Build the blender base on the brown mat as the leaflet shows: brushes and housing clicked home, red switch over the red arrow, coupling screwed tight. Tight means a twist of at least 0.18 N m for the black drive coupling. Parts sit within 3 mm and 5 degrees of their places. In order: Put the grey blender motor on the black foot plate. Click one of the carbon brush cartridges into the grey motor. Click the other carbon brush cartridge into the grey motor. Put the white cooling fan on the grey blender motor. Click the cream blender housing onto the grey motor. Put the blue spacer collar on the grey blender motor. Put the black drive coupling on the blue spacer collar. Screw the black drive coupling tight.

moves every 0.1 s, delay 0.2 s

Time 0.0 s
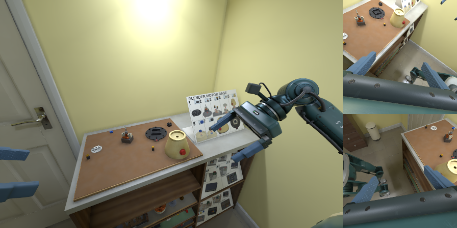C527 R535563325424565494482489598110e618570283 L433554294550567554576496435110e368570225 E482527

hold
B504500505
B514502517
B527504533
B540507548
B550509560
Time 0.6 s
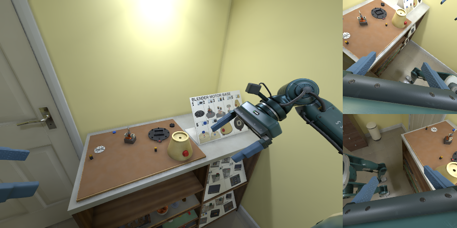C527 R535563325424565494483489598110e617571283 L432554294550567555576496435110e368571226 E482527

B556510567
B558510571
B557510570
B552510564
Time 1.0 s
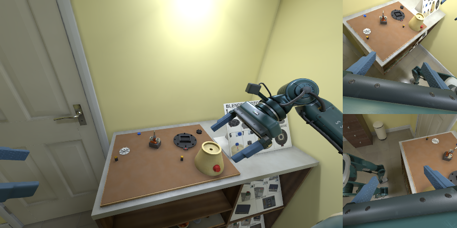C527 R535563325424565493482489598110e618570282 L433554294550567554576496435110e368570225 E482527

B544508554
B533506540
B520503525
hold
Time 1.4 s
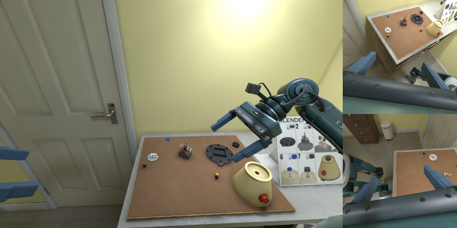C527 R535563325425565493482490598110e618570282 L433555294551567554576496435110e369570225 E482527

hold
hold
hold
hold
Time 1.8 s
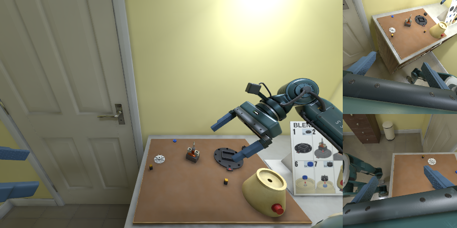C527 R535563325424565494482489598110e617570283 L433554294550567554576496435110e368571226 E482527

hold
hold
R498503508499506499500
R496506516497512499500
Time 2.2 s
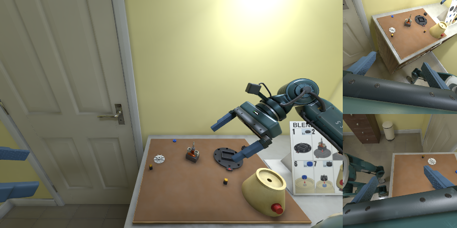C527 R535563325424565494482489598110e618570283 L433554294550567554576496435110e368570226 E482527

R495508520496516499500
R495509522495518498474
R495509522495519498500
R496508522496519498500
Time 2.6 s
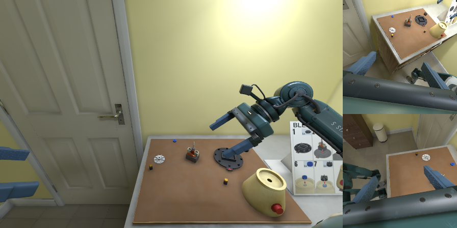C527 R533566333426567506504495600107e618568283 L433554294550567554576496435110e368570225 E482527

R496508520496519498500
R496508520495519498500
R497508519495519499500
R497508519496519499500
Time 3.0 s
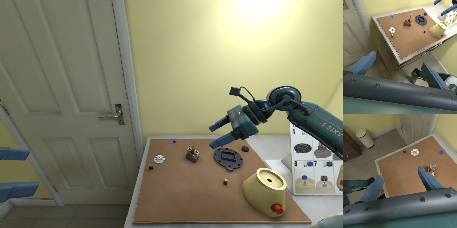C527 R531570342432570521531502595084e618565285 L433555294550567554576496435110e368570226 E482527

R497508518496519498500
R497508517495519498500
R497508517495519498500
R498509517495519498500
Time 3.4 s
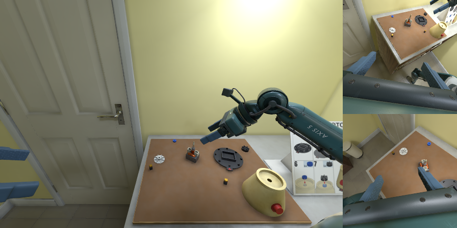C527 R530573350441573534556507582084e615567289 L433555294550567554576496435110e368570225 E482527

R498509517496519498500
R498509517496519498500
R498508516495519498500
R498509516495519498500
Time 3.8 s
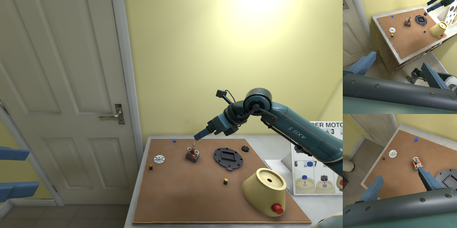C527 R529577357454578543577510563084e609570296 L433555294550567554576496435110e368570225 E482527

R499509515495519498500
R499509515496519498500
R499509515496519498500
R498510515495519498500
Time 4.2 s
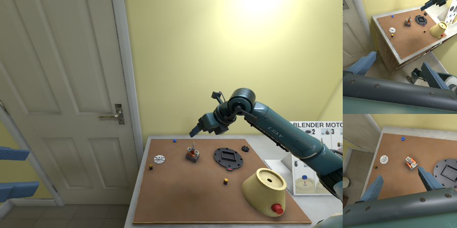C527 R529581363469582548592512538084e601573303 L433555294550567554576496435110e368570225 E482527

R498510515495519498500
R498511514495519498500
R499511514495519498500
R499512514495519498500
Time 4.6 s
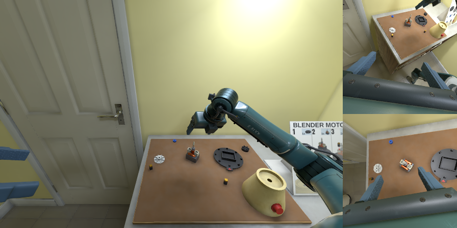C527 R528585370485586548599511510084e592575309 L433555294550567554576496435110e368570225 E482527

R498512514496519498500
R498513513496518498500e483493512
R498514513495518498500e487486512
R499514513495519498500e485488511
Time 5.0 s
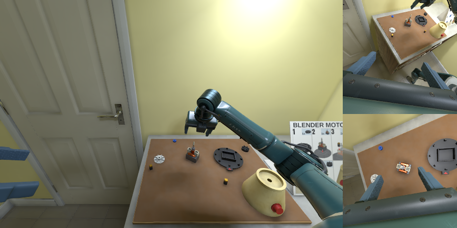C527 R527590376501590544598508482084e584575314 L433554294550567554576496435110e368570225 E482527

R498516512495519498500e483490510
R498518510496518498500e483492509
R499517507496515498500e487493507
R500514504497512499500e491494505
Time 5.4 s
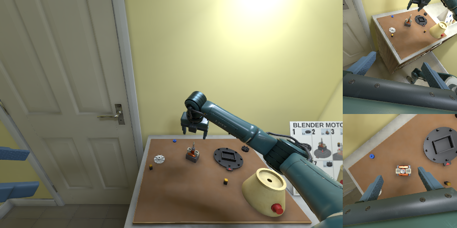C527 R527597381515593535589503455084e577570319 L433555294550567554576496435110e368571225 E482527

R500509502498508500500
R500505501499504500500
R500503500
hold
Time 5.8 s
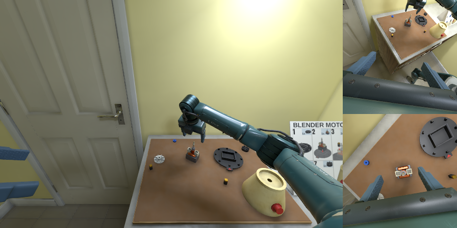C527 R527601382520593530583500444084e573569321 L433554294550567554576496435110e368570226 E482527

hold
hold
R501506499
R501514499
R502526497500501500500
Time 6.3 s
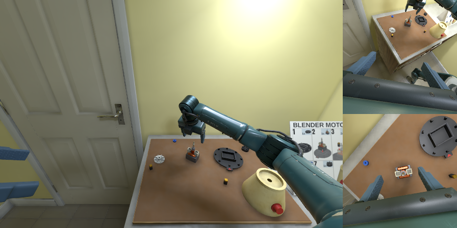C527 R527601382520593530583500444084e574569320 L433554294550567554576496435110e368570226 E482527

R503535496
R503537497
R502533498
R500529499
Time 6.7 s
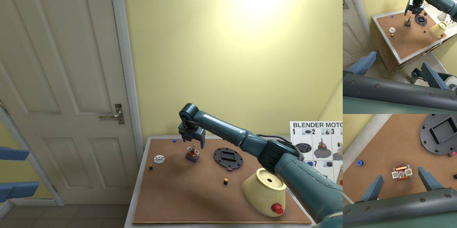C527 R527613381520593529582500443084e575574318 L433554294550567554576496435110e368570225 E482527

R500525500
R500517500
R500509500
hold
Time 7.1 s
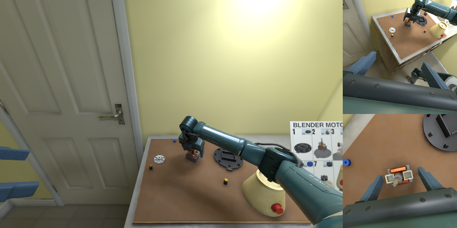C527 R528625381520593529582500443084e575578316 L433554294550567554576496435110e368570225 E482527

hold
R500500500500500500460
R500500500500500500460
R500500500500500500463
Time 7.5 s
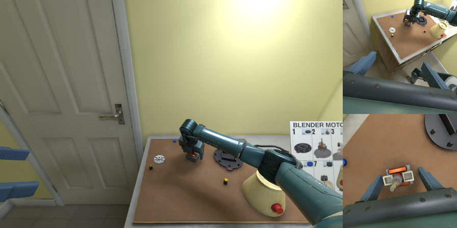C527 R528626381520593529582500443084e575579316 L433554294550567554576496435110e368570226 E482527

hold
hold
hold
hold
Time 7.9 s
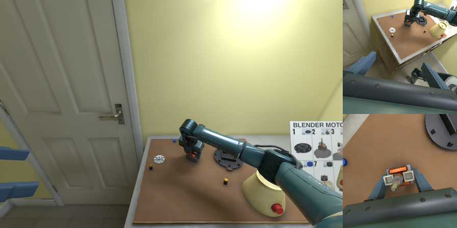C527 R528626381520593529582500443058e575579316 L433554294550567554576496435110e368570225 E482527

hold
R503489499
R508478500500498500500
R522469501501495500500
R537467500501492500500
R549475500501490500500
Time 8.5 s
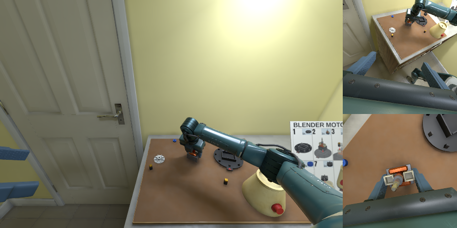C527 R530621380519594529584500445058e579576316 L433554294550567554576496435110e368570225 E482527

R553483500500489500500
R555491499500490499500
R554494500501490499500
R552500499500490499500
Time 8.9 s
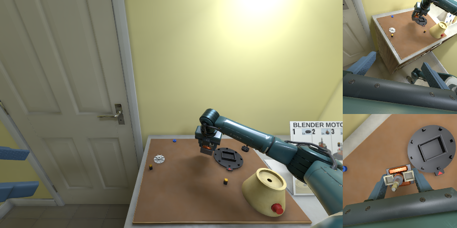C527 R551613380515594532591500458058e597570307 L433554294550567554576496435110e368570225 E482527

R548504499500491499500
R533507499
R518508499501497500500
R506504500
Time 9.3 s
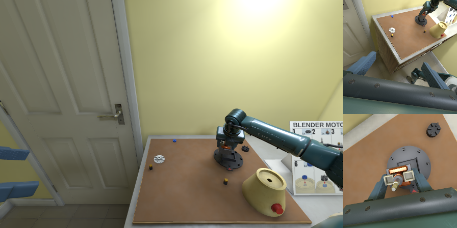C527 R572615380511593534596500470058e608566298 L433554294550567554576496435110e368570225 E482527

R502500499
hold
hold
hold
hold
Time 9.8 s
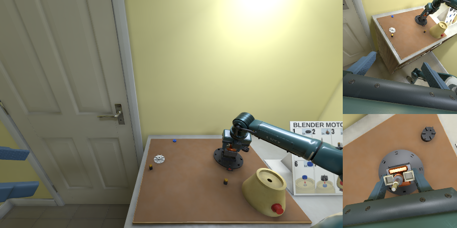C527 R574617380510593535596500472058e610566297 L433554294550567554576496435110e368570225 E482527

hold
R499497499
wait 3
R500499500
R499501500
R499503500
R499503500
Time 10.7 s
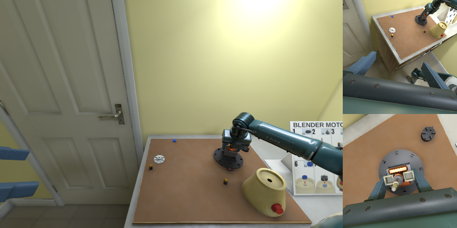C527 R574618380510593535596500472058e609566297 L433554294550567554576496435110e368570225 E482527

R499503500500501500500
R499503499
R499503499
R499502499
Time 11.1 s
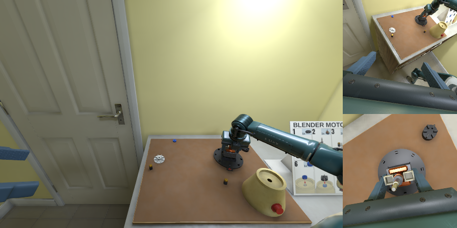C527 R574620380510593534596500471058e609567297 L433554294550567554576496435110e368570225 E482527

R499503499
R500503499
R500503499
R500503499
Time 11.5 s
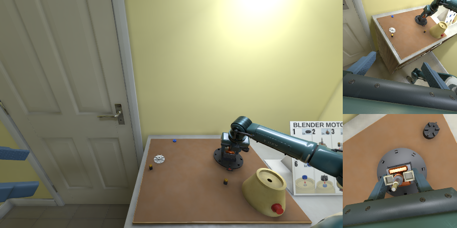C527 R574622380510593535596500471058e609568297 L433554294550567554576496435110e368570225 E482527

R499503499
R499503499
R500502499
hold
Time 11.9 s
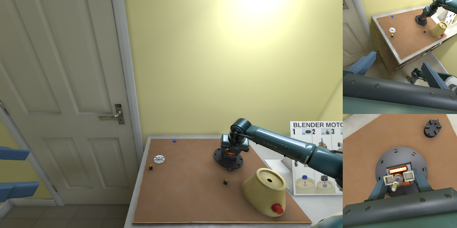C527 R574624380510593535596500471058e608568297 L433554294550567554576496435110e368570225 E482527

hold
R500503499499500499516
R500502499
hold
R500500500501500500500
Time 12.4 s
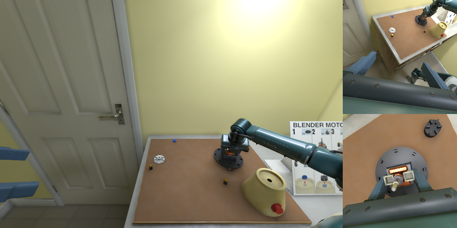C527 R574625380510593534596500471062e608569298 L433555294550567554576496435110e368571226 E482527

hold
R500500500500500500500
hold
hold
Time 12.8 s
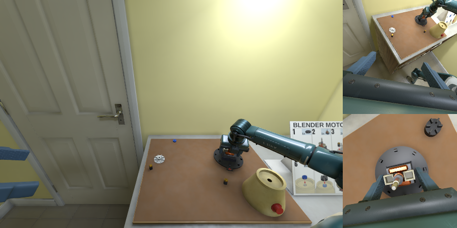C527 R574625380510593535596500471074e608568298 L433554294550567554576496435110e368570226 E482527

hold
R500491500
R500482500500499500500
R499475498500496500500
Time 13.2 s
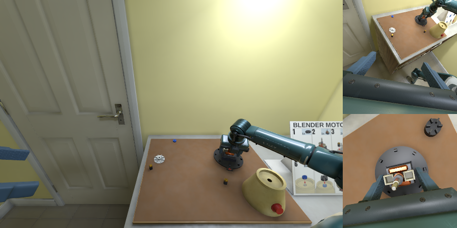C527 R574624380511593534596500471074e608568298 L433554294550567554576496435110e368570225 E482527

R496474494500491500500
R493481488499486500500
R492490484499483500500
R491497483499481500500
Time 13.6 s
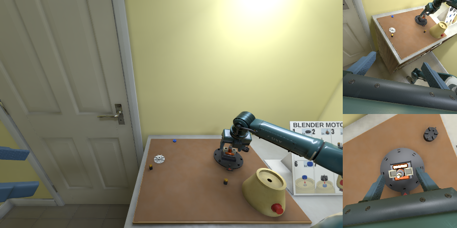C527 R572614377506593535599500483074e611564296 L433554294550567554576496435110e368570226 E482527

R490498483499480500500
R490499483499480500500
R491500484499480501460
R492500484499480500500
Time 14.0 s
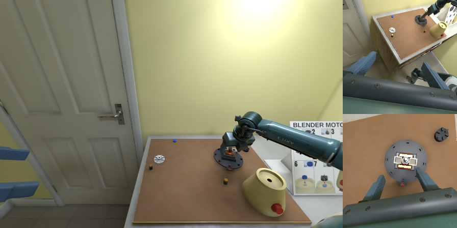C527 R568613370497594535599499512074e615561291 L433554294550567554576496435110e368570225 E482527

R492501484499480500500
R492501484499481500500
R492501484499481500500
R492501485499480500500
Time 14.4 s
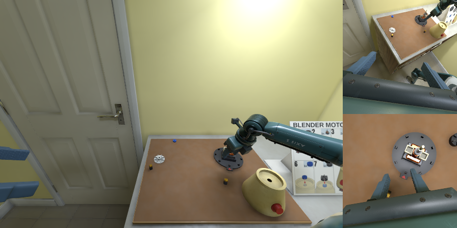C527 R565613364487594531592500540041e618558287 L433554294550567554576496435110e368570226 E482527

R492502484499480500500
R492503484499481500500
R492503484499481500500
R492504484499480499500
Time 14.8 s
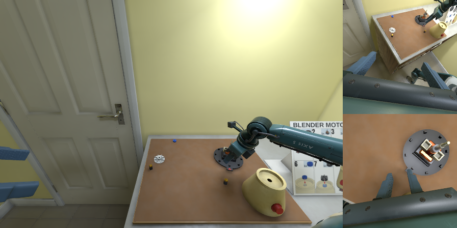C527 R561614357479594525576500564034e620556284 L433554294550567554576496435110e368570226 E482527

R493505483500480499500
R493506482500481500500
R492507483499481500500
R493510485499481500500
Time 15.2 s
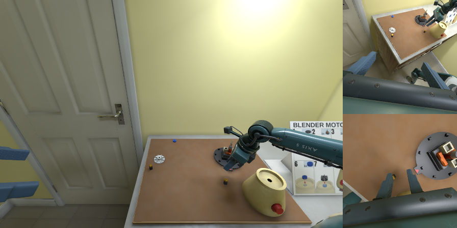C527 R558616350473595518555499584034e621555283 L433554294550567554576496435110e368570226 E482527

R494512487499483499500
R496510491500488500500
R498506496500493500500
R500503499
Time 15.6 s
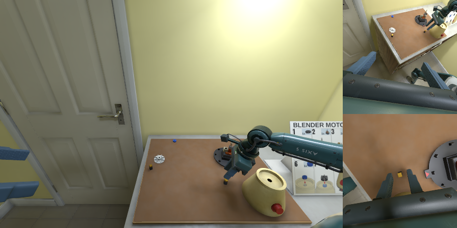C527 R555620345471595510533500594034e621556283 L433554294550567554576496435110e368570225 E482527

hold
hold
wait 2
R500505500
R500511500
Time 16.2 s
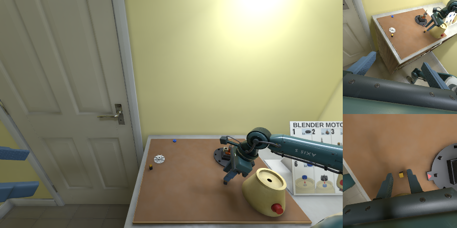C527 R555621344471595510531500595034e621557283 L433554294550567554576496435110e368570226 E482527

R501517500
R501518500
R501514500
R500508500
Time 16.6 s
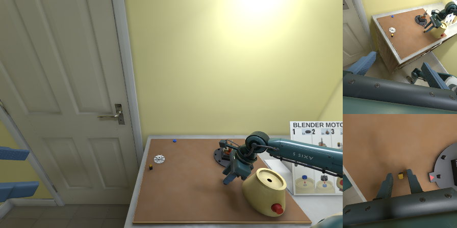C527 R556627344471595509531500595034e620558284 L433554294550567554576496435110e368570225 E482527

R500503500
R500501500
R500500500500500500466
hold
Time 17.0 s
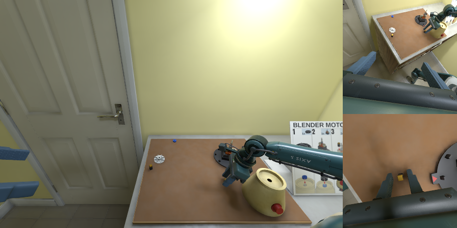C527 R556629344471595510531500595034e620559284 L433554294550567554576496435110e368570226 E482527

hold
hold
hold
hold
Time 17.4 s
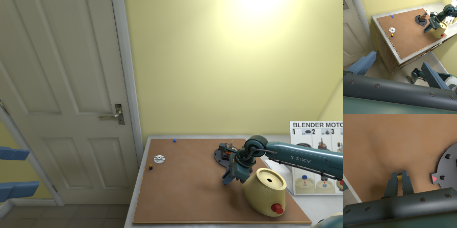C527 R556629344471595510531500595011e620559284 L433554294550567554576496435110e368570226 E482527

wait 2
R500491501
R501481504
R505472514
R508468525500499500500
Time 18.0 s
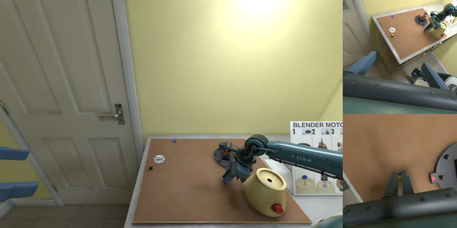C527 R556625345471595510531500595011e620558284 L433554294550567554576496435110e368570226 E482527

R511472535e490503517
R513478541500499499500
R514484544
R514489545
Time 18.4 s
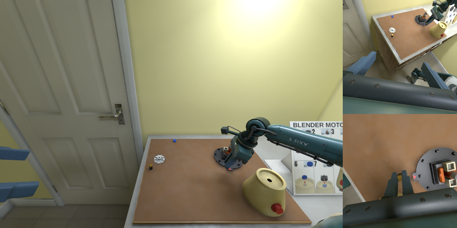C527 R560613358470595509530500595011e617559289 L433554294550567554576496435110e368570225 E482527

R514493545
R514496543501499500500
R511501532
R507505520
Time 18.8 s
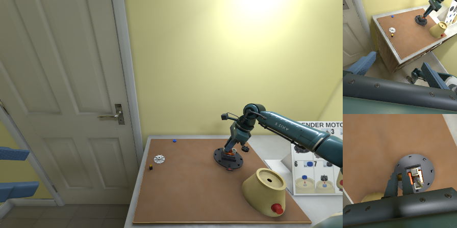C527 R566610377470595508529501596011e607564301 L433555294550567554576496435110e368570225 E482527

R503504509
R501502503500500499500
hold
hold
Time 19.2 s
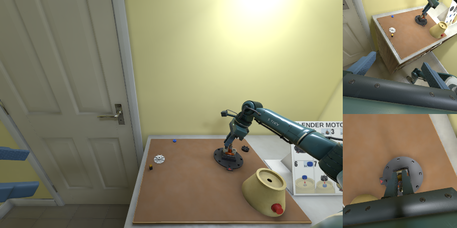C527 R568611382470595509528500596011e603564304 L433555294550567554576496435110e368570225 E482527

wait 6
R501500500
hold
hold
hold
R499501500
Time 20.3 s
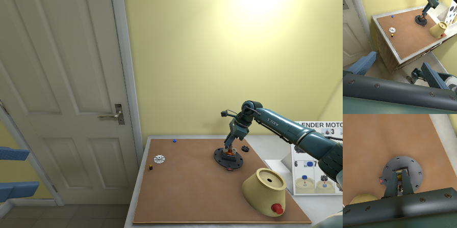C527 R568611382471595509528500596011e603564304 L433555294550567554576496435110e368570225 E482527

R498503499
R498505498
R500505499
R500505500
R500506500
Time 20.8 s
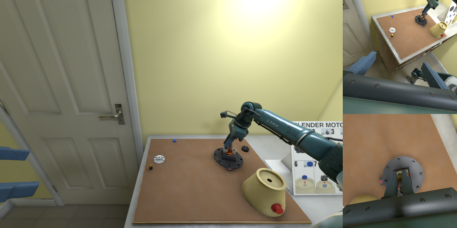C527 R567613381471595509528500596011e604565304 L433555294550567554576496435110e368570225 E482527

R500507500
R500509500
R501509500
R501509500
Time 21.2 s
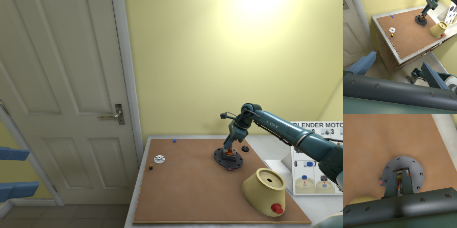C527 R567614382470595509528500596011e604565304 L433555294550567554576496435110e368571226 E482527

R501511500
R501512500
hold
R501506500
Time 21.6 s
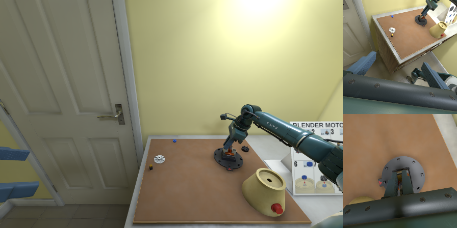C527 R567615382470595509528500596011e604566304 L433555294550567554576496435110e368571226 E482527

R501504500
R500501500
R500499500
R500498500
hold
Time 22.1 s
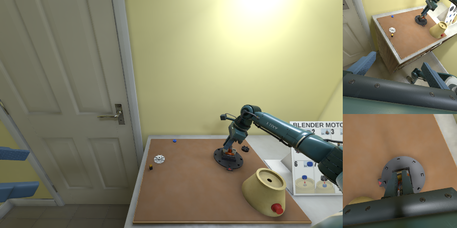C527 R567615381470595509528500596011e603566304 L433555294550567554576496435110e368570225 E482527

hold
R501499500500500500513
R501500500
hold
hold
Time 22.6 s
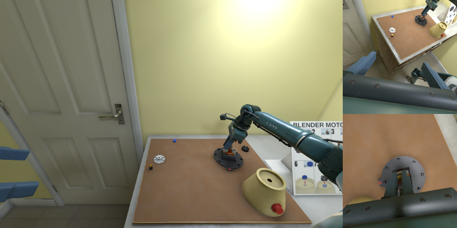C527 R567615381470595509528500596018e603566304 L433554294550567554576496435110e368570225 E482527

hold
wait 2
R498490500500499500500
R494481499500498500500
R479477496500495500500
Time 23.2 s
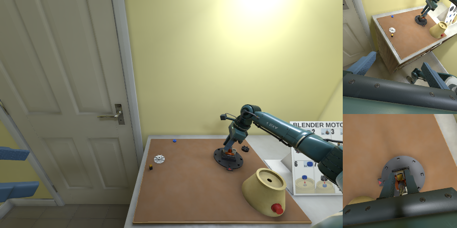C527 R568615381471595508528500596024e603565304 L433554294550567554576496435110e368570225 E482527

R463480493500492501510
R451485491500490501500
R448492490500489501500
R447497490500488501500
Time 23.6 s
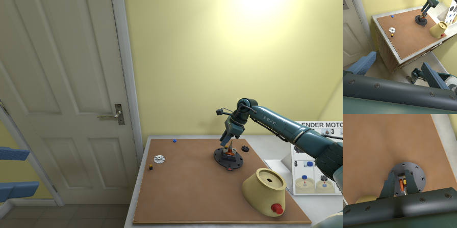C527 R557606379469595506520500598030e600564307 L433555294550567554576496435110e368570226 E482527

R447500490500488501500
R447501490500488501500
R447503489500488501500
R447504489500487501500
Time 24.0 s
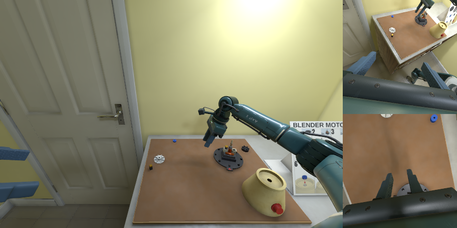C527 R534605375468595501503500600034e591567313 L433555294550567554576496435110e368570225 E482527

R448505489500487501500
R448507490500487501500
R448508490500487501500
R448510490500488501500
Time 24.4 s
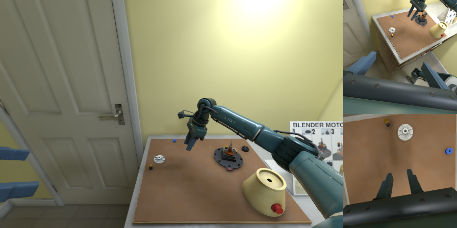C527 R512607371468594495484500599034e578569319 L433555294550567554576496435110e368570225 E482527

R449512490500488501500
R450515490500489501500
R453517490500490500500
R461520492500491500500
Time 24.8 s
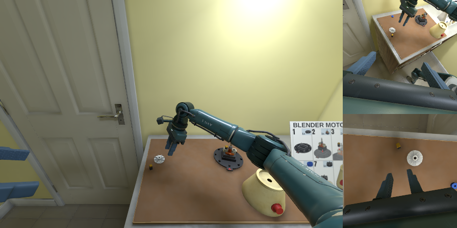C527 R490611367468594488466500594034e561571323 L433555294550567554576496435110e368570226 E482527

R470521494500493501500
R484517497500496501500
R494510499501498500500
R499504500501499500500
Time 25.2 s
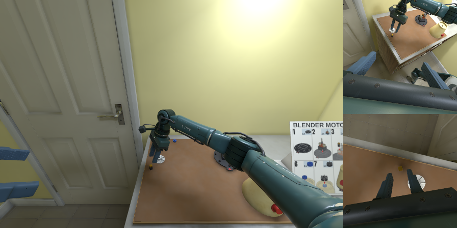C527 R475619364470594484455501589034e548573323 L433555294550567554576496435110e368570225 E482527

hold
hold
hold
R500504500
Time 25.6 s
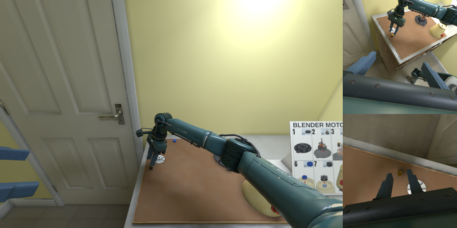C527 R474621364470594485454500589034e548573323 L433555294550567554576496435110e368570225 E482527

R500510499
R500515498
R500517498
R500513499
R500507499
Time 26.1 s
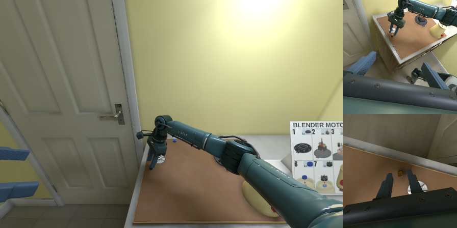C527 R474626363470594484454500589034e547575322 L433555294550567554576496435110e368570225 E482527

R500503500
hold
hold
R500500499499501501466
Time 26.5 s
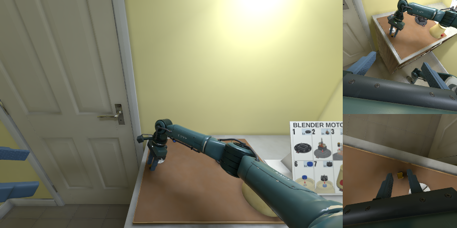C527 R474629363470594485454500589034e547576321 L433555294550567554576496435110e368570225 E482527

hold
R500500500500500500500
hold
hold
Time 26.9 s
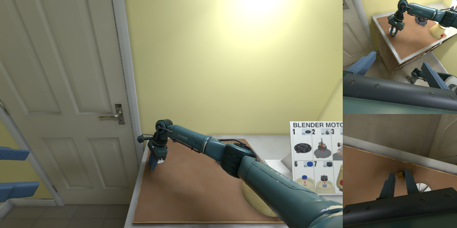C527 R474629363469594484455500589015e548576321 L433554294550567554576496435110e368570225 E482527

hold
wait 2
R500496500
R500491500
R500480501
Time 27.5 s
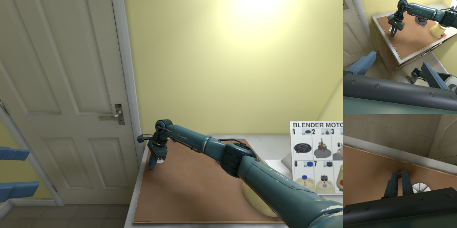C527 R474628363469594484454500589011e547576321 L433555294550567554576496435110e368570225 E482527

R500469501
R500456501
R501448500
R504445501500502500500
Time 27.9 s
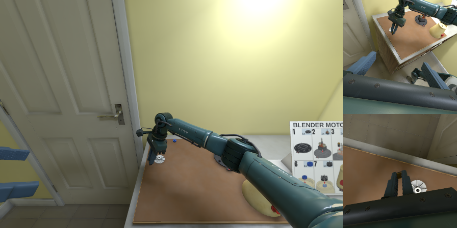C527 R474616363469594484454500589011e549571323 L433555294550567554576496435110e368570225 E482527

R511448502500504500500
R521452504499505500500
R531457505499506500500
R539463506499508500500
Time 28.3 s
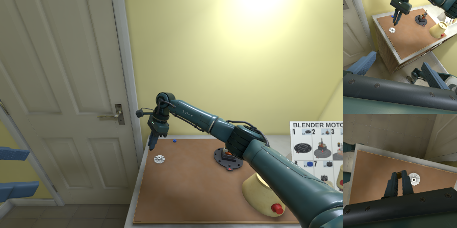C527 R479594364468594486459500591011e553561326 L433555294550567554576496435110e368570225 E482527

R544467507500508500500
R546471507500508500500
R547473508500508499500
R549477508500508499500
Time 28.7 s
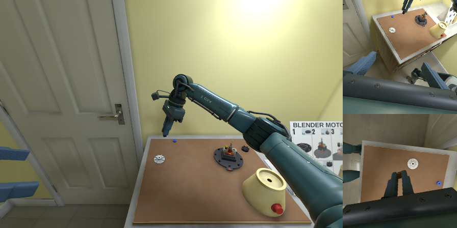C527 R497579366467594490470499595011e567556325 L433554294550567554576496435110e368571225 E482527

R551480508500509500500
R552483508499509500500
R553486508499509499500e532489487
R554491508500509499500
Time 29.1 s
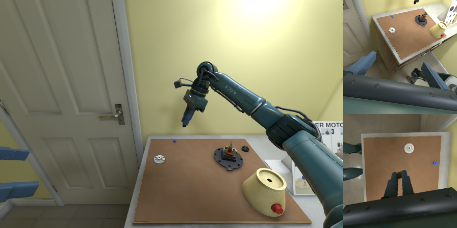C527 R518570369466594494482500598011e580553321 L433554294550567554576496435110e368571225 E482527

R555494508500509500500
R554499508500509500500
R554504508500509499500
R553511508500509499500
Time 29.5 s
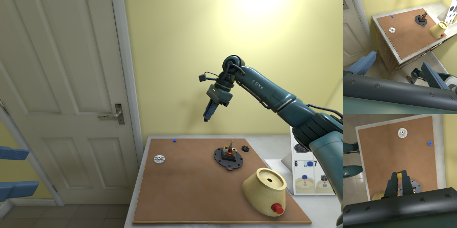C527 R541567373465594498495500600011e593550315 L433554294550567554576496435110e368570226 E482527

R552517507500509500500
R548526507500509500500
R543533506500509499500
R536540506500508499500
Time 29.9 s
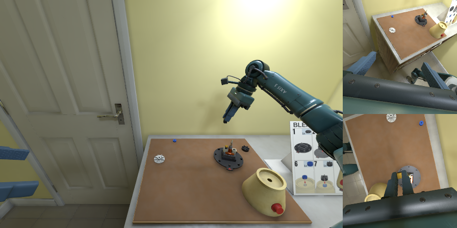C527 R563574376465594503508500600011e602552307 L433554294550567554576496435110e368570226 E482527

R530545504500508500500
R522550503500508500500
R515549502501507500500
R508540501501505500500
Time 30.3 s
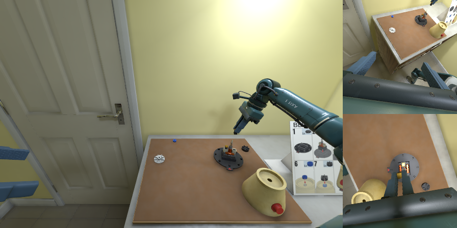C527 R576593378466594507521501598011e608557301 L433554294550567554576496435110e368570226 E482527

R504527500500504500500
R501516500
R501509500
R500506500
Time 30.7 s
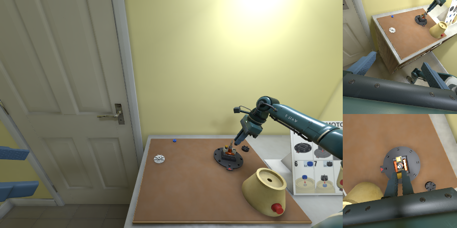C527 R578606378466594509526500596011e610560299 L433554294550567554576496435110e368570226 E482527

R500505500500501500500
R500505500
R500506500
R500506500500501499500
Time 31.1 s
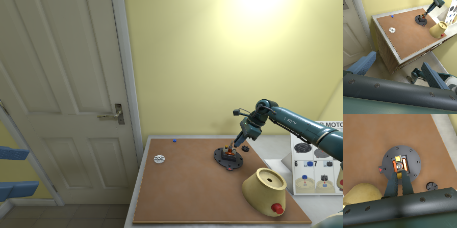C527 R578608378466594509527500596011e610560299 L433554294550567554576496435110e368570226 E482527

R500505500
R500503500
hold
hold
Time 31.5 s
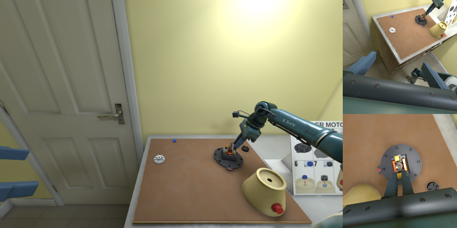C527 R578610378467594509528500596011e610561299 L433554294550567554576496435110e368570226 E482527

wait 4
R500501501
R500503501
R499505501
R499505500
R500505500
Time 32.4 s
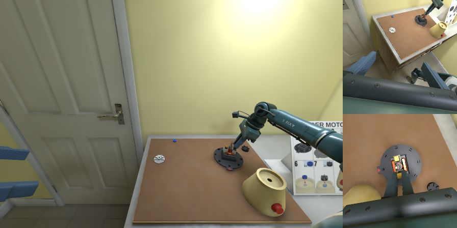C527 R578611378467594509528500596011e609561299 L433554294550567554576496435110e368570226 E482527

R501505500
R500506500
R500507500500500500500
R500509500
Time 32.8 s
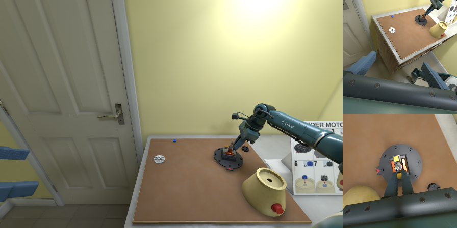C527 R578613379467594510528500596011e609562299 L433554294550567554576496435110e368570226 E482527

R500509500
R500509500
R500511500
hold
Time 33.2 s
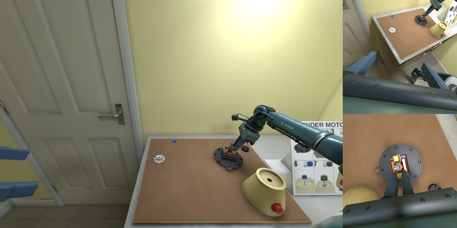C527 R578614379467594510528500596011e609562299 L433554294550567555576496435110e368570226 E482527

R500506500
R500502500
R500499500
R500497500
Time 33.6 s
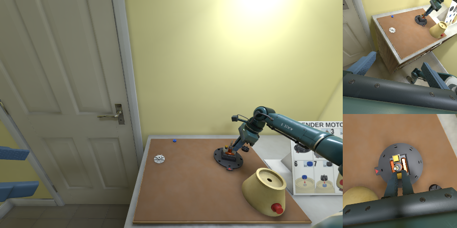C527 R578615379467594510528500596011e609563299 L433554294550567554576496435110e368570226 E482527

R500496500
hold
hold
hold
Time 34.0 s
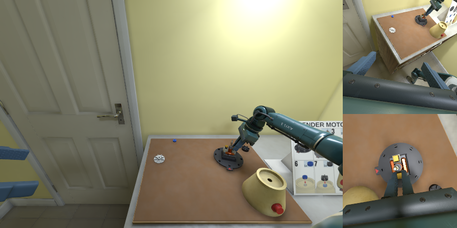C527 R578615378467594509528500596011e609562299 L433554294550567554576496435110e368570226 E482527

R500498500500500500513
R500499500
hold
R500502500
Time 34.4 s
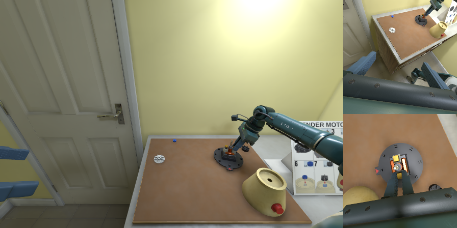C527 R578614378467594510528500596020e609562299 L433554294550567554576496435110e368570226 E482527

hold
hold
hold
hold
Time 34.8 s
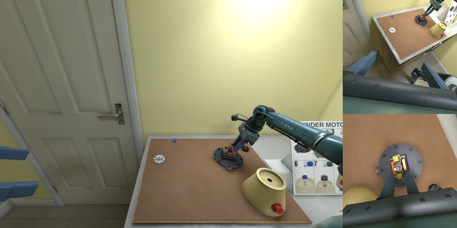C527 R578615378467594509528500596024e609562299 L433554294550567554576496435110e368570226 E482527

R500489500500501500500
R498477500500502500500
R491463501501506501500
R481458501500509501540
R468462501500511500540
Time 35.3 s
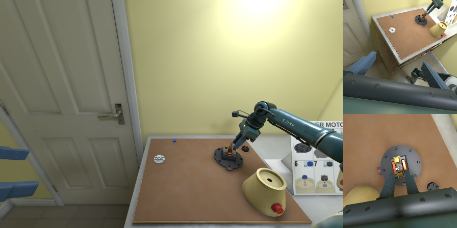C527 R576606379467594511532500595024e610560299 L433554294550567554576496435110e368570226 E482527

R456472501500512500540
R449484501500513501538
R447493501500513501500
R446500500500514501500
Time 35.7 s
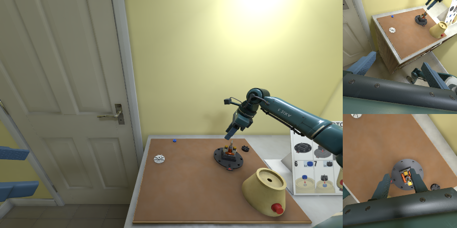C527 R560593379469594517548500588056e607558302 L433554294550567554576496435110e368570226 E482527

R446504500500514501500
R447508500500514500500
R447511500500514500500
R447513500501515501500
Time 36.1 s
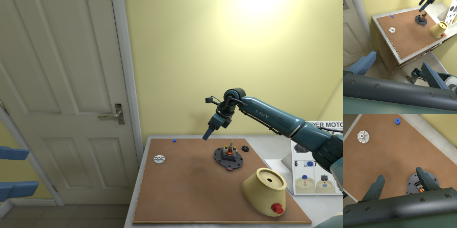C527 R537595379473594522565500576076e598561310 L433554294550567554576496435110e368570226 E482527

R449515500501515501500
R450517500500514501500
R450520500500514501500
R451522500500514500500
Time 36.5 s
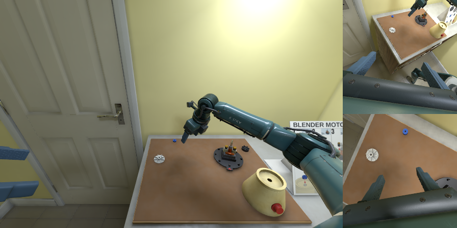C527 R515601380478593528579500561076e585565317 L433554294550567554576496435110e368570226 E482527

R452524500500513500500
R453526500500512500500
R456528500501512501500
R464529500501510501500
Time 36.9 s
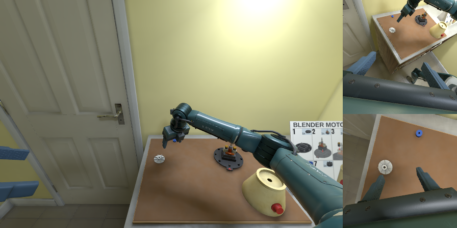C527 R495611380484594532590500544076e566570322 L433554294550567554576496435110e368570226 E482527

R474528500500508500500
R486520500500505500500
R495510499
R500503500
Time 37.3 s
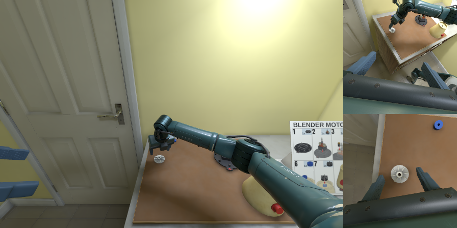C527 R483622380488593534594500533076e554574322 L433554294550567554576496435110e368570226 E482527

hold
hold
hold
R501506500
R501512500
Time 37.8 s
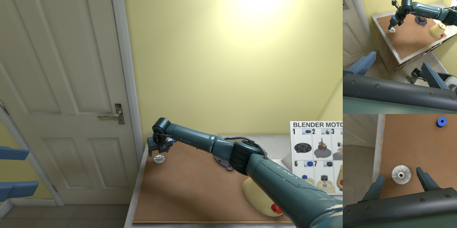C527 R483623380488593534594500533076e554575322 L433554294550567554576496435110e368570226 E482527

R500517500
R500518499
R500515499
R500509500
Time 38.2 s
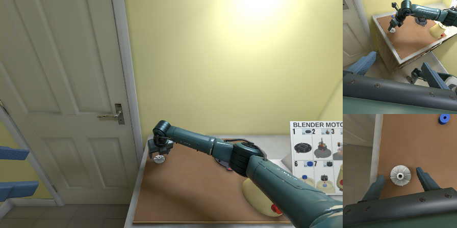C527 R483628380488593534594500533076e554577321 L433554294550567554576496435110e368570226 E482527

hold
hold
R500500500500500500465
hold
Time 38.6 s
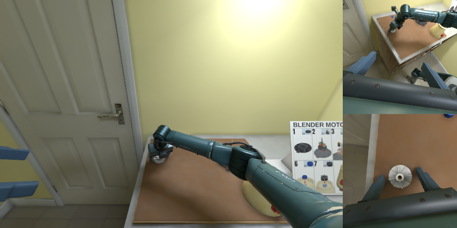C527 R483631380488593534594500533076e553578321 L433554294550567554576496435110e368570226 E482527

hold
hold
hold
hold
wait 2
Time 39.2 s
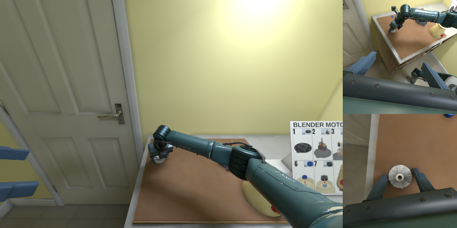C527 R483631380488593534594500533056e553578321 L433554294550567554576496435110e368570226 E482527

hold
hold
R503489501500501500500
R508477501500503500500
R521469501500505500500
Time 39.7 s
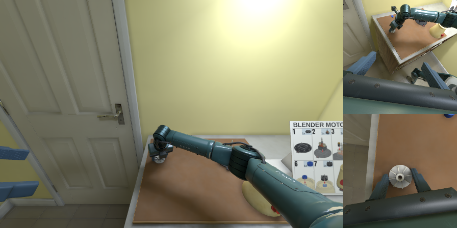C527 R484630380488593534595500532055e554578321 L433554294550567554576496435110e368570226 E482527

R536468501500507500500
R546471502499509500500
R550475501499510499500
R551478501500511499500
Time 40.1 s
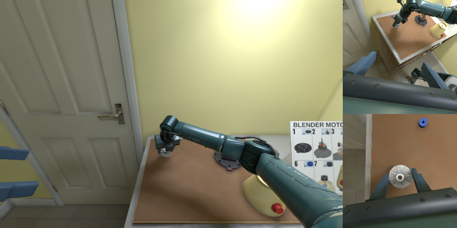C527 R497617380491593535597501523055e566573321 L433554294550567554576496435110e368570226 E482527

R552479501500511500500
R553481502500511500500
R553482502500511500500
R553484501499511499500
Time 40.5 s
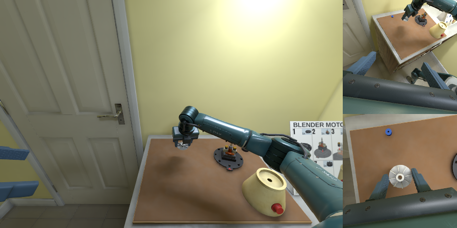C527 R519608381497593536600500507055e581569318 L433554294550567554576496435110e368570226 E482527

R554484501499511499500
R554486501500511499500
R554487501500510500500
R555489501500510500500
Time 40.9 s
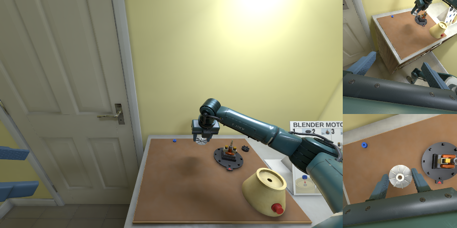C527 R541601381503593536600500491055e595565311 L433554294550567554576496435110e368570226 E482527

R555490501500510500500
R553494501500509499500
R549497501500508499500
R534502501500506500500
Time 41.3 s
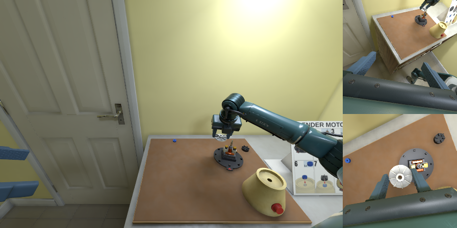C527 R564597381508593535597500477055e605561303 L433554294550567554576496435110e368570226 E482527

R518505500500503500500
R507505500
hold
hold
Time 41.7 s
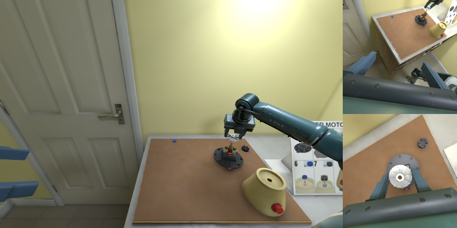C527 R574599381510593534596500472055e609560299 L433554294550567554576496435110e368570226 E482527

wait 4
R499501500
R499503500
R499506499
R500506499
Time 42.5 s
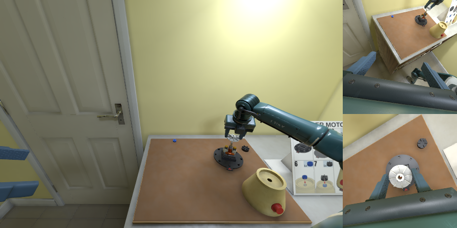C527 R574599381510593535596500472055e609560299 L433554294550567554576496435110e368570226 E482527

R500506500
R500506500
R500506500
R500505500
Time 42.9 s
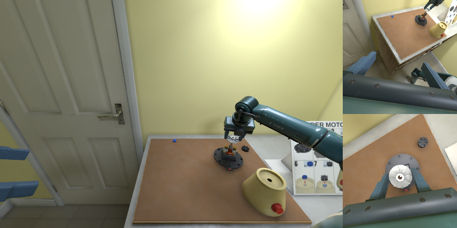C527 R574602381510593535596500472055e609561299 L433554294550567554576496435110e368570226 E482527

R500505500
R500506500
R500506500
R500506500
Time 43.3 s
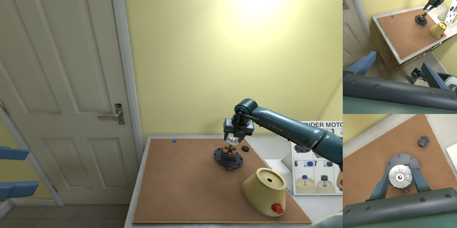C527 R574604381510593534596500472055e609561299 L433554294550567554576496435110e368570226 E482527

R500506500
R500506499
R500507499e501498499
R500507500
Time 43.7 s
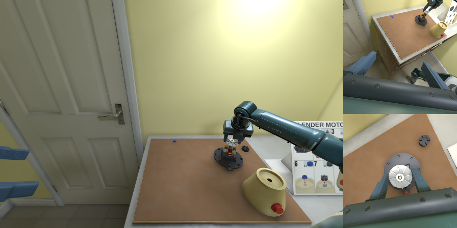C527 R574606381510593535596500472055e609562299 L433554294550567554576496435110e368570226 E482527

R500505500
R500506500
R499506500
R499505500
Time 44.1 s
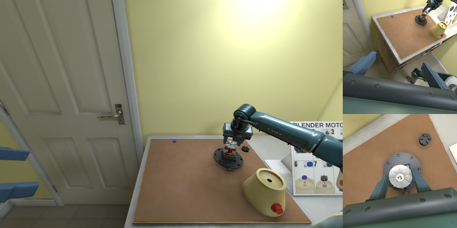C527 R574609381510593535596500472055e610562299 L433555294550567554576496435110e368571225 E482527

R500503500
R500502500
hold
hold
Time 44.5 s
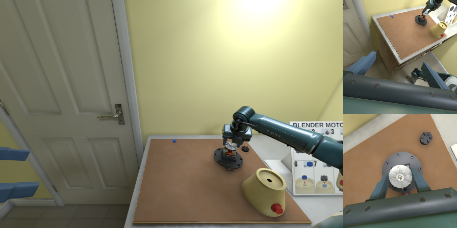C527 R574611381510593535596500472055e609562299 L433555294550567554576496435110e368571225 E482527

R500501500500499500514
hold
R500500500
hold
hold
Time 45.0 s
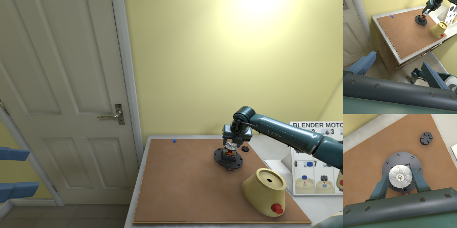C527 R574611381510593535596500473055e610562298 L433555294550567554576496435110e368571225 E482527

hold
hold
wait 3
R500490499500501500500
R501480496500502500500
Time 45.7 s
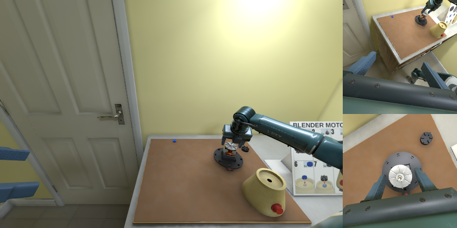C527 R574611381510593535596500473069e610562298 L433555294550567554576496435110e368571225 E482527

R505473484499506500500
R509473469498509500540
R512477458498511501540
R513484452498512501539
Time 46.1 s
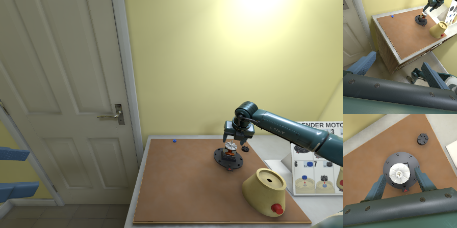C527 R575603376512594533594500467069e613559295 L433555294550567554576496435110e368571225 E482527

R514490450498513501500
R514494449498513501500
R514498448497513501500
R514502448497513501500
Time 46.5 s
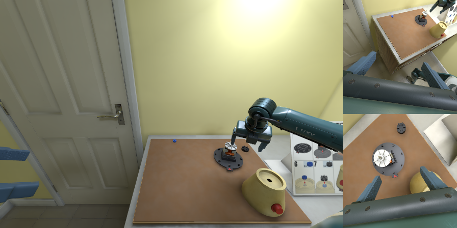C527 R581596356516594529587500451103e622551281 L433555294550567554576496435110e368571225 E482527

R513507452497511502500
R512510457498510502500e508479464
R508511471499507501500e503489478
R504510486
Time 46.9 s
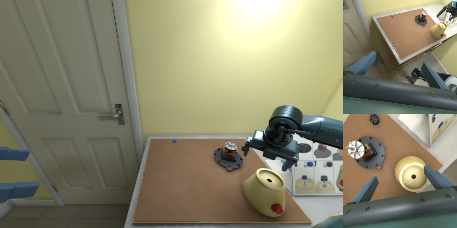C527 R586598336519595523577500437110e627541265 L433555294550567554576496435110e368571225 E482527

R501507496499501500500
hold
R500500500
hold
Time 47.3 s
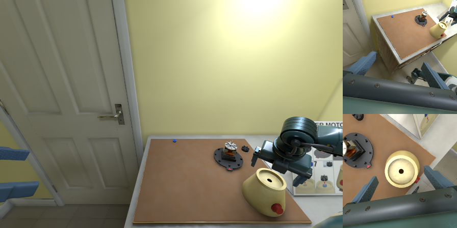C527 R588601330520596522574500433110e627540263 L433555294550567554576496435110e368570225 E482527

hold
R502505501
R504511501
R504516501
R502517501
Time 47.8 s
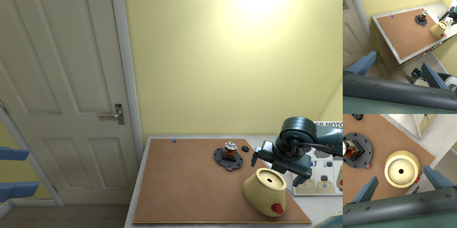C527 R588603330520596522574500433110e627539263 L433555294550567554576496435110e368570225 E482527

R501513501
R500508500500500501500
hold
hold
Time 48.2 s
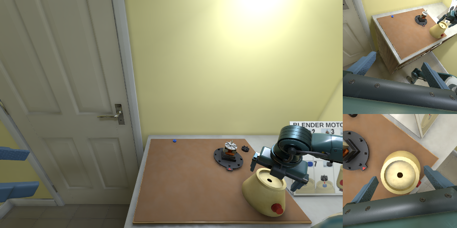C527 R589609331520596522574500433110e627540264 L433555294550567554576496435110e368570225 E482527

hold
R500500500500500500465
hold
hold
hold
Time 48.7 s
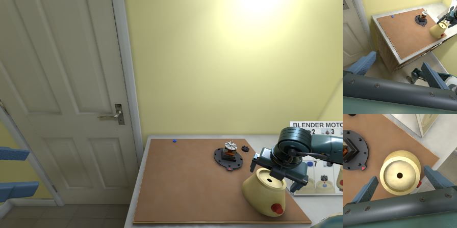C527 R589609330519596522574500433104e627540264 L433555294550567554576496435110e368570225 E482527

hold
hold
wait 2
R500489501
R499477504500501500500
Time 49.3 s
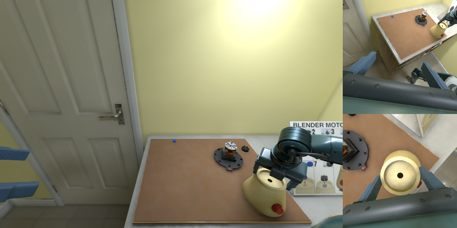C527 R589609330519596522574500433089e627540264 L433555294550567554576496435110e368570225 E482527

R497464512500503500500
R494458521500504499500
R491456529500505499500
R490459534501505500500
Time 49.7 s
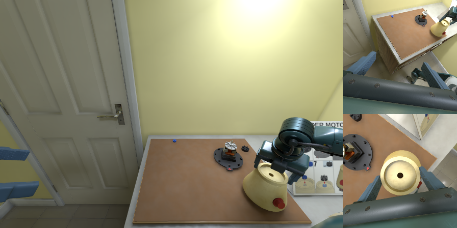C527 R588598334520596521572500431089e626542267 L433554294550567554576496435110e368570226 E482527

R489462537501506500500
R489465538501506500500
R487469541501506500500e471512550
R487474544501506500500e469501546
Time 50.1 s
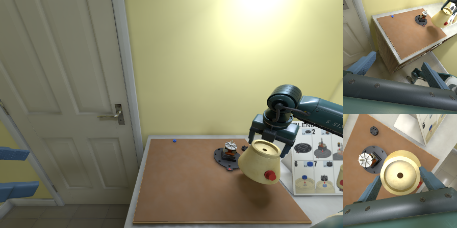C527 R584581348521596519567500426089e619551286 L433554294550567554576496435110e368570225 E482527

R486481547501506499500e467495542
R486492547501506499500e468490536
R487512542500506500500e474494526
R490529535501505500500e480503518
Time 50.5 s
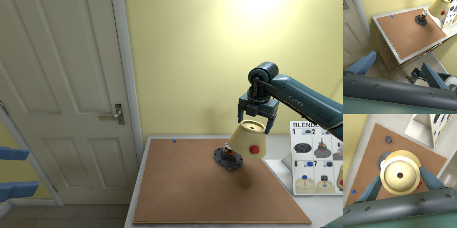C527 R579572366523596517560500420089e606551304 L433555294550567554576496435110e368570225 E482527

R494544523501505500500e489511509
R497550513501504500500
R499549504
R500541500500501500500
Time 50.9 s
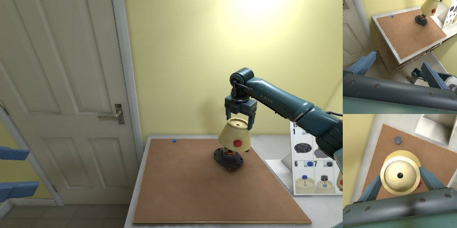C527 R575584379525596515553500415089e600553309 L433554294550567554576496435110e368570225 E482527

R501527499
R501514499
R500505500
hold
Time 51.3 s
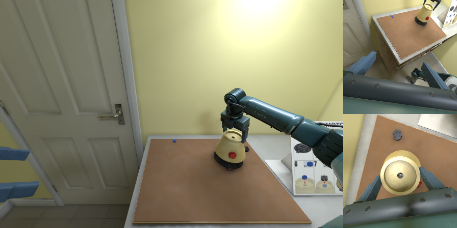C527 R575599380525596515552500414089e601558308 L433555294550567554576496435110e368570225 E482527

hold
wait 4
R499500499
R499502499
R499504499500499500500
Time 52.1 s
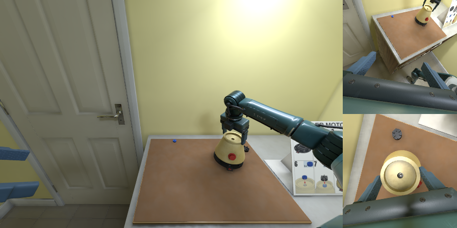C527 R575600380525596515552500414089e600558308 L433555294550567554576496435110e368570225 E482527

R499504499
R499504499
R500505500
R500505500
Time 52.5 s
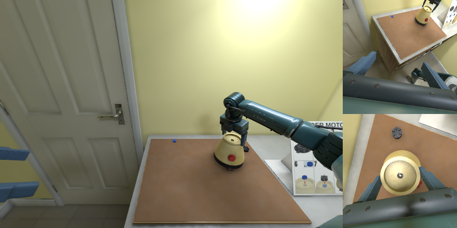C527 R574602380525596515552500415089e601558308 L433555294550567554576496435110e368570225 E482527

R500504500
R499504499
R500505499
R500505500
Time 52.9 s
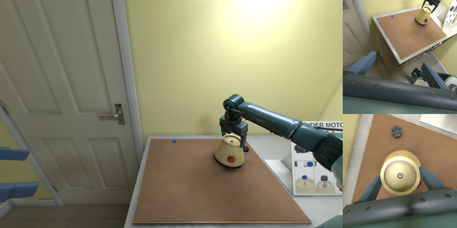C527 R574604380525596515552500415089e601559308 L433555294550567554576496435110e368570225 E482527

R500504500
R500504500
R500506500
R500508500
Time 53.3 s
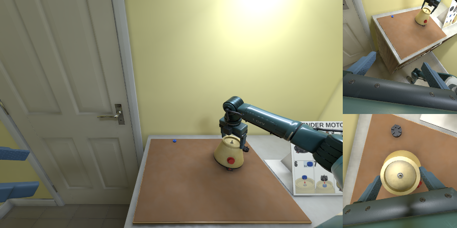C527 R574606380525596515552500415089e601560308 L433555294550567554576496435110e368570225 E482527

R500510499
R500512499
R500514500
R500514500
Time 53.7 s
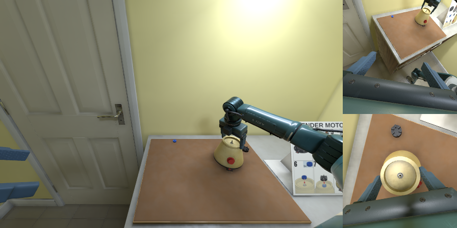C527 R574606380525595516552500415089e601560308 L433555294550567555576496435110e368571226 E482527

R499511499
R500508499
R500506499
R500503499
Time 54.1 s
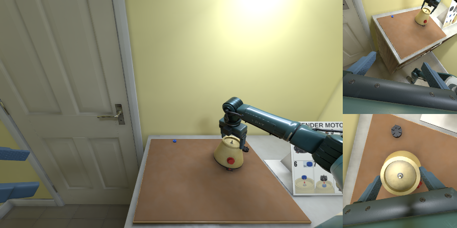C527 R574606380525595516552500415089e601560308 L433555294550567555576496435110e368571226 E482527

R499501499
R499498499
R499497499
R499496499
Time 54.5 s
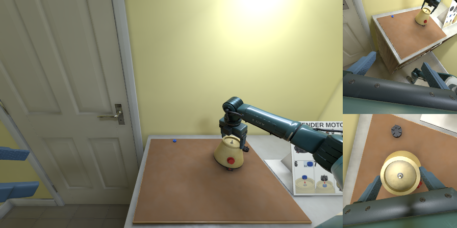C527 R574606380525595516552500415089e601560308 L433554294550567554576496435110e368570225 E482527

hold
hold
R500498499500500500514
hold
R500490499499500500500
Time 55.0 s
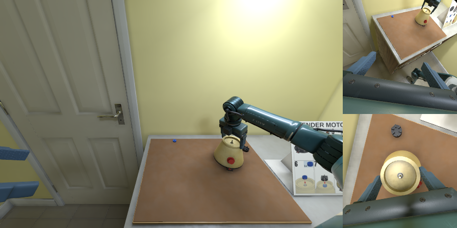C527 R574606380525596516552501415095e601560307 L433554294550567554576496435110e368570225 E482527

R500480500
R500474501
R500476500
R500486500
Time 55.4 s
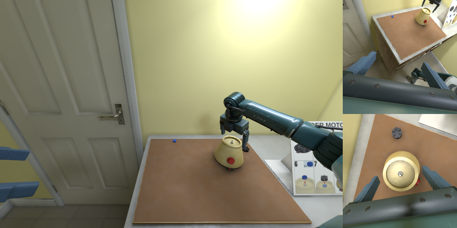C527 R574598380524596515553500415103e601557308 L433555294550567554576496435110e368570225 E482527

R500495500
hold
hold
B499499503
B497496514
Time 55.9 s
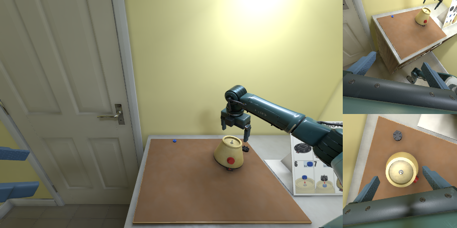C527 R574594380525596515552500415103e600556309 L433555294550567554576496435110e368570225 E482527

B495491530
B493487545
B491483557
B489480566
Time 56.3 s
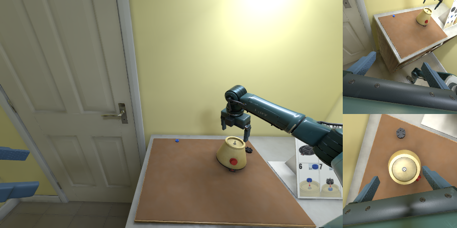C527 R574594380525596515552500415103e600556310 L433555294550567554576496435110e369570223 E482527

B489479572
B489479573
B489479571
B490481565
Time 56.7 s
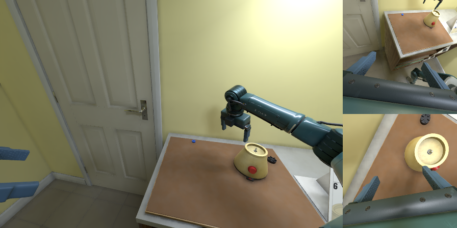C527 R574595380525596515552500415103e599556311 L433554294550567555576496435110e369570222 E482527

B492484555
B493488542
B495492527
hold
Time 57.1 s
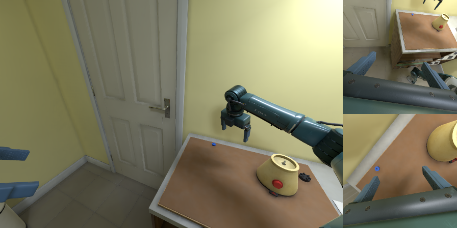C527 R574595380525596515552500415103e600556310 L433554294550567555576496435110e369570224 E482527

hold
hold
hold
hold
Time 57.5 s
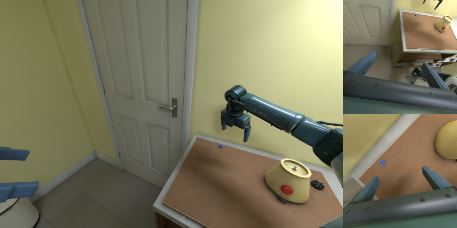C527 R574595380525596515552500415103e600556309 L433555294550567554576496435110e368570225 E482527

E498501
E482506
E453515
E419525
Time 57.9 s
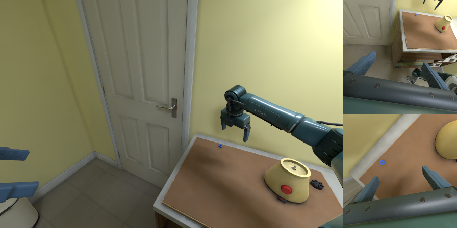C527 R572594381524596516554500416103e599556310 L432554293550567555577496436110e368570223 E482527

E393533
E383536
E392533
E420525
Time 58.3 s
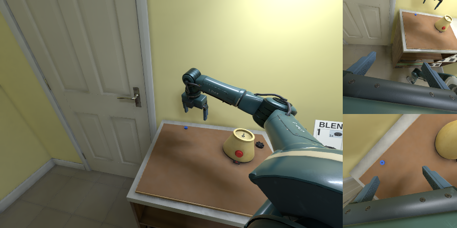C534 R509592398517596524582500442103e560554343 L412552264525567570595496470110e379568175 E459534

hold
hold
hold
hold
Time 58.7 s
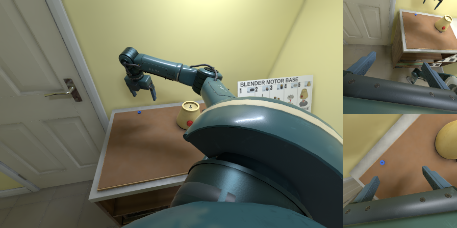C539 R462590395510596527594500466103e527552356 L405550239505567574600496497110e398566146 E444539

hold
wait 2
R494507507501495500500
R488513515502489499500
R485519519502485499500
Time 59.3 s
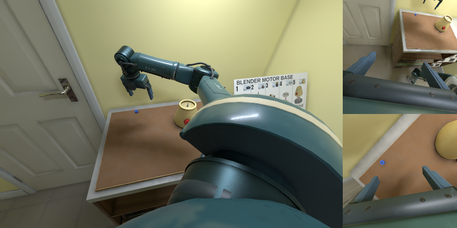C539 R460591396509596528595500469103e525552356 L405550239505567574600496497110e398566145 E443539

R485520519502482500460
R486520518502481500460
R487519517503482500460
R486520516503482500460
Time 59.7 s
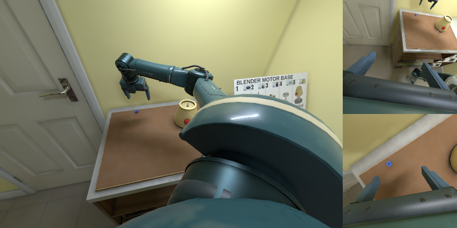C539 R454599404502595532600500494091e521554355 L405550239505567574600496497110e398566145 E443539

R487522515503481500460
R488523514503481501500
R489524512503482501500
R490526510502483501500
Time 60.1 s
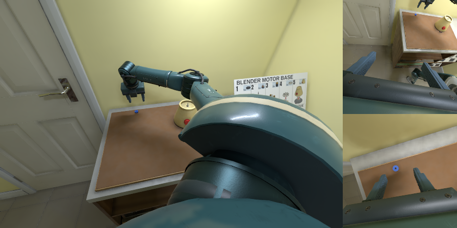C539 R448608410493593535598500521055e519557355 L405550239505567574600496497110e398566145 E443539

R492526508502485501500
R495520504502489501500
R498511501501494501500
R500504500
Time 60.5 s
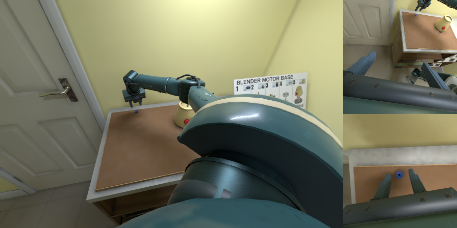C539 R445618414485592535591500541042e517561354 L405550239505567574600496497110e398566145 E443539

hold
hold
R499506499
R498512498
R498516498
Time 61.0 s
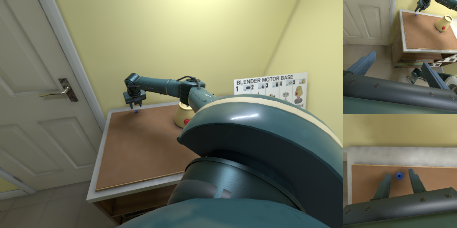C539 R445619414483592535590500543042e517562354 L405550239505567574600496497110e398566145 E443539

R499516499
R500512500
R500507500
hold
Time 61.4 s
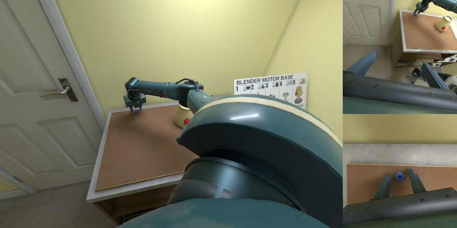C539 R444626413483592535591500542042e516564353 L405550239505567574600496497110e398566145 E443539

hold
R500500500500500500460
R500500500500500500460
R500500500500500500461
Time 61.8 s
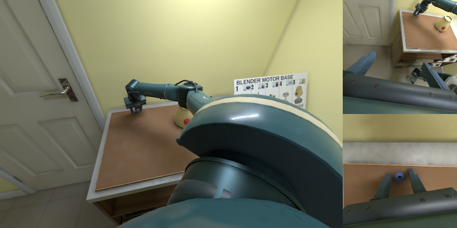C539 R444627413483592535590500543042e516565353 L405550239505567574600496497110e398566145 E443539

hold
hold
hold
hold
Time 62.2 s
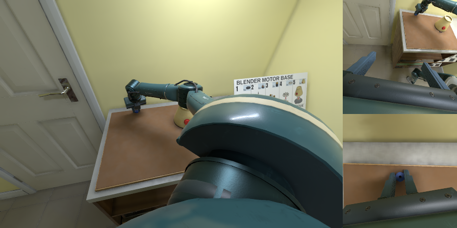C539 R444627413483592535590500543020e516565353 L405550239505567574600496497110e398566145 E443539

hold
R502489500500502500500
R507477498500504500500
R520467495500509500500
R535466491500515500500
R544468489500518500500
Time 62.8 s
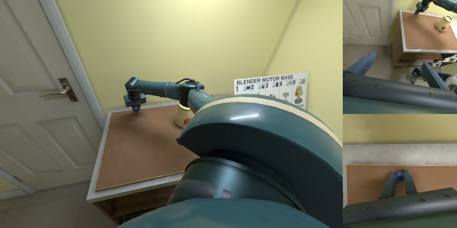C539 R447621412485592536592500539020e521561354 L405550239505567574600496497110e398566145 E443539

R548472488500519500500
R549476487499520500500
R549479487499520500500
R548482487499520500500
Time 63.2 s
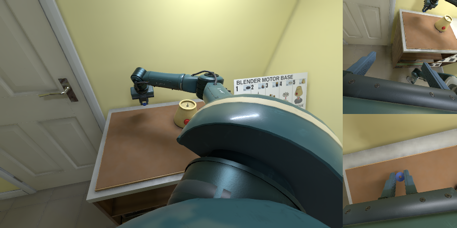C539 R465608408494592540599500514020e539555354 L405550239505567574600496497110e398566145 E443539

R549483487500520499500
R550484487499520499500
R550485486499520500500
R552486485499520500500
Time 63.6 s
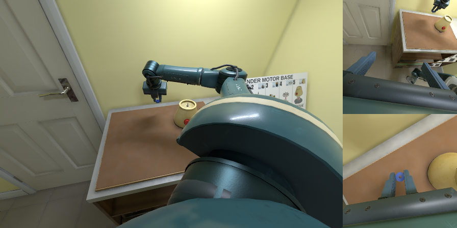C539 R485600402506592540599500485020e554549351 L405550239505567574600496497110e398566145 E443539

R553487485500520499500
R553490485500519499500
R550494486499516500500
R537500489499511500500
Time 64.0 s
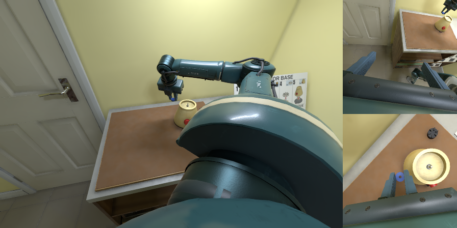C539 R507594396517592536590500457020e568541343 L405550239505567574600496497110e398566145 E443539

R521504494500507500500e513495490
R508504498
R502501500
hold
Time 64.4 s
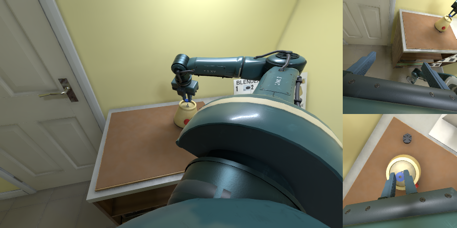C539 R521594392521592533583501444020e575537338 L405550239505567574600496497110e398566145 E443539

R500500500
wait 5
R499500500
hold
hold
hold
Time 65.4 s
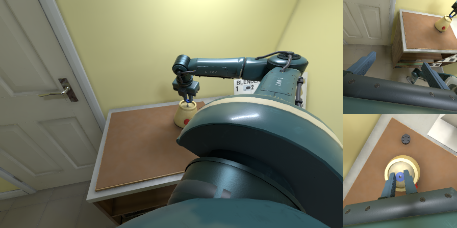C539 R521595392522592533583500444020e575538338 L405550239505567574600496497110e398566145 E443539

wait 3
R500501500
R501504500500501500500
R501505501
R501506501
R501506500
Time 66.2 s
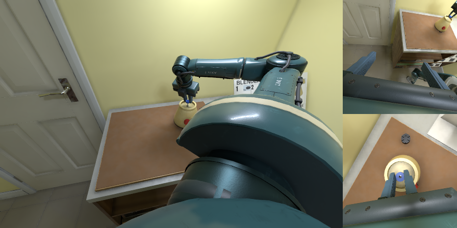C539 R521596392522592533583500444020e575538339 L405550239505567574600496497110e398566145 E443539

R501506500
R500505500
R500505500
R500506500
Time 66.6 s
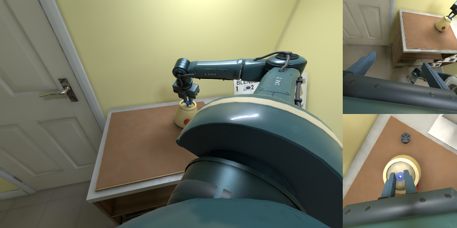C539 R521598392522592533583501444020e575538339 L405550239505567574600496497110e398566145 E443539

R500506500
R500506500
R500505500
R500504500
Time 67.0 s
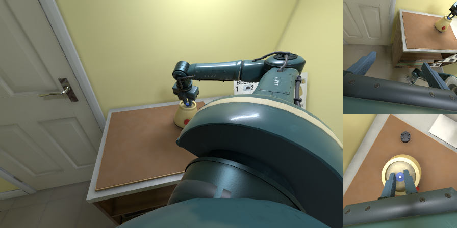C539 R521601392522592533583500444020e574538339 L405550239505567574600496497110e398566145 E443539

hold
hold
R500502500499500500500
hold
hold
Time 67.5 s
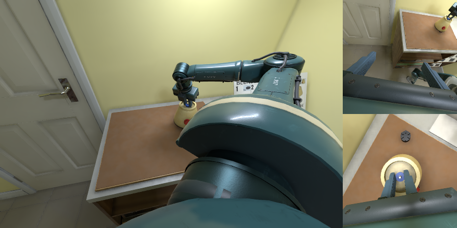C539 R521601392522592533583500444020e574538339 L405550239505567574600496497110e398566145 E443539

R500501500500500500511
R500500500
hold
hold
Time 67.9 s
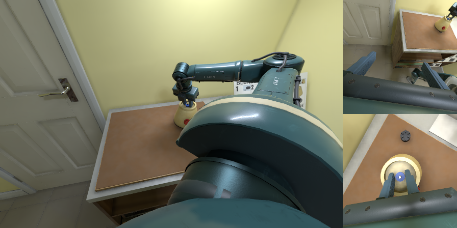C539 R521602392522592533583500444031e574538339 L405550239505567574600496497110e398566145 E443539

hold
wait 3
R500491500500498500500
R500483501499495500500
R502479502498489501500
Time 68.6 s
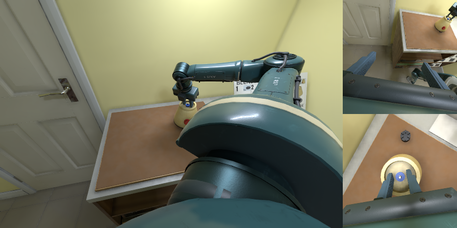C539 R521600392522592533583500445031e574538339 L405550239505567574600496497110e398566145 E443539

R503480505497484501500
R506482507497482501500
R508485509497481501527
R510487510497481501500
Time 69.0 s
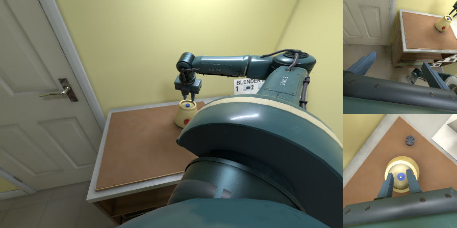C539 R522592394514593533593500463031e578535335 L405550239505567574600496497110e398566145 E443539

R511490510496482501500e508500492
R512494511496482501500
R512496511497481500500
R512498511497481500500
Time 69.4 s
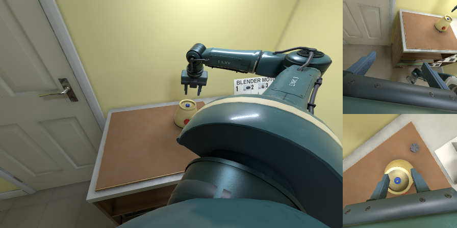C539 R527587398503595530599500489058e582534332 L405550239505567574600496497110e398566145 E443539

R512499510496481500500
R513501510496482499500
R512503510497482499500
R511505510497481499500
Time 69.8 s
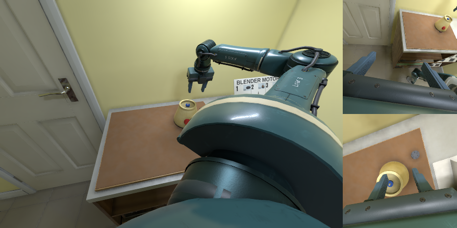C539 R532587402495597525599500517058e583534331 L405550239505567574600496497110e398566145 E443539

R511506509497481498500
R511507508497481498500
R511509508497481498500
R511510508497481498500
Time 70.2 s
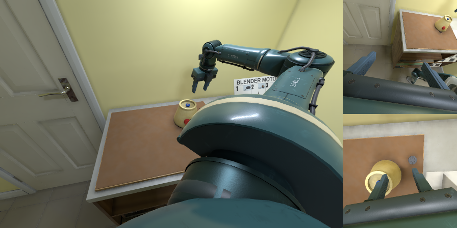C539 R537589406491598519590500543058e581534332 L405550239505567574600496497110e398566145 E443539

R510511507497482498500
R509512506497482498500
R508514505497481497500
R508515505498481497500
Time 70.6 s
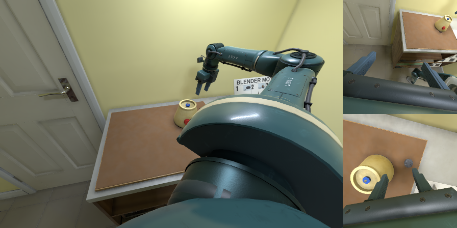C539 R541594409489599512575501566058e579536335 L405550239505567574600496497110e398566145 E443539

R507515505498481497500
R507515504498482497500
R506516503498482497500
R506517503498481497500
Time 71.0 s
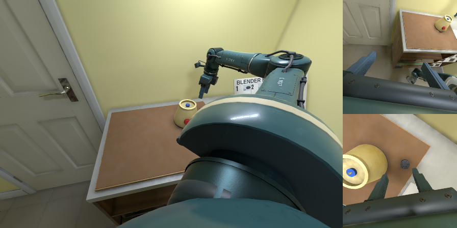C539 R544600411491599506554500584058e575538338 L405550239505567574600496497110e398566145 E443539

R505518503499481497500
R505519503499482496500
R504519502499482496500
R504520501499481496500
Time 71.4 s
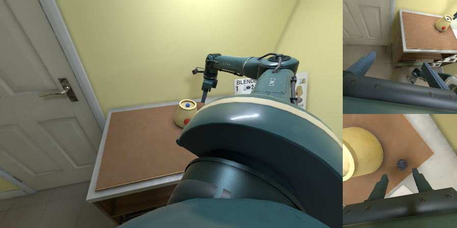C539 R546608412494600502529500596058e572540341 L405550239505567574600496497110e398566145 E443539

R503520501499482497500
R502515501500487498500
R501508500500493499500
R500504500500496499500
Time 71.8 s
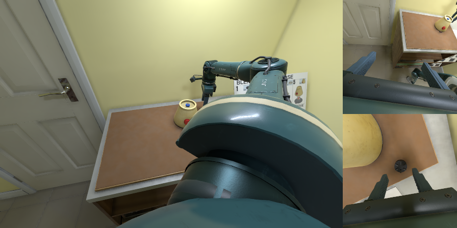C539 R547616413498600500505500600058e569542343 L405550239505567574600496497110e398566145 E443539

R500503500500497499500
R500504500500498499500
R500504500500498500500
R500504500500497500500
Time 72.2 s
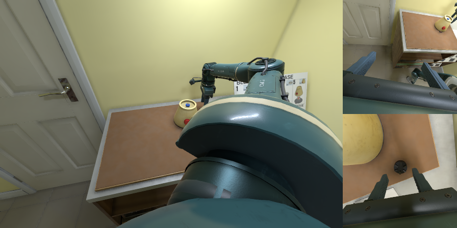C539 R547617413500600500500500600058e568543343 L405550239505567574600496497110e398566145 E443539

R500503500500497500500
hold
hold
hold
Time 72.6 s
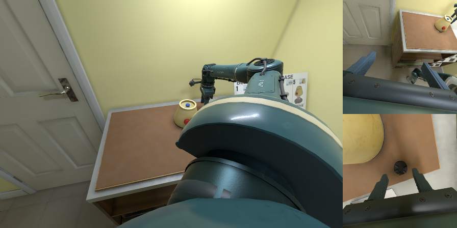C539 R547619413500600500497500600058e568543344 L405550239505567574600496497110e398566145 E443539

R499505500
R499511501500500499500
R499518501
R499522501
R499518500
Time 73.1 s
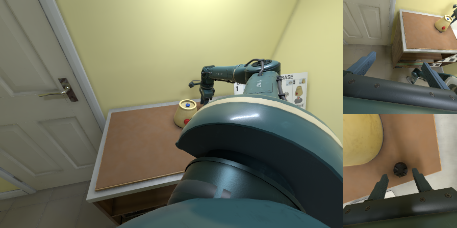C539 R547623413500600500497500600058e566544345 L405550239505567574600496497110e398566145 E443539

R500510500
hold
R500501500
R500500500501500500465
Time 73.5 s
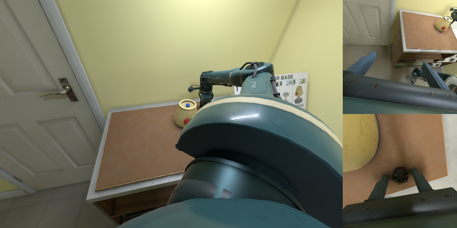C539 R547628413501600500497500600058e565546346 L405550239505567574600496497110e398566145 E443539

hold
R500500500500500500500
hold
hold
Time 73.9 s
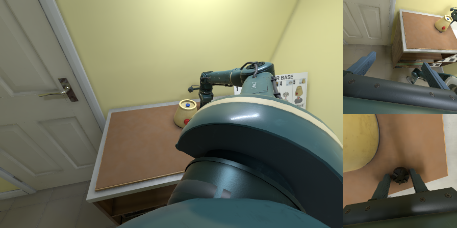C539 R547628413501600500497500600038e565546346 L405550239505567574600496497110e398566145 E443539

hold
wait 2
R499488500500497500500
R499474500500493500500
R498463498500488500500
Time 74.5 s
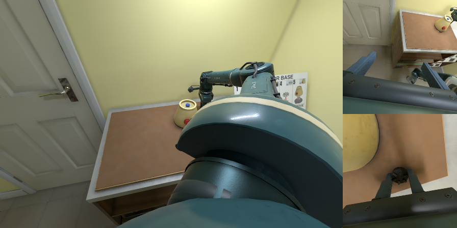C539 R546626413500600500495500600037e565545345 L405550239505567574600496497110e398566145 E443539

R494460495500483500500
R490461492500481500500
R487464490499481500500
R484468487499480500500e509498494
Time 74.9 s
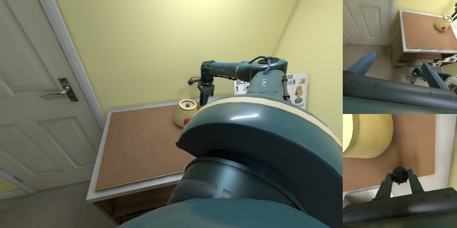C539 R544610411500600501473499596037e571541342 L405550239505567574600496497110e398566145 E443539

R482471485499480500500
R480475483500481500500
R478478481499481500500
R474482479499480500500
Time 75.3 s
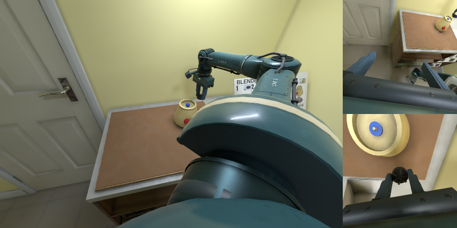C539 R537597405500600501447499585037e574539339 L405549239505567574600496497110e398565145 E443539

R472486478499480500500
R471495476500481500500
R473504476500483500500
R482509484499488500500
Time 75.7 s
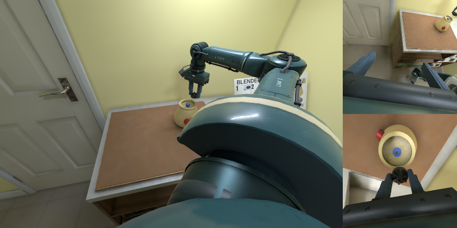C539 R526592396501600501425500566037e575538339 L405549239505567574600496497110e398565145 E443539

R491510493499493501500
R497507498
hold
R501500500
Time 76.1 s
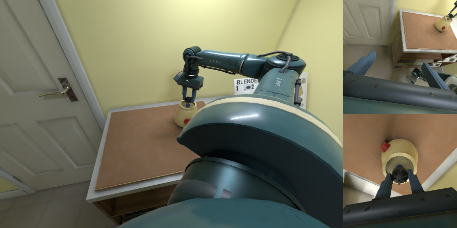C539 R520595391500600501417500556037e575538339 L405549239505567574600496497110e398565145 E443539

hold
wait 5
R499501500
R499503499
R499505499
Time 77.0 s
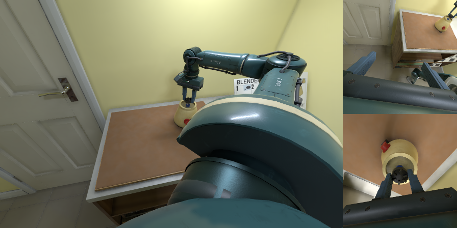C539 R521595391500600501417500556037e575538339 L405549239505567574600496497110e398565145 E443539

R499506499
R499506499
R499506499
R500504500
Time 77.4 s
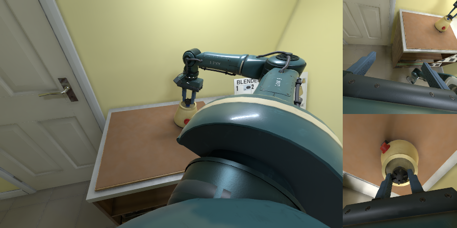C539 R520597391500600501417500556037e574538339 L405549239505567574600496497110e398565145 E443539

R500502500
hold
hold
R500501500500523500500
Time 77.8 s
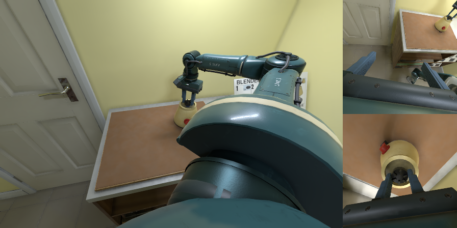C539 R520598391500600501417499556037e574538339 L405549239505567574600496497110e398565145 E443539

R500501500500546500500
R500501500500556500500e500502501
R500501500500557501500
R500501500501557501500
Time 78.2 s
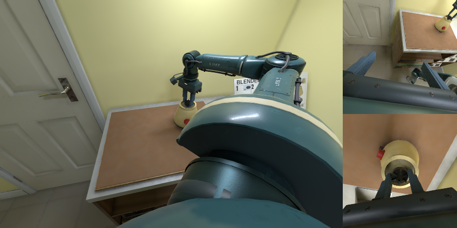C539 R520599391500600500457500590037e574539339 L405549239505567574600496497110e398566145 E443539

R500501500501557501500
R500501500501557501500
R500501500501558501500
R500502500501558501500e501502500
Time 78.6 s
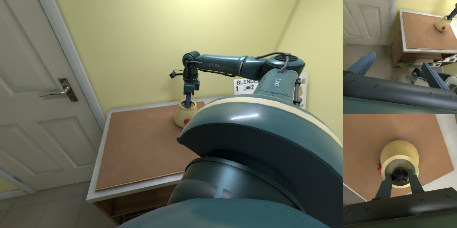C539 R520599391500600500538500593037e574539339 L405550239505567574600496497110e398566145 E443539

R499502500501557500500
R499502500501557500500
R500502500501557500500
R500502500501557500500
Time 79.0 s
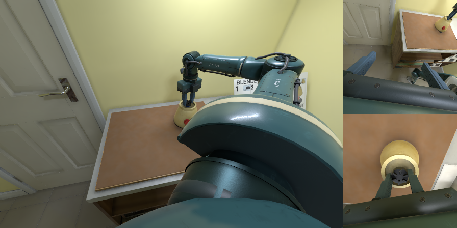C539 R520599391500600500594500534037e574539339 L405550239505567574600496497110e398566145 E443539

R499502500501557500500
R499502500501558500500
R499502500501558500500e500503501
R499502500501557500500
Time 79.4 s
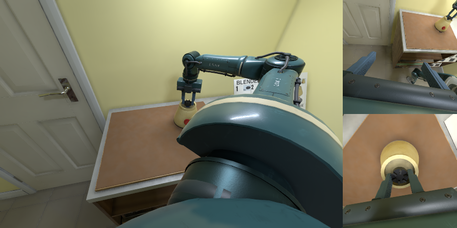C539 R520599391500600500588500453037e574538339 L405550239505567574600496497110e398566145 E443539

R499502500501557501500
R499502500501557501500
R499502501501553501500
R499502501501534500500
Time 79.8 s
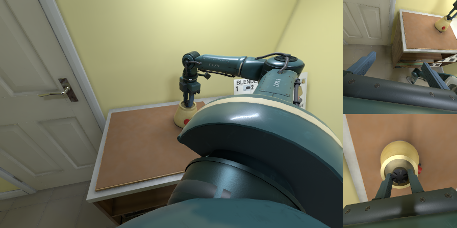C539 R520599391500600500524500403037e574539339 L405550239505567574600496497110e398566145 E443539

R499502501501513500500
hold
hold
R500500500500500500500
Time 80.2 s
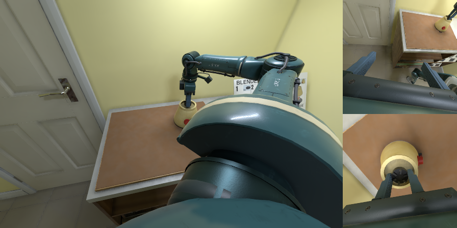C539 R520599391500600500494500400037e574539339 L405550239505567574600496497110e398566145 E443539

hold
hold
hold
R500500500500500500510
hold
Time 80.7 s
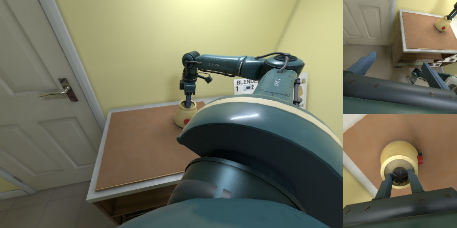C539 R520599391500600500493500400037e574539339 L405550239505567574600496497110e398566145 E443539

hold
hold
R500501500501491500500
R500501500501471500500
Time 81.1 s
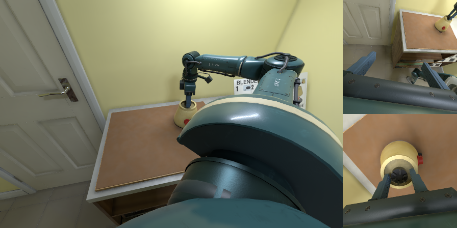C539 R520599391500600500493500400047e574539339 L405550239505567574600496497110e398566145 E443539

R500501500500453500500
R500501500499446499500
R500500500499445499500
R500500500500445500500
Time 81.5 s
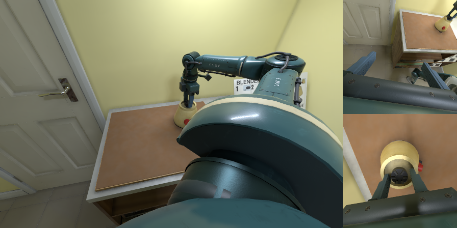C539 R520599391500600500549500413047e574538339 L405550239505567574600496497110e398566145 E443539

R500500500500445500500
R500500500500445499500
R500500500499445499500e500504501
R500500500499445499500
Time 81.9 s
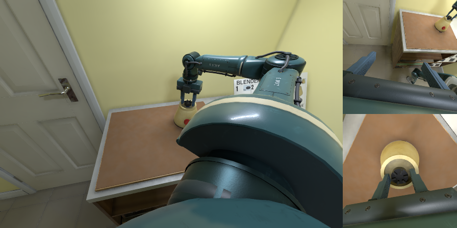C539 R520599391500600501597500475047e574538339 L405550239505567574600496497110e398566145 E443539

R500500500500445500500
R501500500500445500500
R501500500499445499500
R501500500499445499500
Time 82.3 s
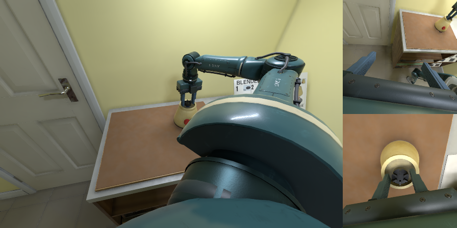C539 R520599391500600501585500552047e575538339 L405550239505567574600496497110e398566145 E443539

R500500500499445500500
R500500501500445500500
R500500501500445500500
R500500500499445499500e500504501
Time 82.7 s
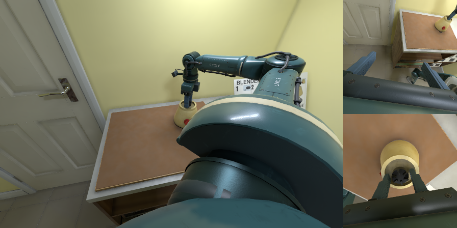C539 R520599391500600501522499598047e574538339 L405550239505567574600496497110e398566145 E443539

R500500500499445499500
R499500501500445500500
R500500501500445500500
R500500500500445499500
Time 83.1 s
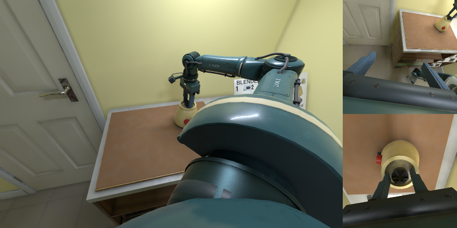C539 R520600391500600501445500583047e574539339 L405550239505567574600496497110e398566145 E443539

R500500500499445499500
R500500500499445499500
R500500500499445499500
R499500500500445500500
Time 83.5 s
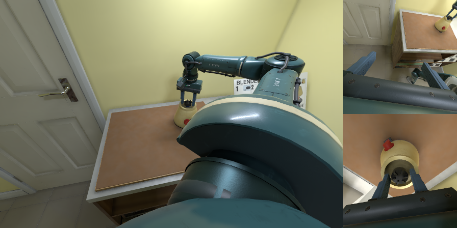C539 R520599391500600500402500518047e574538339 L405550239505567574600496497110e398566145 E443539

R499500500500454500500
R500500500500474499500
hold
hold
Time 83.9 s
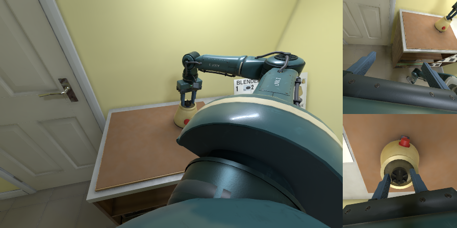C539 R520599391500600501409501458047e574538339 L405550239505567574600496497110e398566145 E443539

R500500500500500500476
hold
hold
hold
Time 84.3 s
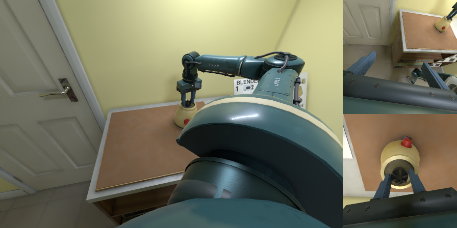C539 R520599391501600501410501456037e574538339 L405550239505567574600496497110e398566145 E443539

R500500500500509500500
R500500500500530501500e501503500
R500500500500549501500
R500500500500556501500
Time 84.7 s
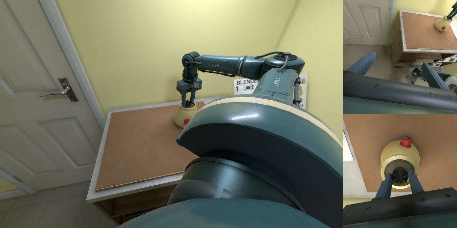C539 R520599391500600501403501474037e574539339 L405550239505567574600496497110e398566145 E443539

R500500500501557501500
R500500500501558501500
R500500500501558501500
R500500500501557501500
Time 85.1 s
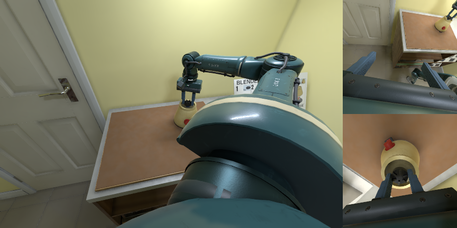C539 R520599391501600500416501554037e574539339 L405550239505567574600496497110e398566145 E443539

R500500500502557501500e502502499
R500500500502557501500
R500501500502557501500
R500501501502558500500
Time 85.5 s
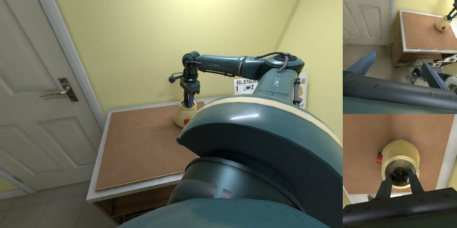C539 R520599391500600499483501599037e574539339 L405550239505567574600496497110e398566145 E443539

R500501501502558500500
R500501501502557500500
R500501501502557500500
R500501501502557499500
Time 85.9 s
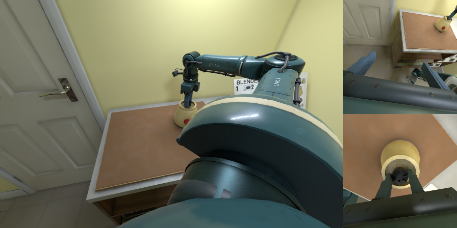C539 R520599391499600499562501579037e574538339 L405550239505567574600496497110e398566145 E443539

R500501501502558499500
R500501501501557499500e500503501
R501501500501557499500
R500501500501557499500
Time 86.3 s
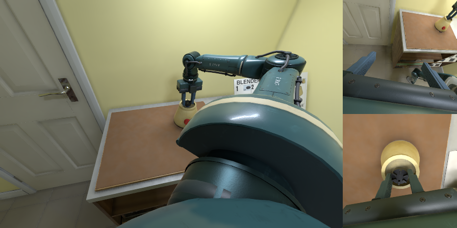C539 R520599391499600500600501507037e574538339 L405550239505567574600496497110e398566145 E443539

R500501500501558499500
R500501500500558500500
R500501500500557500500
R500501500500557500500
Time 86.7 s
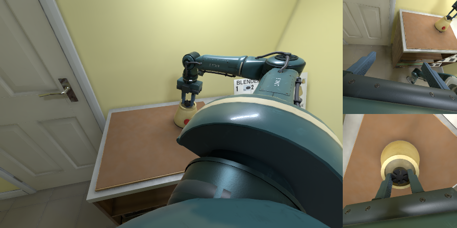C539 R520600391500600501572501430037e574538339 L405550239505567574600496497110e398566145 E443539

R500501500500557500500
R500501500500557500500e500504501
R500501500500549500500
R500501500500528500500
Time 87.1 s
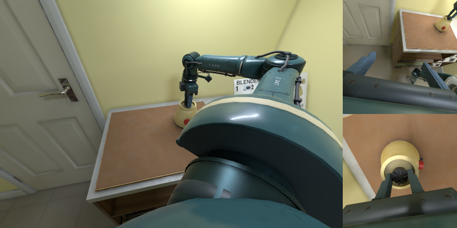C539 R520600391500600501497501400037e574538339 L405550239505567574600496497110e398566145 E443539

hold
hold
R500501500500500500510
hold
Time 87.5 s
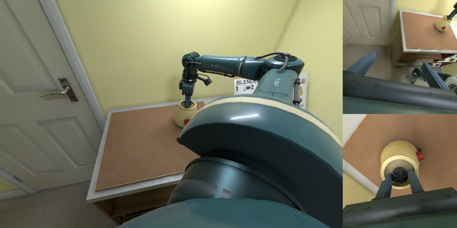C539 R520600391500600501473501404037e574539339 L405550239505567574600496497110e398566145 E443539

R499500500
hold
R500499500500498500500
R500500500500482500500
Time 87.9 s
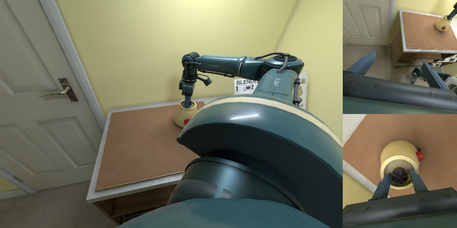C539 R520600391500600501473501404047e574539339 L405550239505567574600496497110e398566145 E443539

R500500500500462500500
R500500500499450500500
R500500500499447499500
R500500500500447499500
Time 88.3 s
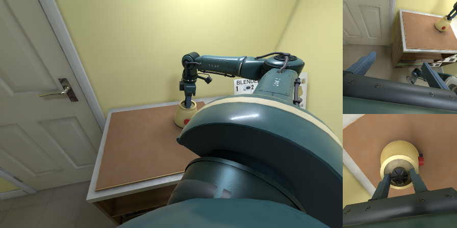C539 R520600391500600500518500402047e574538339 L405550239505567574600496497110e398566145 E443539

R500500499500447500500
R501500499499447500500
R501500500499447499500
R500500500500447499500e501503500
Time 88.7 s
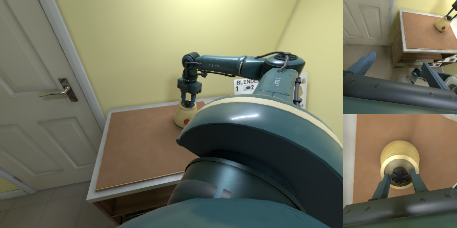C539 R520600391500600500582500442047e574538339 L405550239505567574600496497110e398566145 E443539

R500500500500447500500
R500500500499447500500
R501500500499447499500
R500500500500446499500
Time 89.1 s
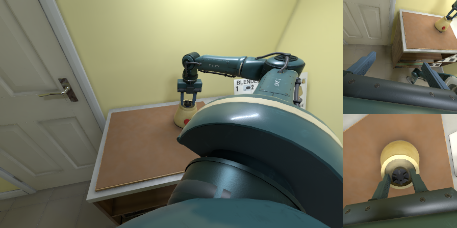C539 R520600391500600500599500516047e574539339 L405550239505567574600496497110e398566145 E443539

R500500500500446500500
R501500501499447500500
R501500501499447499500
R500500500500447499500
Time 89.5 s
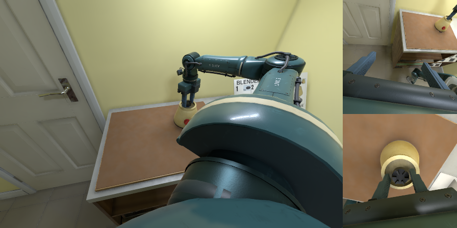C539 R520600391500600500559500581047e574538339 L405550239505567574600496497110e398566145 E443539

R500500500500447500500e501503500
R500500500499447500500
R500500501499447500500
R500500500499447499500
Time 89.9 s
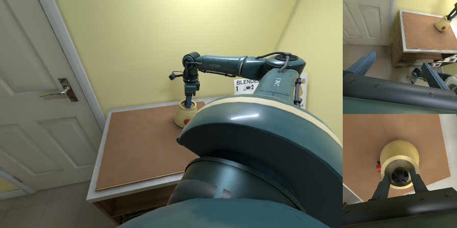C539 R520600391500600501486499599047e574539339 L405550239505567574600496497110e398566145 E443539

R500500500500447499500
R499500500500446499500
R500500501499447500500
R500500500499447500500
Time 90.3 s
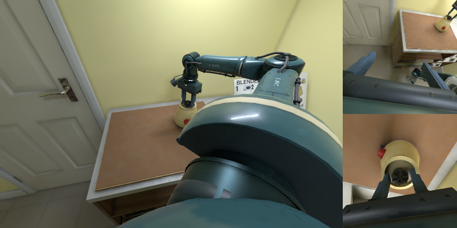C539 R520600391500600501420500560047e574538339 L405550239505567574600496497110e398566145 E443539

R500500500500447499500
R499500500500447499500e501503500
R499500500499448499500
R500500500499464500500
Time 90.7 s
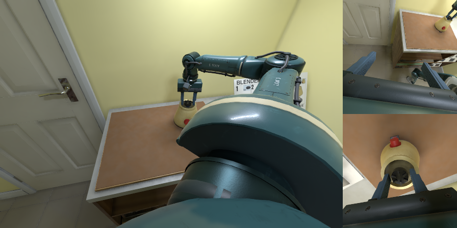C539 R520600391500600501401500487047e574539339 L405550239505567574600496497110e398566145 E443539

R500500500500485500500
R500500500500497500500
R500500500500500500476
hold
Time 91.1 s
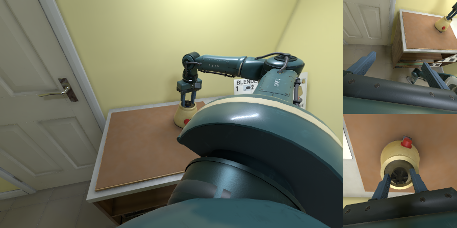C539 R520600391500600501410500456047e574539339 L405550239505567574600496497110e398566145 E443539

hold
hold
R500500500500502500500
R500500500500519500500
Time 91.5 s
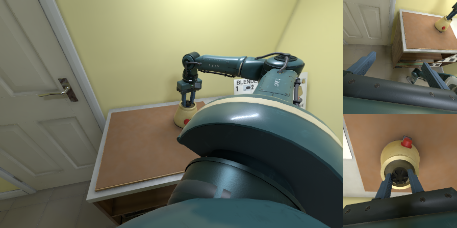C539 R520600391500600501410500456037e574539339 L405550239505567574600496497110e398566145 E443539

R500500500500541500500
R500500500501553500500
R500500500501556501500
R500500500501557501500
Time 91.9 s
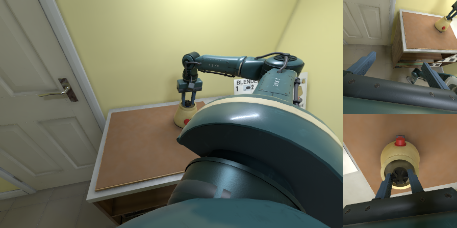C539 R520600391500600500400500504037e574539339 L405550239505567574600496497110e398566145 E443539

R500500500501558501500
R500500500501558501500e501502500
R500500500501557501500
R500500500501557501500
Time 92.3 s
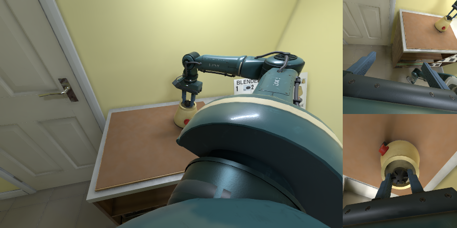C539 R520600391500600500436500577037e574539339 L405550239505567574600496497110e398566145 E443539

R500500500502558500500
R500500500502558500500
R500500500502557500500
R500500501501557500500
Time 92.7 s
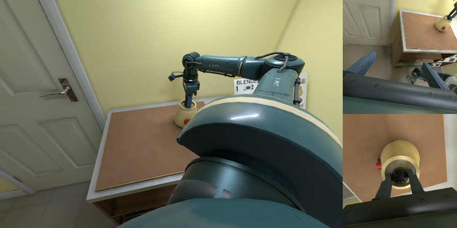C539 R520600391500600500514500599037e574538339 L405550239505567574600496497110e398566145 E443539

R500500501501557500500e501503500
R500500500502557500500
R500500500502557499500
R500501501501558499500
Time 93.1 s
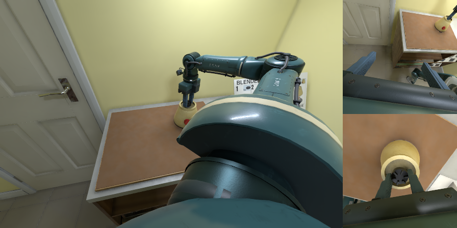C539 R520600390499600500583501556037e574539339 L405550239505567574600496497110e398566145 E443539

R500501501501558499500
R500501500501557499500
R500501500501557500500
R500501500501557500500
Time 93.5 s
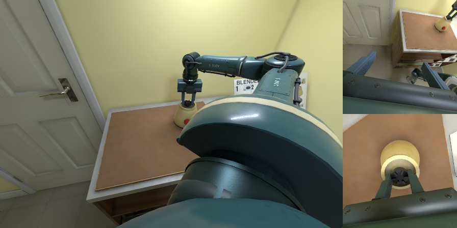C539 R520600391499600500597501476037e574538339 L405550239505567574600496497110e398566145 E443539

R500501500501558500500
R500500500500558499500e500504501
R500500500500557500500
R500500500500557500500
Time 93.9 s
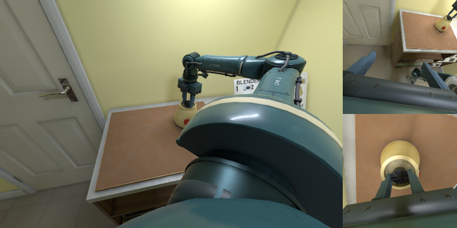C539 R520600391500600501547501412037e574538339 L405550239505567574600496497110e398566145 E443539

R500500500500556500500
R500500500500539500500
hold
R500500500500503500500
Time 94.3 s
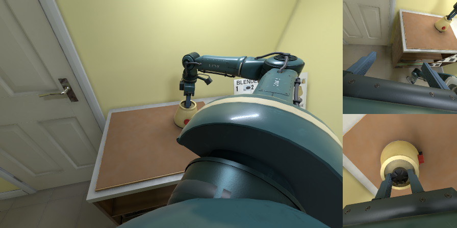C539 R520600391500600500476500403037e574538339 L405550239505567574600496497110e398566145 E443539

hold
R499500500500500500510
R499500500500500500509
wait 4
R500500500
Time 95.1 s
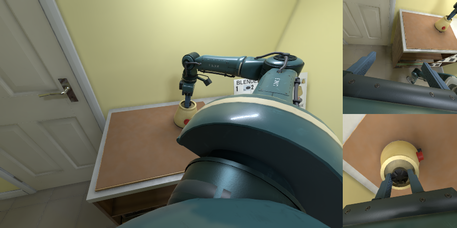C539 R520600391500600500473500404037e574539339 L405550239505567574600496497110e398566145 E443539

hold
R501500500500499500500
R500500500500482500500
R500500499500459499500
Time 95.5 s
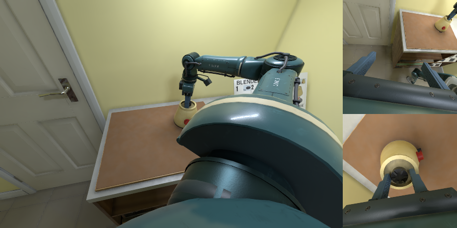C539 R520600391500600500474500403046e574539339 L405550239505567574600496497110e398566145 E443539

R500500499500446499500
R501500500499443499500
R501500500499443500500
R500500500499443500500e501503500
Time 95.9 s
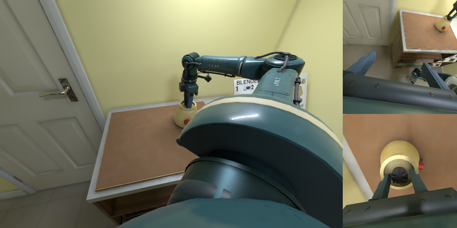C539 R520600391500600500542500409046e574538339 L405550239505567574600496497110e398566145 E443539

R500500500500443500500
R500500500500443499500
R501500499500443499500
R500500500499442499500
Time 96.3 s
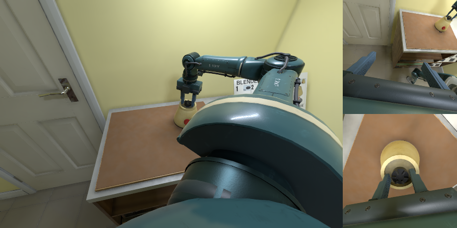C539 R520600391500600501595500469046e574539339 L405550239505567574600496497110e398566145 E443539

R500500500499443500500
R500500500500443500500
R501500500500443500500
R501500500500443499500e501503500
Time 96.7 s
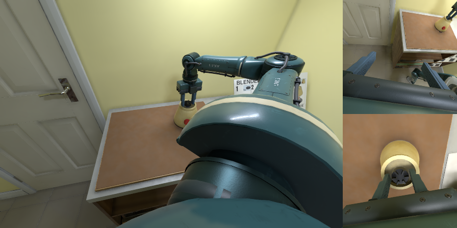C539 R520600391500600500587500550046e574538339 L405550239505567574600496497110e398566145 E443539

R500500501499443499500
R499500501499443499500
R500500500499443499500
R500500500500442500500
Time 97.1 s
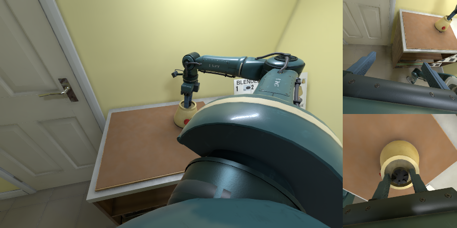C539 R520600391501600500521500598046e574539339 L405550239505567574600496497110e398566145 E443539

R500500500499443500500
R500500501499443499500
R500500501499443499500
R500500500500443500500
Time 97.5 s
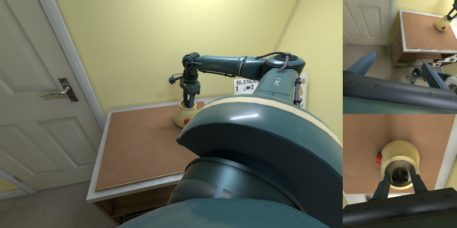C539 R520600391500600500442500581046e574538339 L405550239505567574600496497110e398566145 E443539

R500500500500443500500e501503500
R500500500499443499500
R499500500499443499500
R499500500499444499500
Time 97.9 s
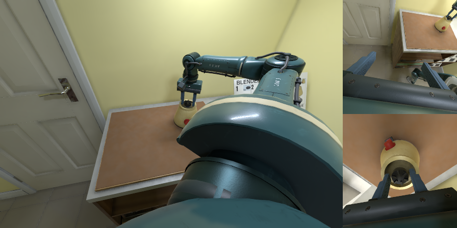C539 R520600391500600501401500511046e574539339 L405550239505567574600496497110e398566145 E443539

R500500500500461500500
R500500500500483500500
hold
R500500500500500500477
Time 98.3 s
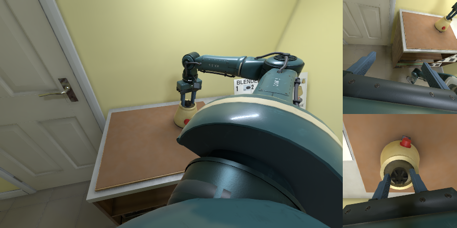C539 R520600391500600501410500457046e574539339 L405550239505567574600496497110e398566145 E443539

hold
hold
hold
R500500500500502500500
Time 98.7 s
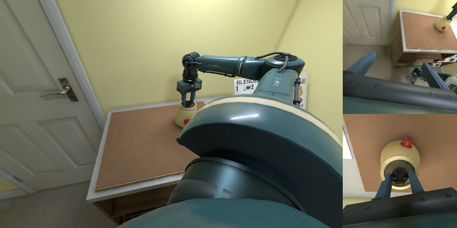C539 R520600391500600501410500457037e574539339 L405550239505567574600496497110e398566145 E443539

R500500500500519500500
R500500500500541500500
R500500500501554500500
R500500500501557501500
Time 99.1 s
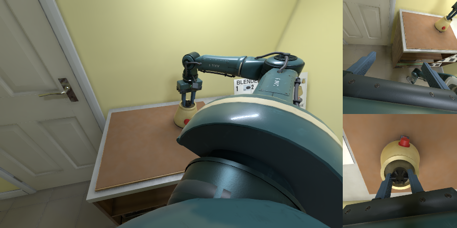C539 R520600391500600500401500484037e574538339 L405550239505567574600496497110e398566145 E443539

R500501500501557501500
R500501500501557501500e501502500
R500501500501558501500
R500501500501558501500
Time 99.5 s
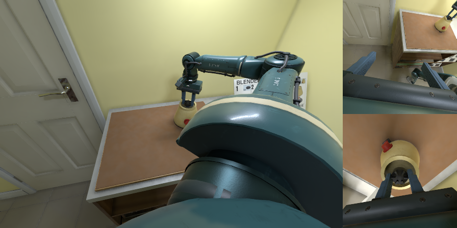C539 R520600391500600500422500562037e574538339 L405550239505567574600496497110e398566145 E443539

R500501500501557501500
R500501500502557500500
R500501500502557500500
R500501500502557501500
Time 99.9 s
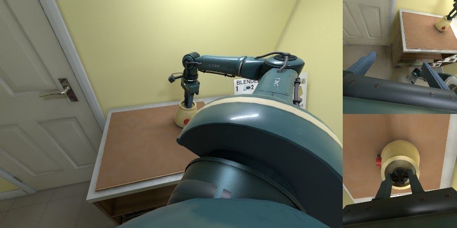C539 R520600391500600500494500600037e574538339 L405550239505567574600496497110e398566145 E443539

R500501501501558500500e501503500
R500501501501558500500
R500501501502557500500
R500501500502557500500
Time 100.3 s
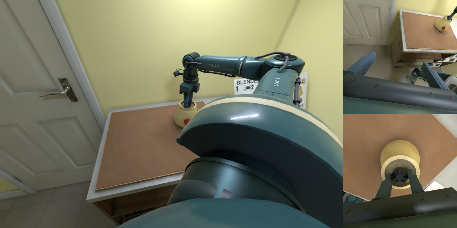C539 R520600391500600499570501571037e574539339 L405550239505567574600496497110e398566145 E443539

R500501500502558499500
R500501501501558499500
R500501501501557499500
R500501500501557500500
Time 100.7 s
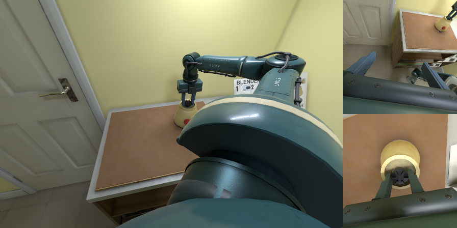C539 R520600391499600500600501496037e574538339 L405550239505567574600496497110e398566145 E443539

R500501500501557500500e500503501
R500501500500557500500
R500501500500558500500
R500501500500558500500
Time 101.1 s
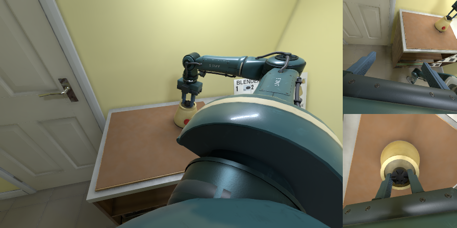C539 R520600391500600501564501423037e574539339 L405550239505567574600496497110e398566145 E443539

R500501500500557500500
R500501500500556501500
R500501500500539501500
R499501500500516500500
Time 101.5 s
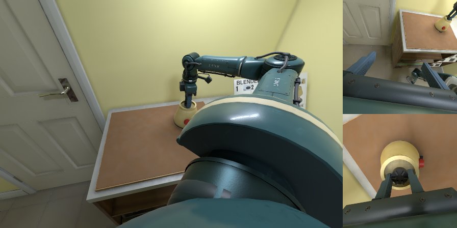C539 R520600391500600500487501401037e574538339 L405550239505567574600496497110e398566145 E443539

R499501500500503500500
hold
R500501500500500500510
hold
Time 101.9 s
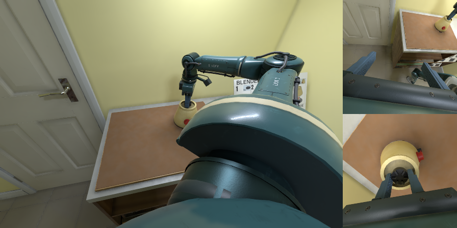C539 R520600391500600500472500404037e574538339 L405550239505567574600496497110e398566145 E443539

hold
hold
R500499500500498500500
R500499500500481500500
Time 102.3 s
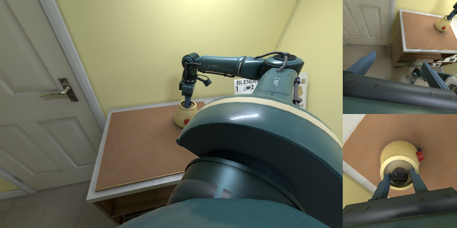C539 R520601391500600500472500404047e574538339 L405550239505567574600496497110e398566145 E443539

R500500500500460500500
R500500499500447500500
R500500499500444500500e501503500
R500500500499444499500
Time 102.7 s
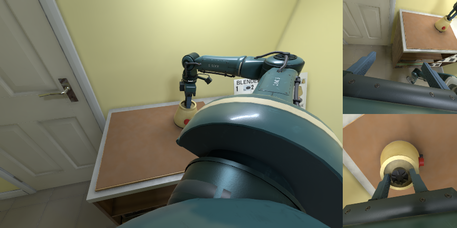C539 R520600391500600501520501402047e574538339 L405550239505567574600496497110e398566145 E443539

R500500500499444499500
R500500500500444499500
R500500500500444500500
R501500500499444500500
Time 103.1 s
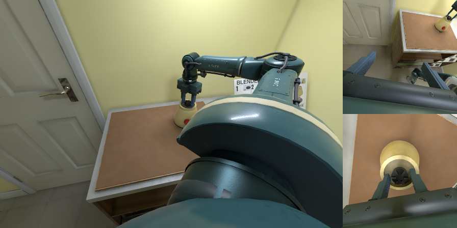C539 R520600391500600500585500448047e574538339 L405550239505567574600496497110e398566145 E443539

R501500500499444499500
R500500500500444499500
R500500500500444500500
R501500500499444500500e502502499
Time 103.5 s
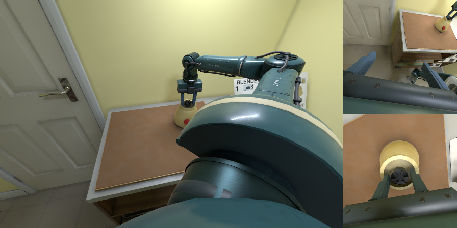C539 R520600391500600500596499526047e574538339 L405550239505567574600496497110e398566145 E443539

R501500500499444499500
R499500501500444499500
R500500500500444499500
R500500500499444500500
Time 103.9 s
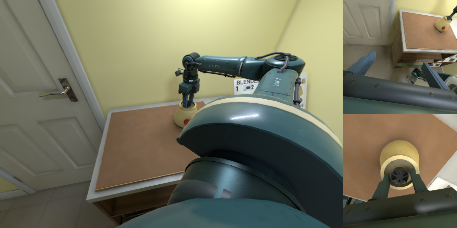C539 R520600391501600501547499588047e574538339 L405550239505567574600496497110e398566145 E443539

R500500500499444500500
R500500501499444500500
R500500501500444499500e501503500
R500500500500444499500
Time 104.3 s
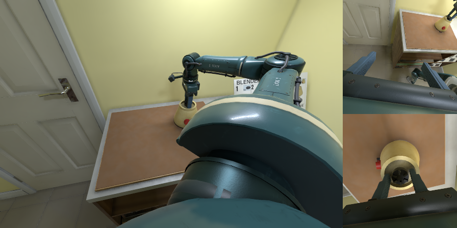C539 R520600391500600500467500594047e574538339 L405550239505567574600496497110e398566145 E443539

R499500500499444499500
R500500500499444499500
R500500500499444500500
R500500500499444500500
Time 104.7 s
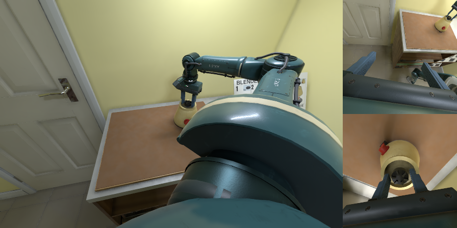C539 R520600391500600501409500541047e574539339 L405550239505567574600496497110e398566145 E443539

R500500500500446499500
R499500500500462499500
R500500500500484500500
hold
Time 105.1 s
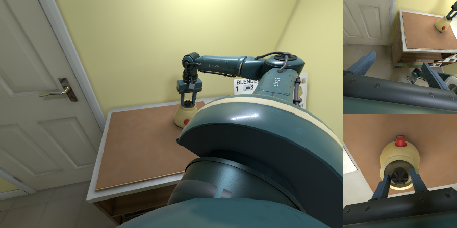C539 R520600391500600501404501470047e574538339 L405550239505567574600496497110e398566145 E443539

R500500500500500500476
hold
hold
hold
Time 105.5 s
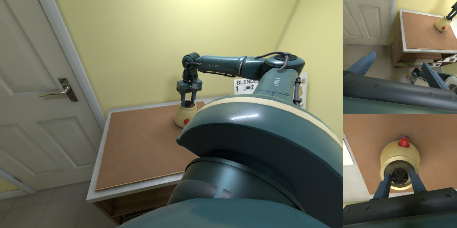C539 R520600391500600501405500467037e574538339 L405550239505567574600496497110e398566145 E443539

R500500500500502500500
R500501500500518500500
R500501500500539500500
R500501500500552500500e501503500
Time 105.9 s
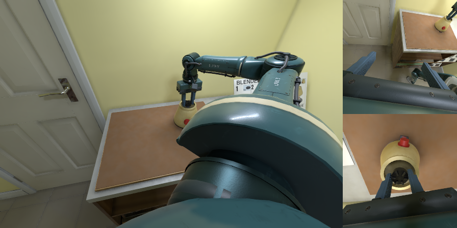C539 R520600391500600501403500477037e574538339 L405550239505567574600496497110e398566145 E443539

R500502500501555500500
R500502500501555501500
R500503500501555501500
R500503500501556501500
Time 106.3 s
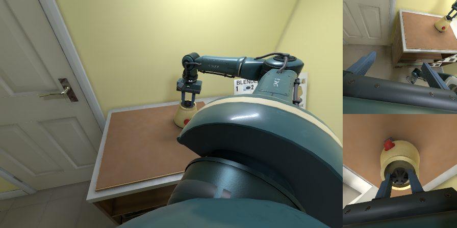C539 R520600391500600500414500552037e574539339 L405550239505567574600496497110e398566145 E443539

R500504500501556501500
R501504500501555501500
R501504500501555501500
R500504500501556501500e502502499
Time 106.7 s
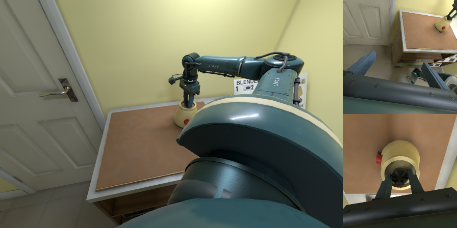C539 R520600391500600500478500598037e574538339 L405550239505567574600496497110e398566145 E443539

R500504500501556500500e502504499
R500504500501555500500
R501504500501555500500
R501504500502555500500
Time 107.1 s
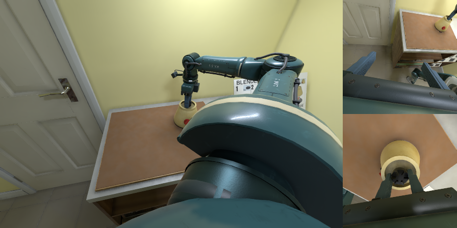C539 R520600391500600500556501583037e574539339 L405550239505567574600496497110e398566145 E443539

R500504500501555499500
R500504500501556499500
R500504500501556499500
R501504500501555499500
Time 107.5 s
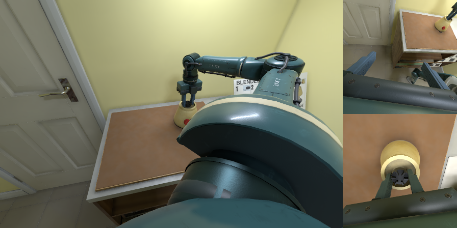C539 R520600391499600500599501517037e574539339 L405550239505567574600496497110e398566145 E443539

R500504500500555499500
R500504499500555500500
R500504499500555500500e500504501
R500504499500551500500
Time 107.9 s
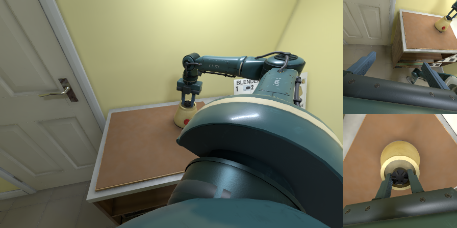C539 R520601391499600501580501441037e574538339 L405550239505567574600496497110e398566145 E443539

R499504500500544500500
R499504500500537500500
R499504500500532500500
R499504500500526500500
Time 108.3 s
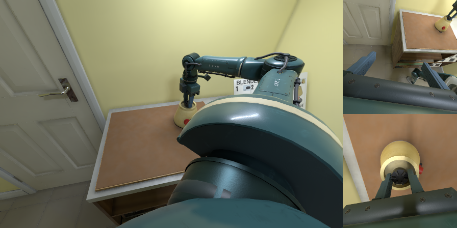C539 R520601391500600501528501404037e574539339 L405550239505567574600496497110e398566145 E443539

R499504500500520500500
R499504500500513500500
hold
hold
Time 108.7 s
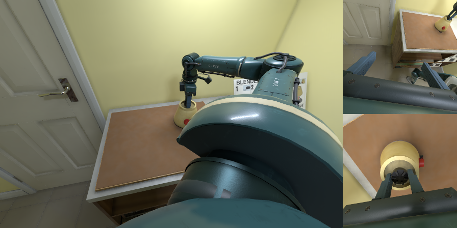C539 R520601391500600500499500400037e574539340 L405550239505567574600496497110e398566145 E443539

R500501501500500500500
hold
hold
hold
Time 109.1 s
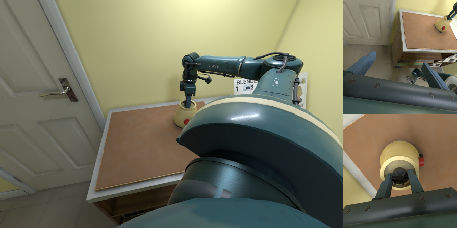C539 R520600391500600500498500400037e574539339 L405550239505567574600496497110e398566145 E443539

R500500500500500500500
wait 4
R500501500500500500510
R499502500
R499503499501501500500
hold
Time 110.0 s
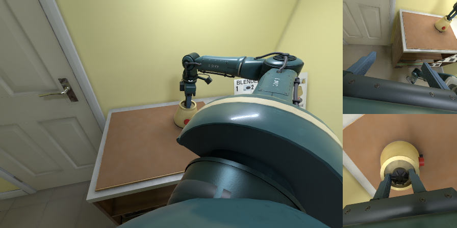C539 R520601391500600500498500400047e574539339 L405550239505567574600496497110e398566145 E443539

hold
R500498500
R500495500
R500490500
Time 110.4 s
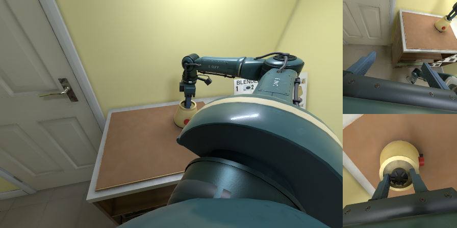C539 R520601391500600501497501400047e574539339 L405550239505567574600496497110e398566145 E443539

R500481499
R500467496
R501460486
R501462471
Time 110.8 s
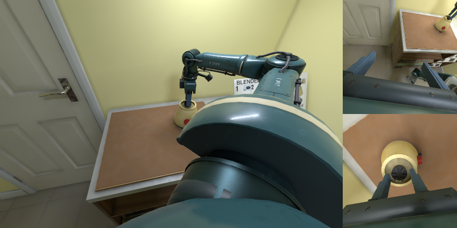C539 R520593390500600501497501400047e575538338 L405550239505567574600496497110e398566145 E443539

R501468461
R502476461
R501484469
R501492481e507501493
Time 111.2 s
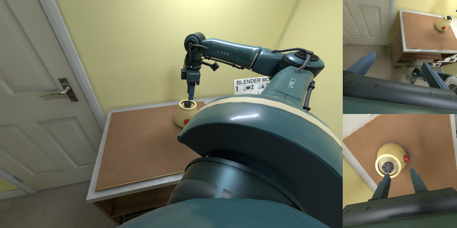C539 R521579376500600501497501400047e581535332 L405550239505567574600496497110e398566145 E443539

R500496491
hold
hold
hold
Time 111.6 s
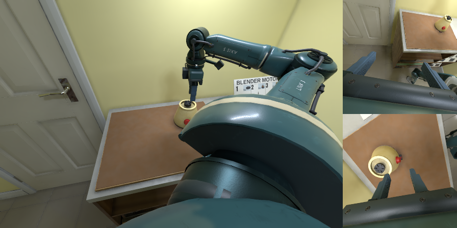C539 R521576371500600501497501400047e583535330 L405550239505567574600496497110e398566145 E443539

hold
hold
hold
hold
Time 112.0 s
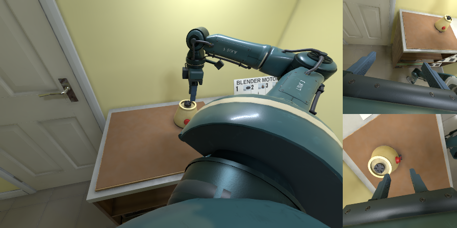C539 R521577371500600501497501400047e583535331 L405550239505567574600496497110e398566145 E443539

hold
hold
hold
hold
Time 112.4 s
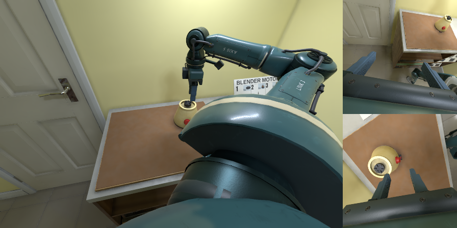C539 R521577371500600501497501400047e583535331 L405550239505567574600496497110e398566145 E443539

done
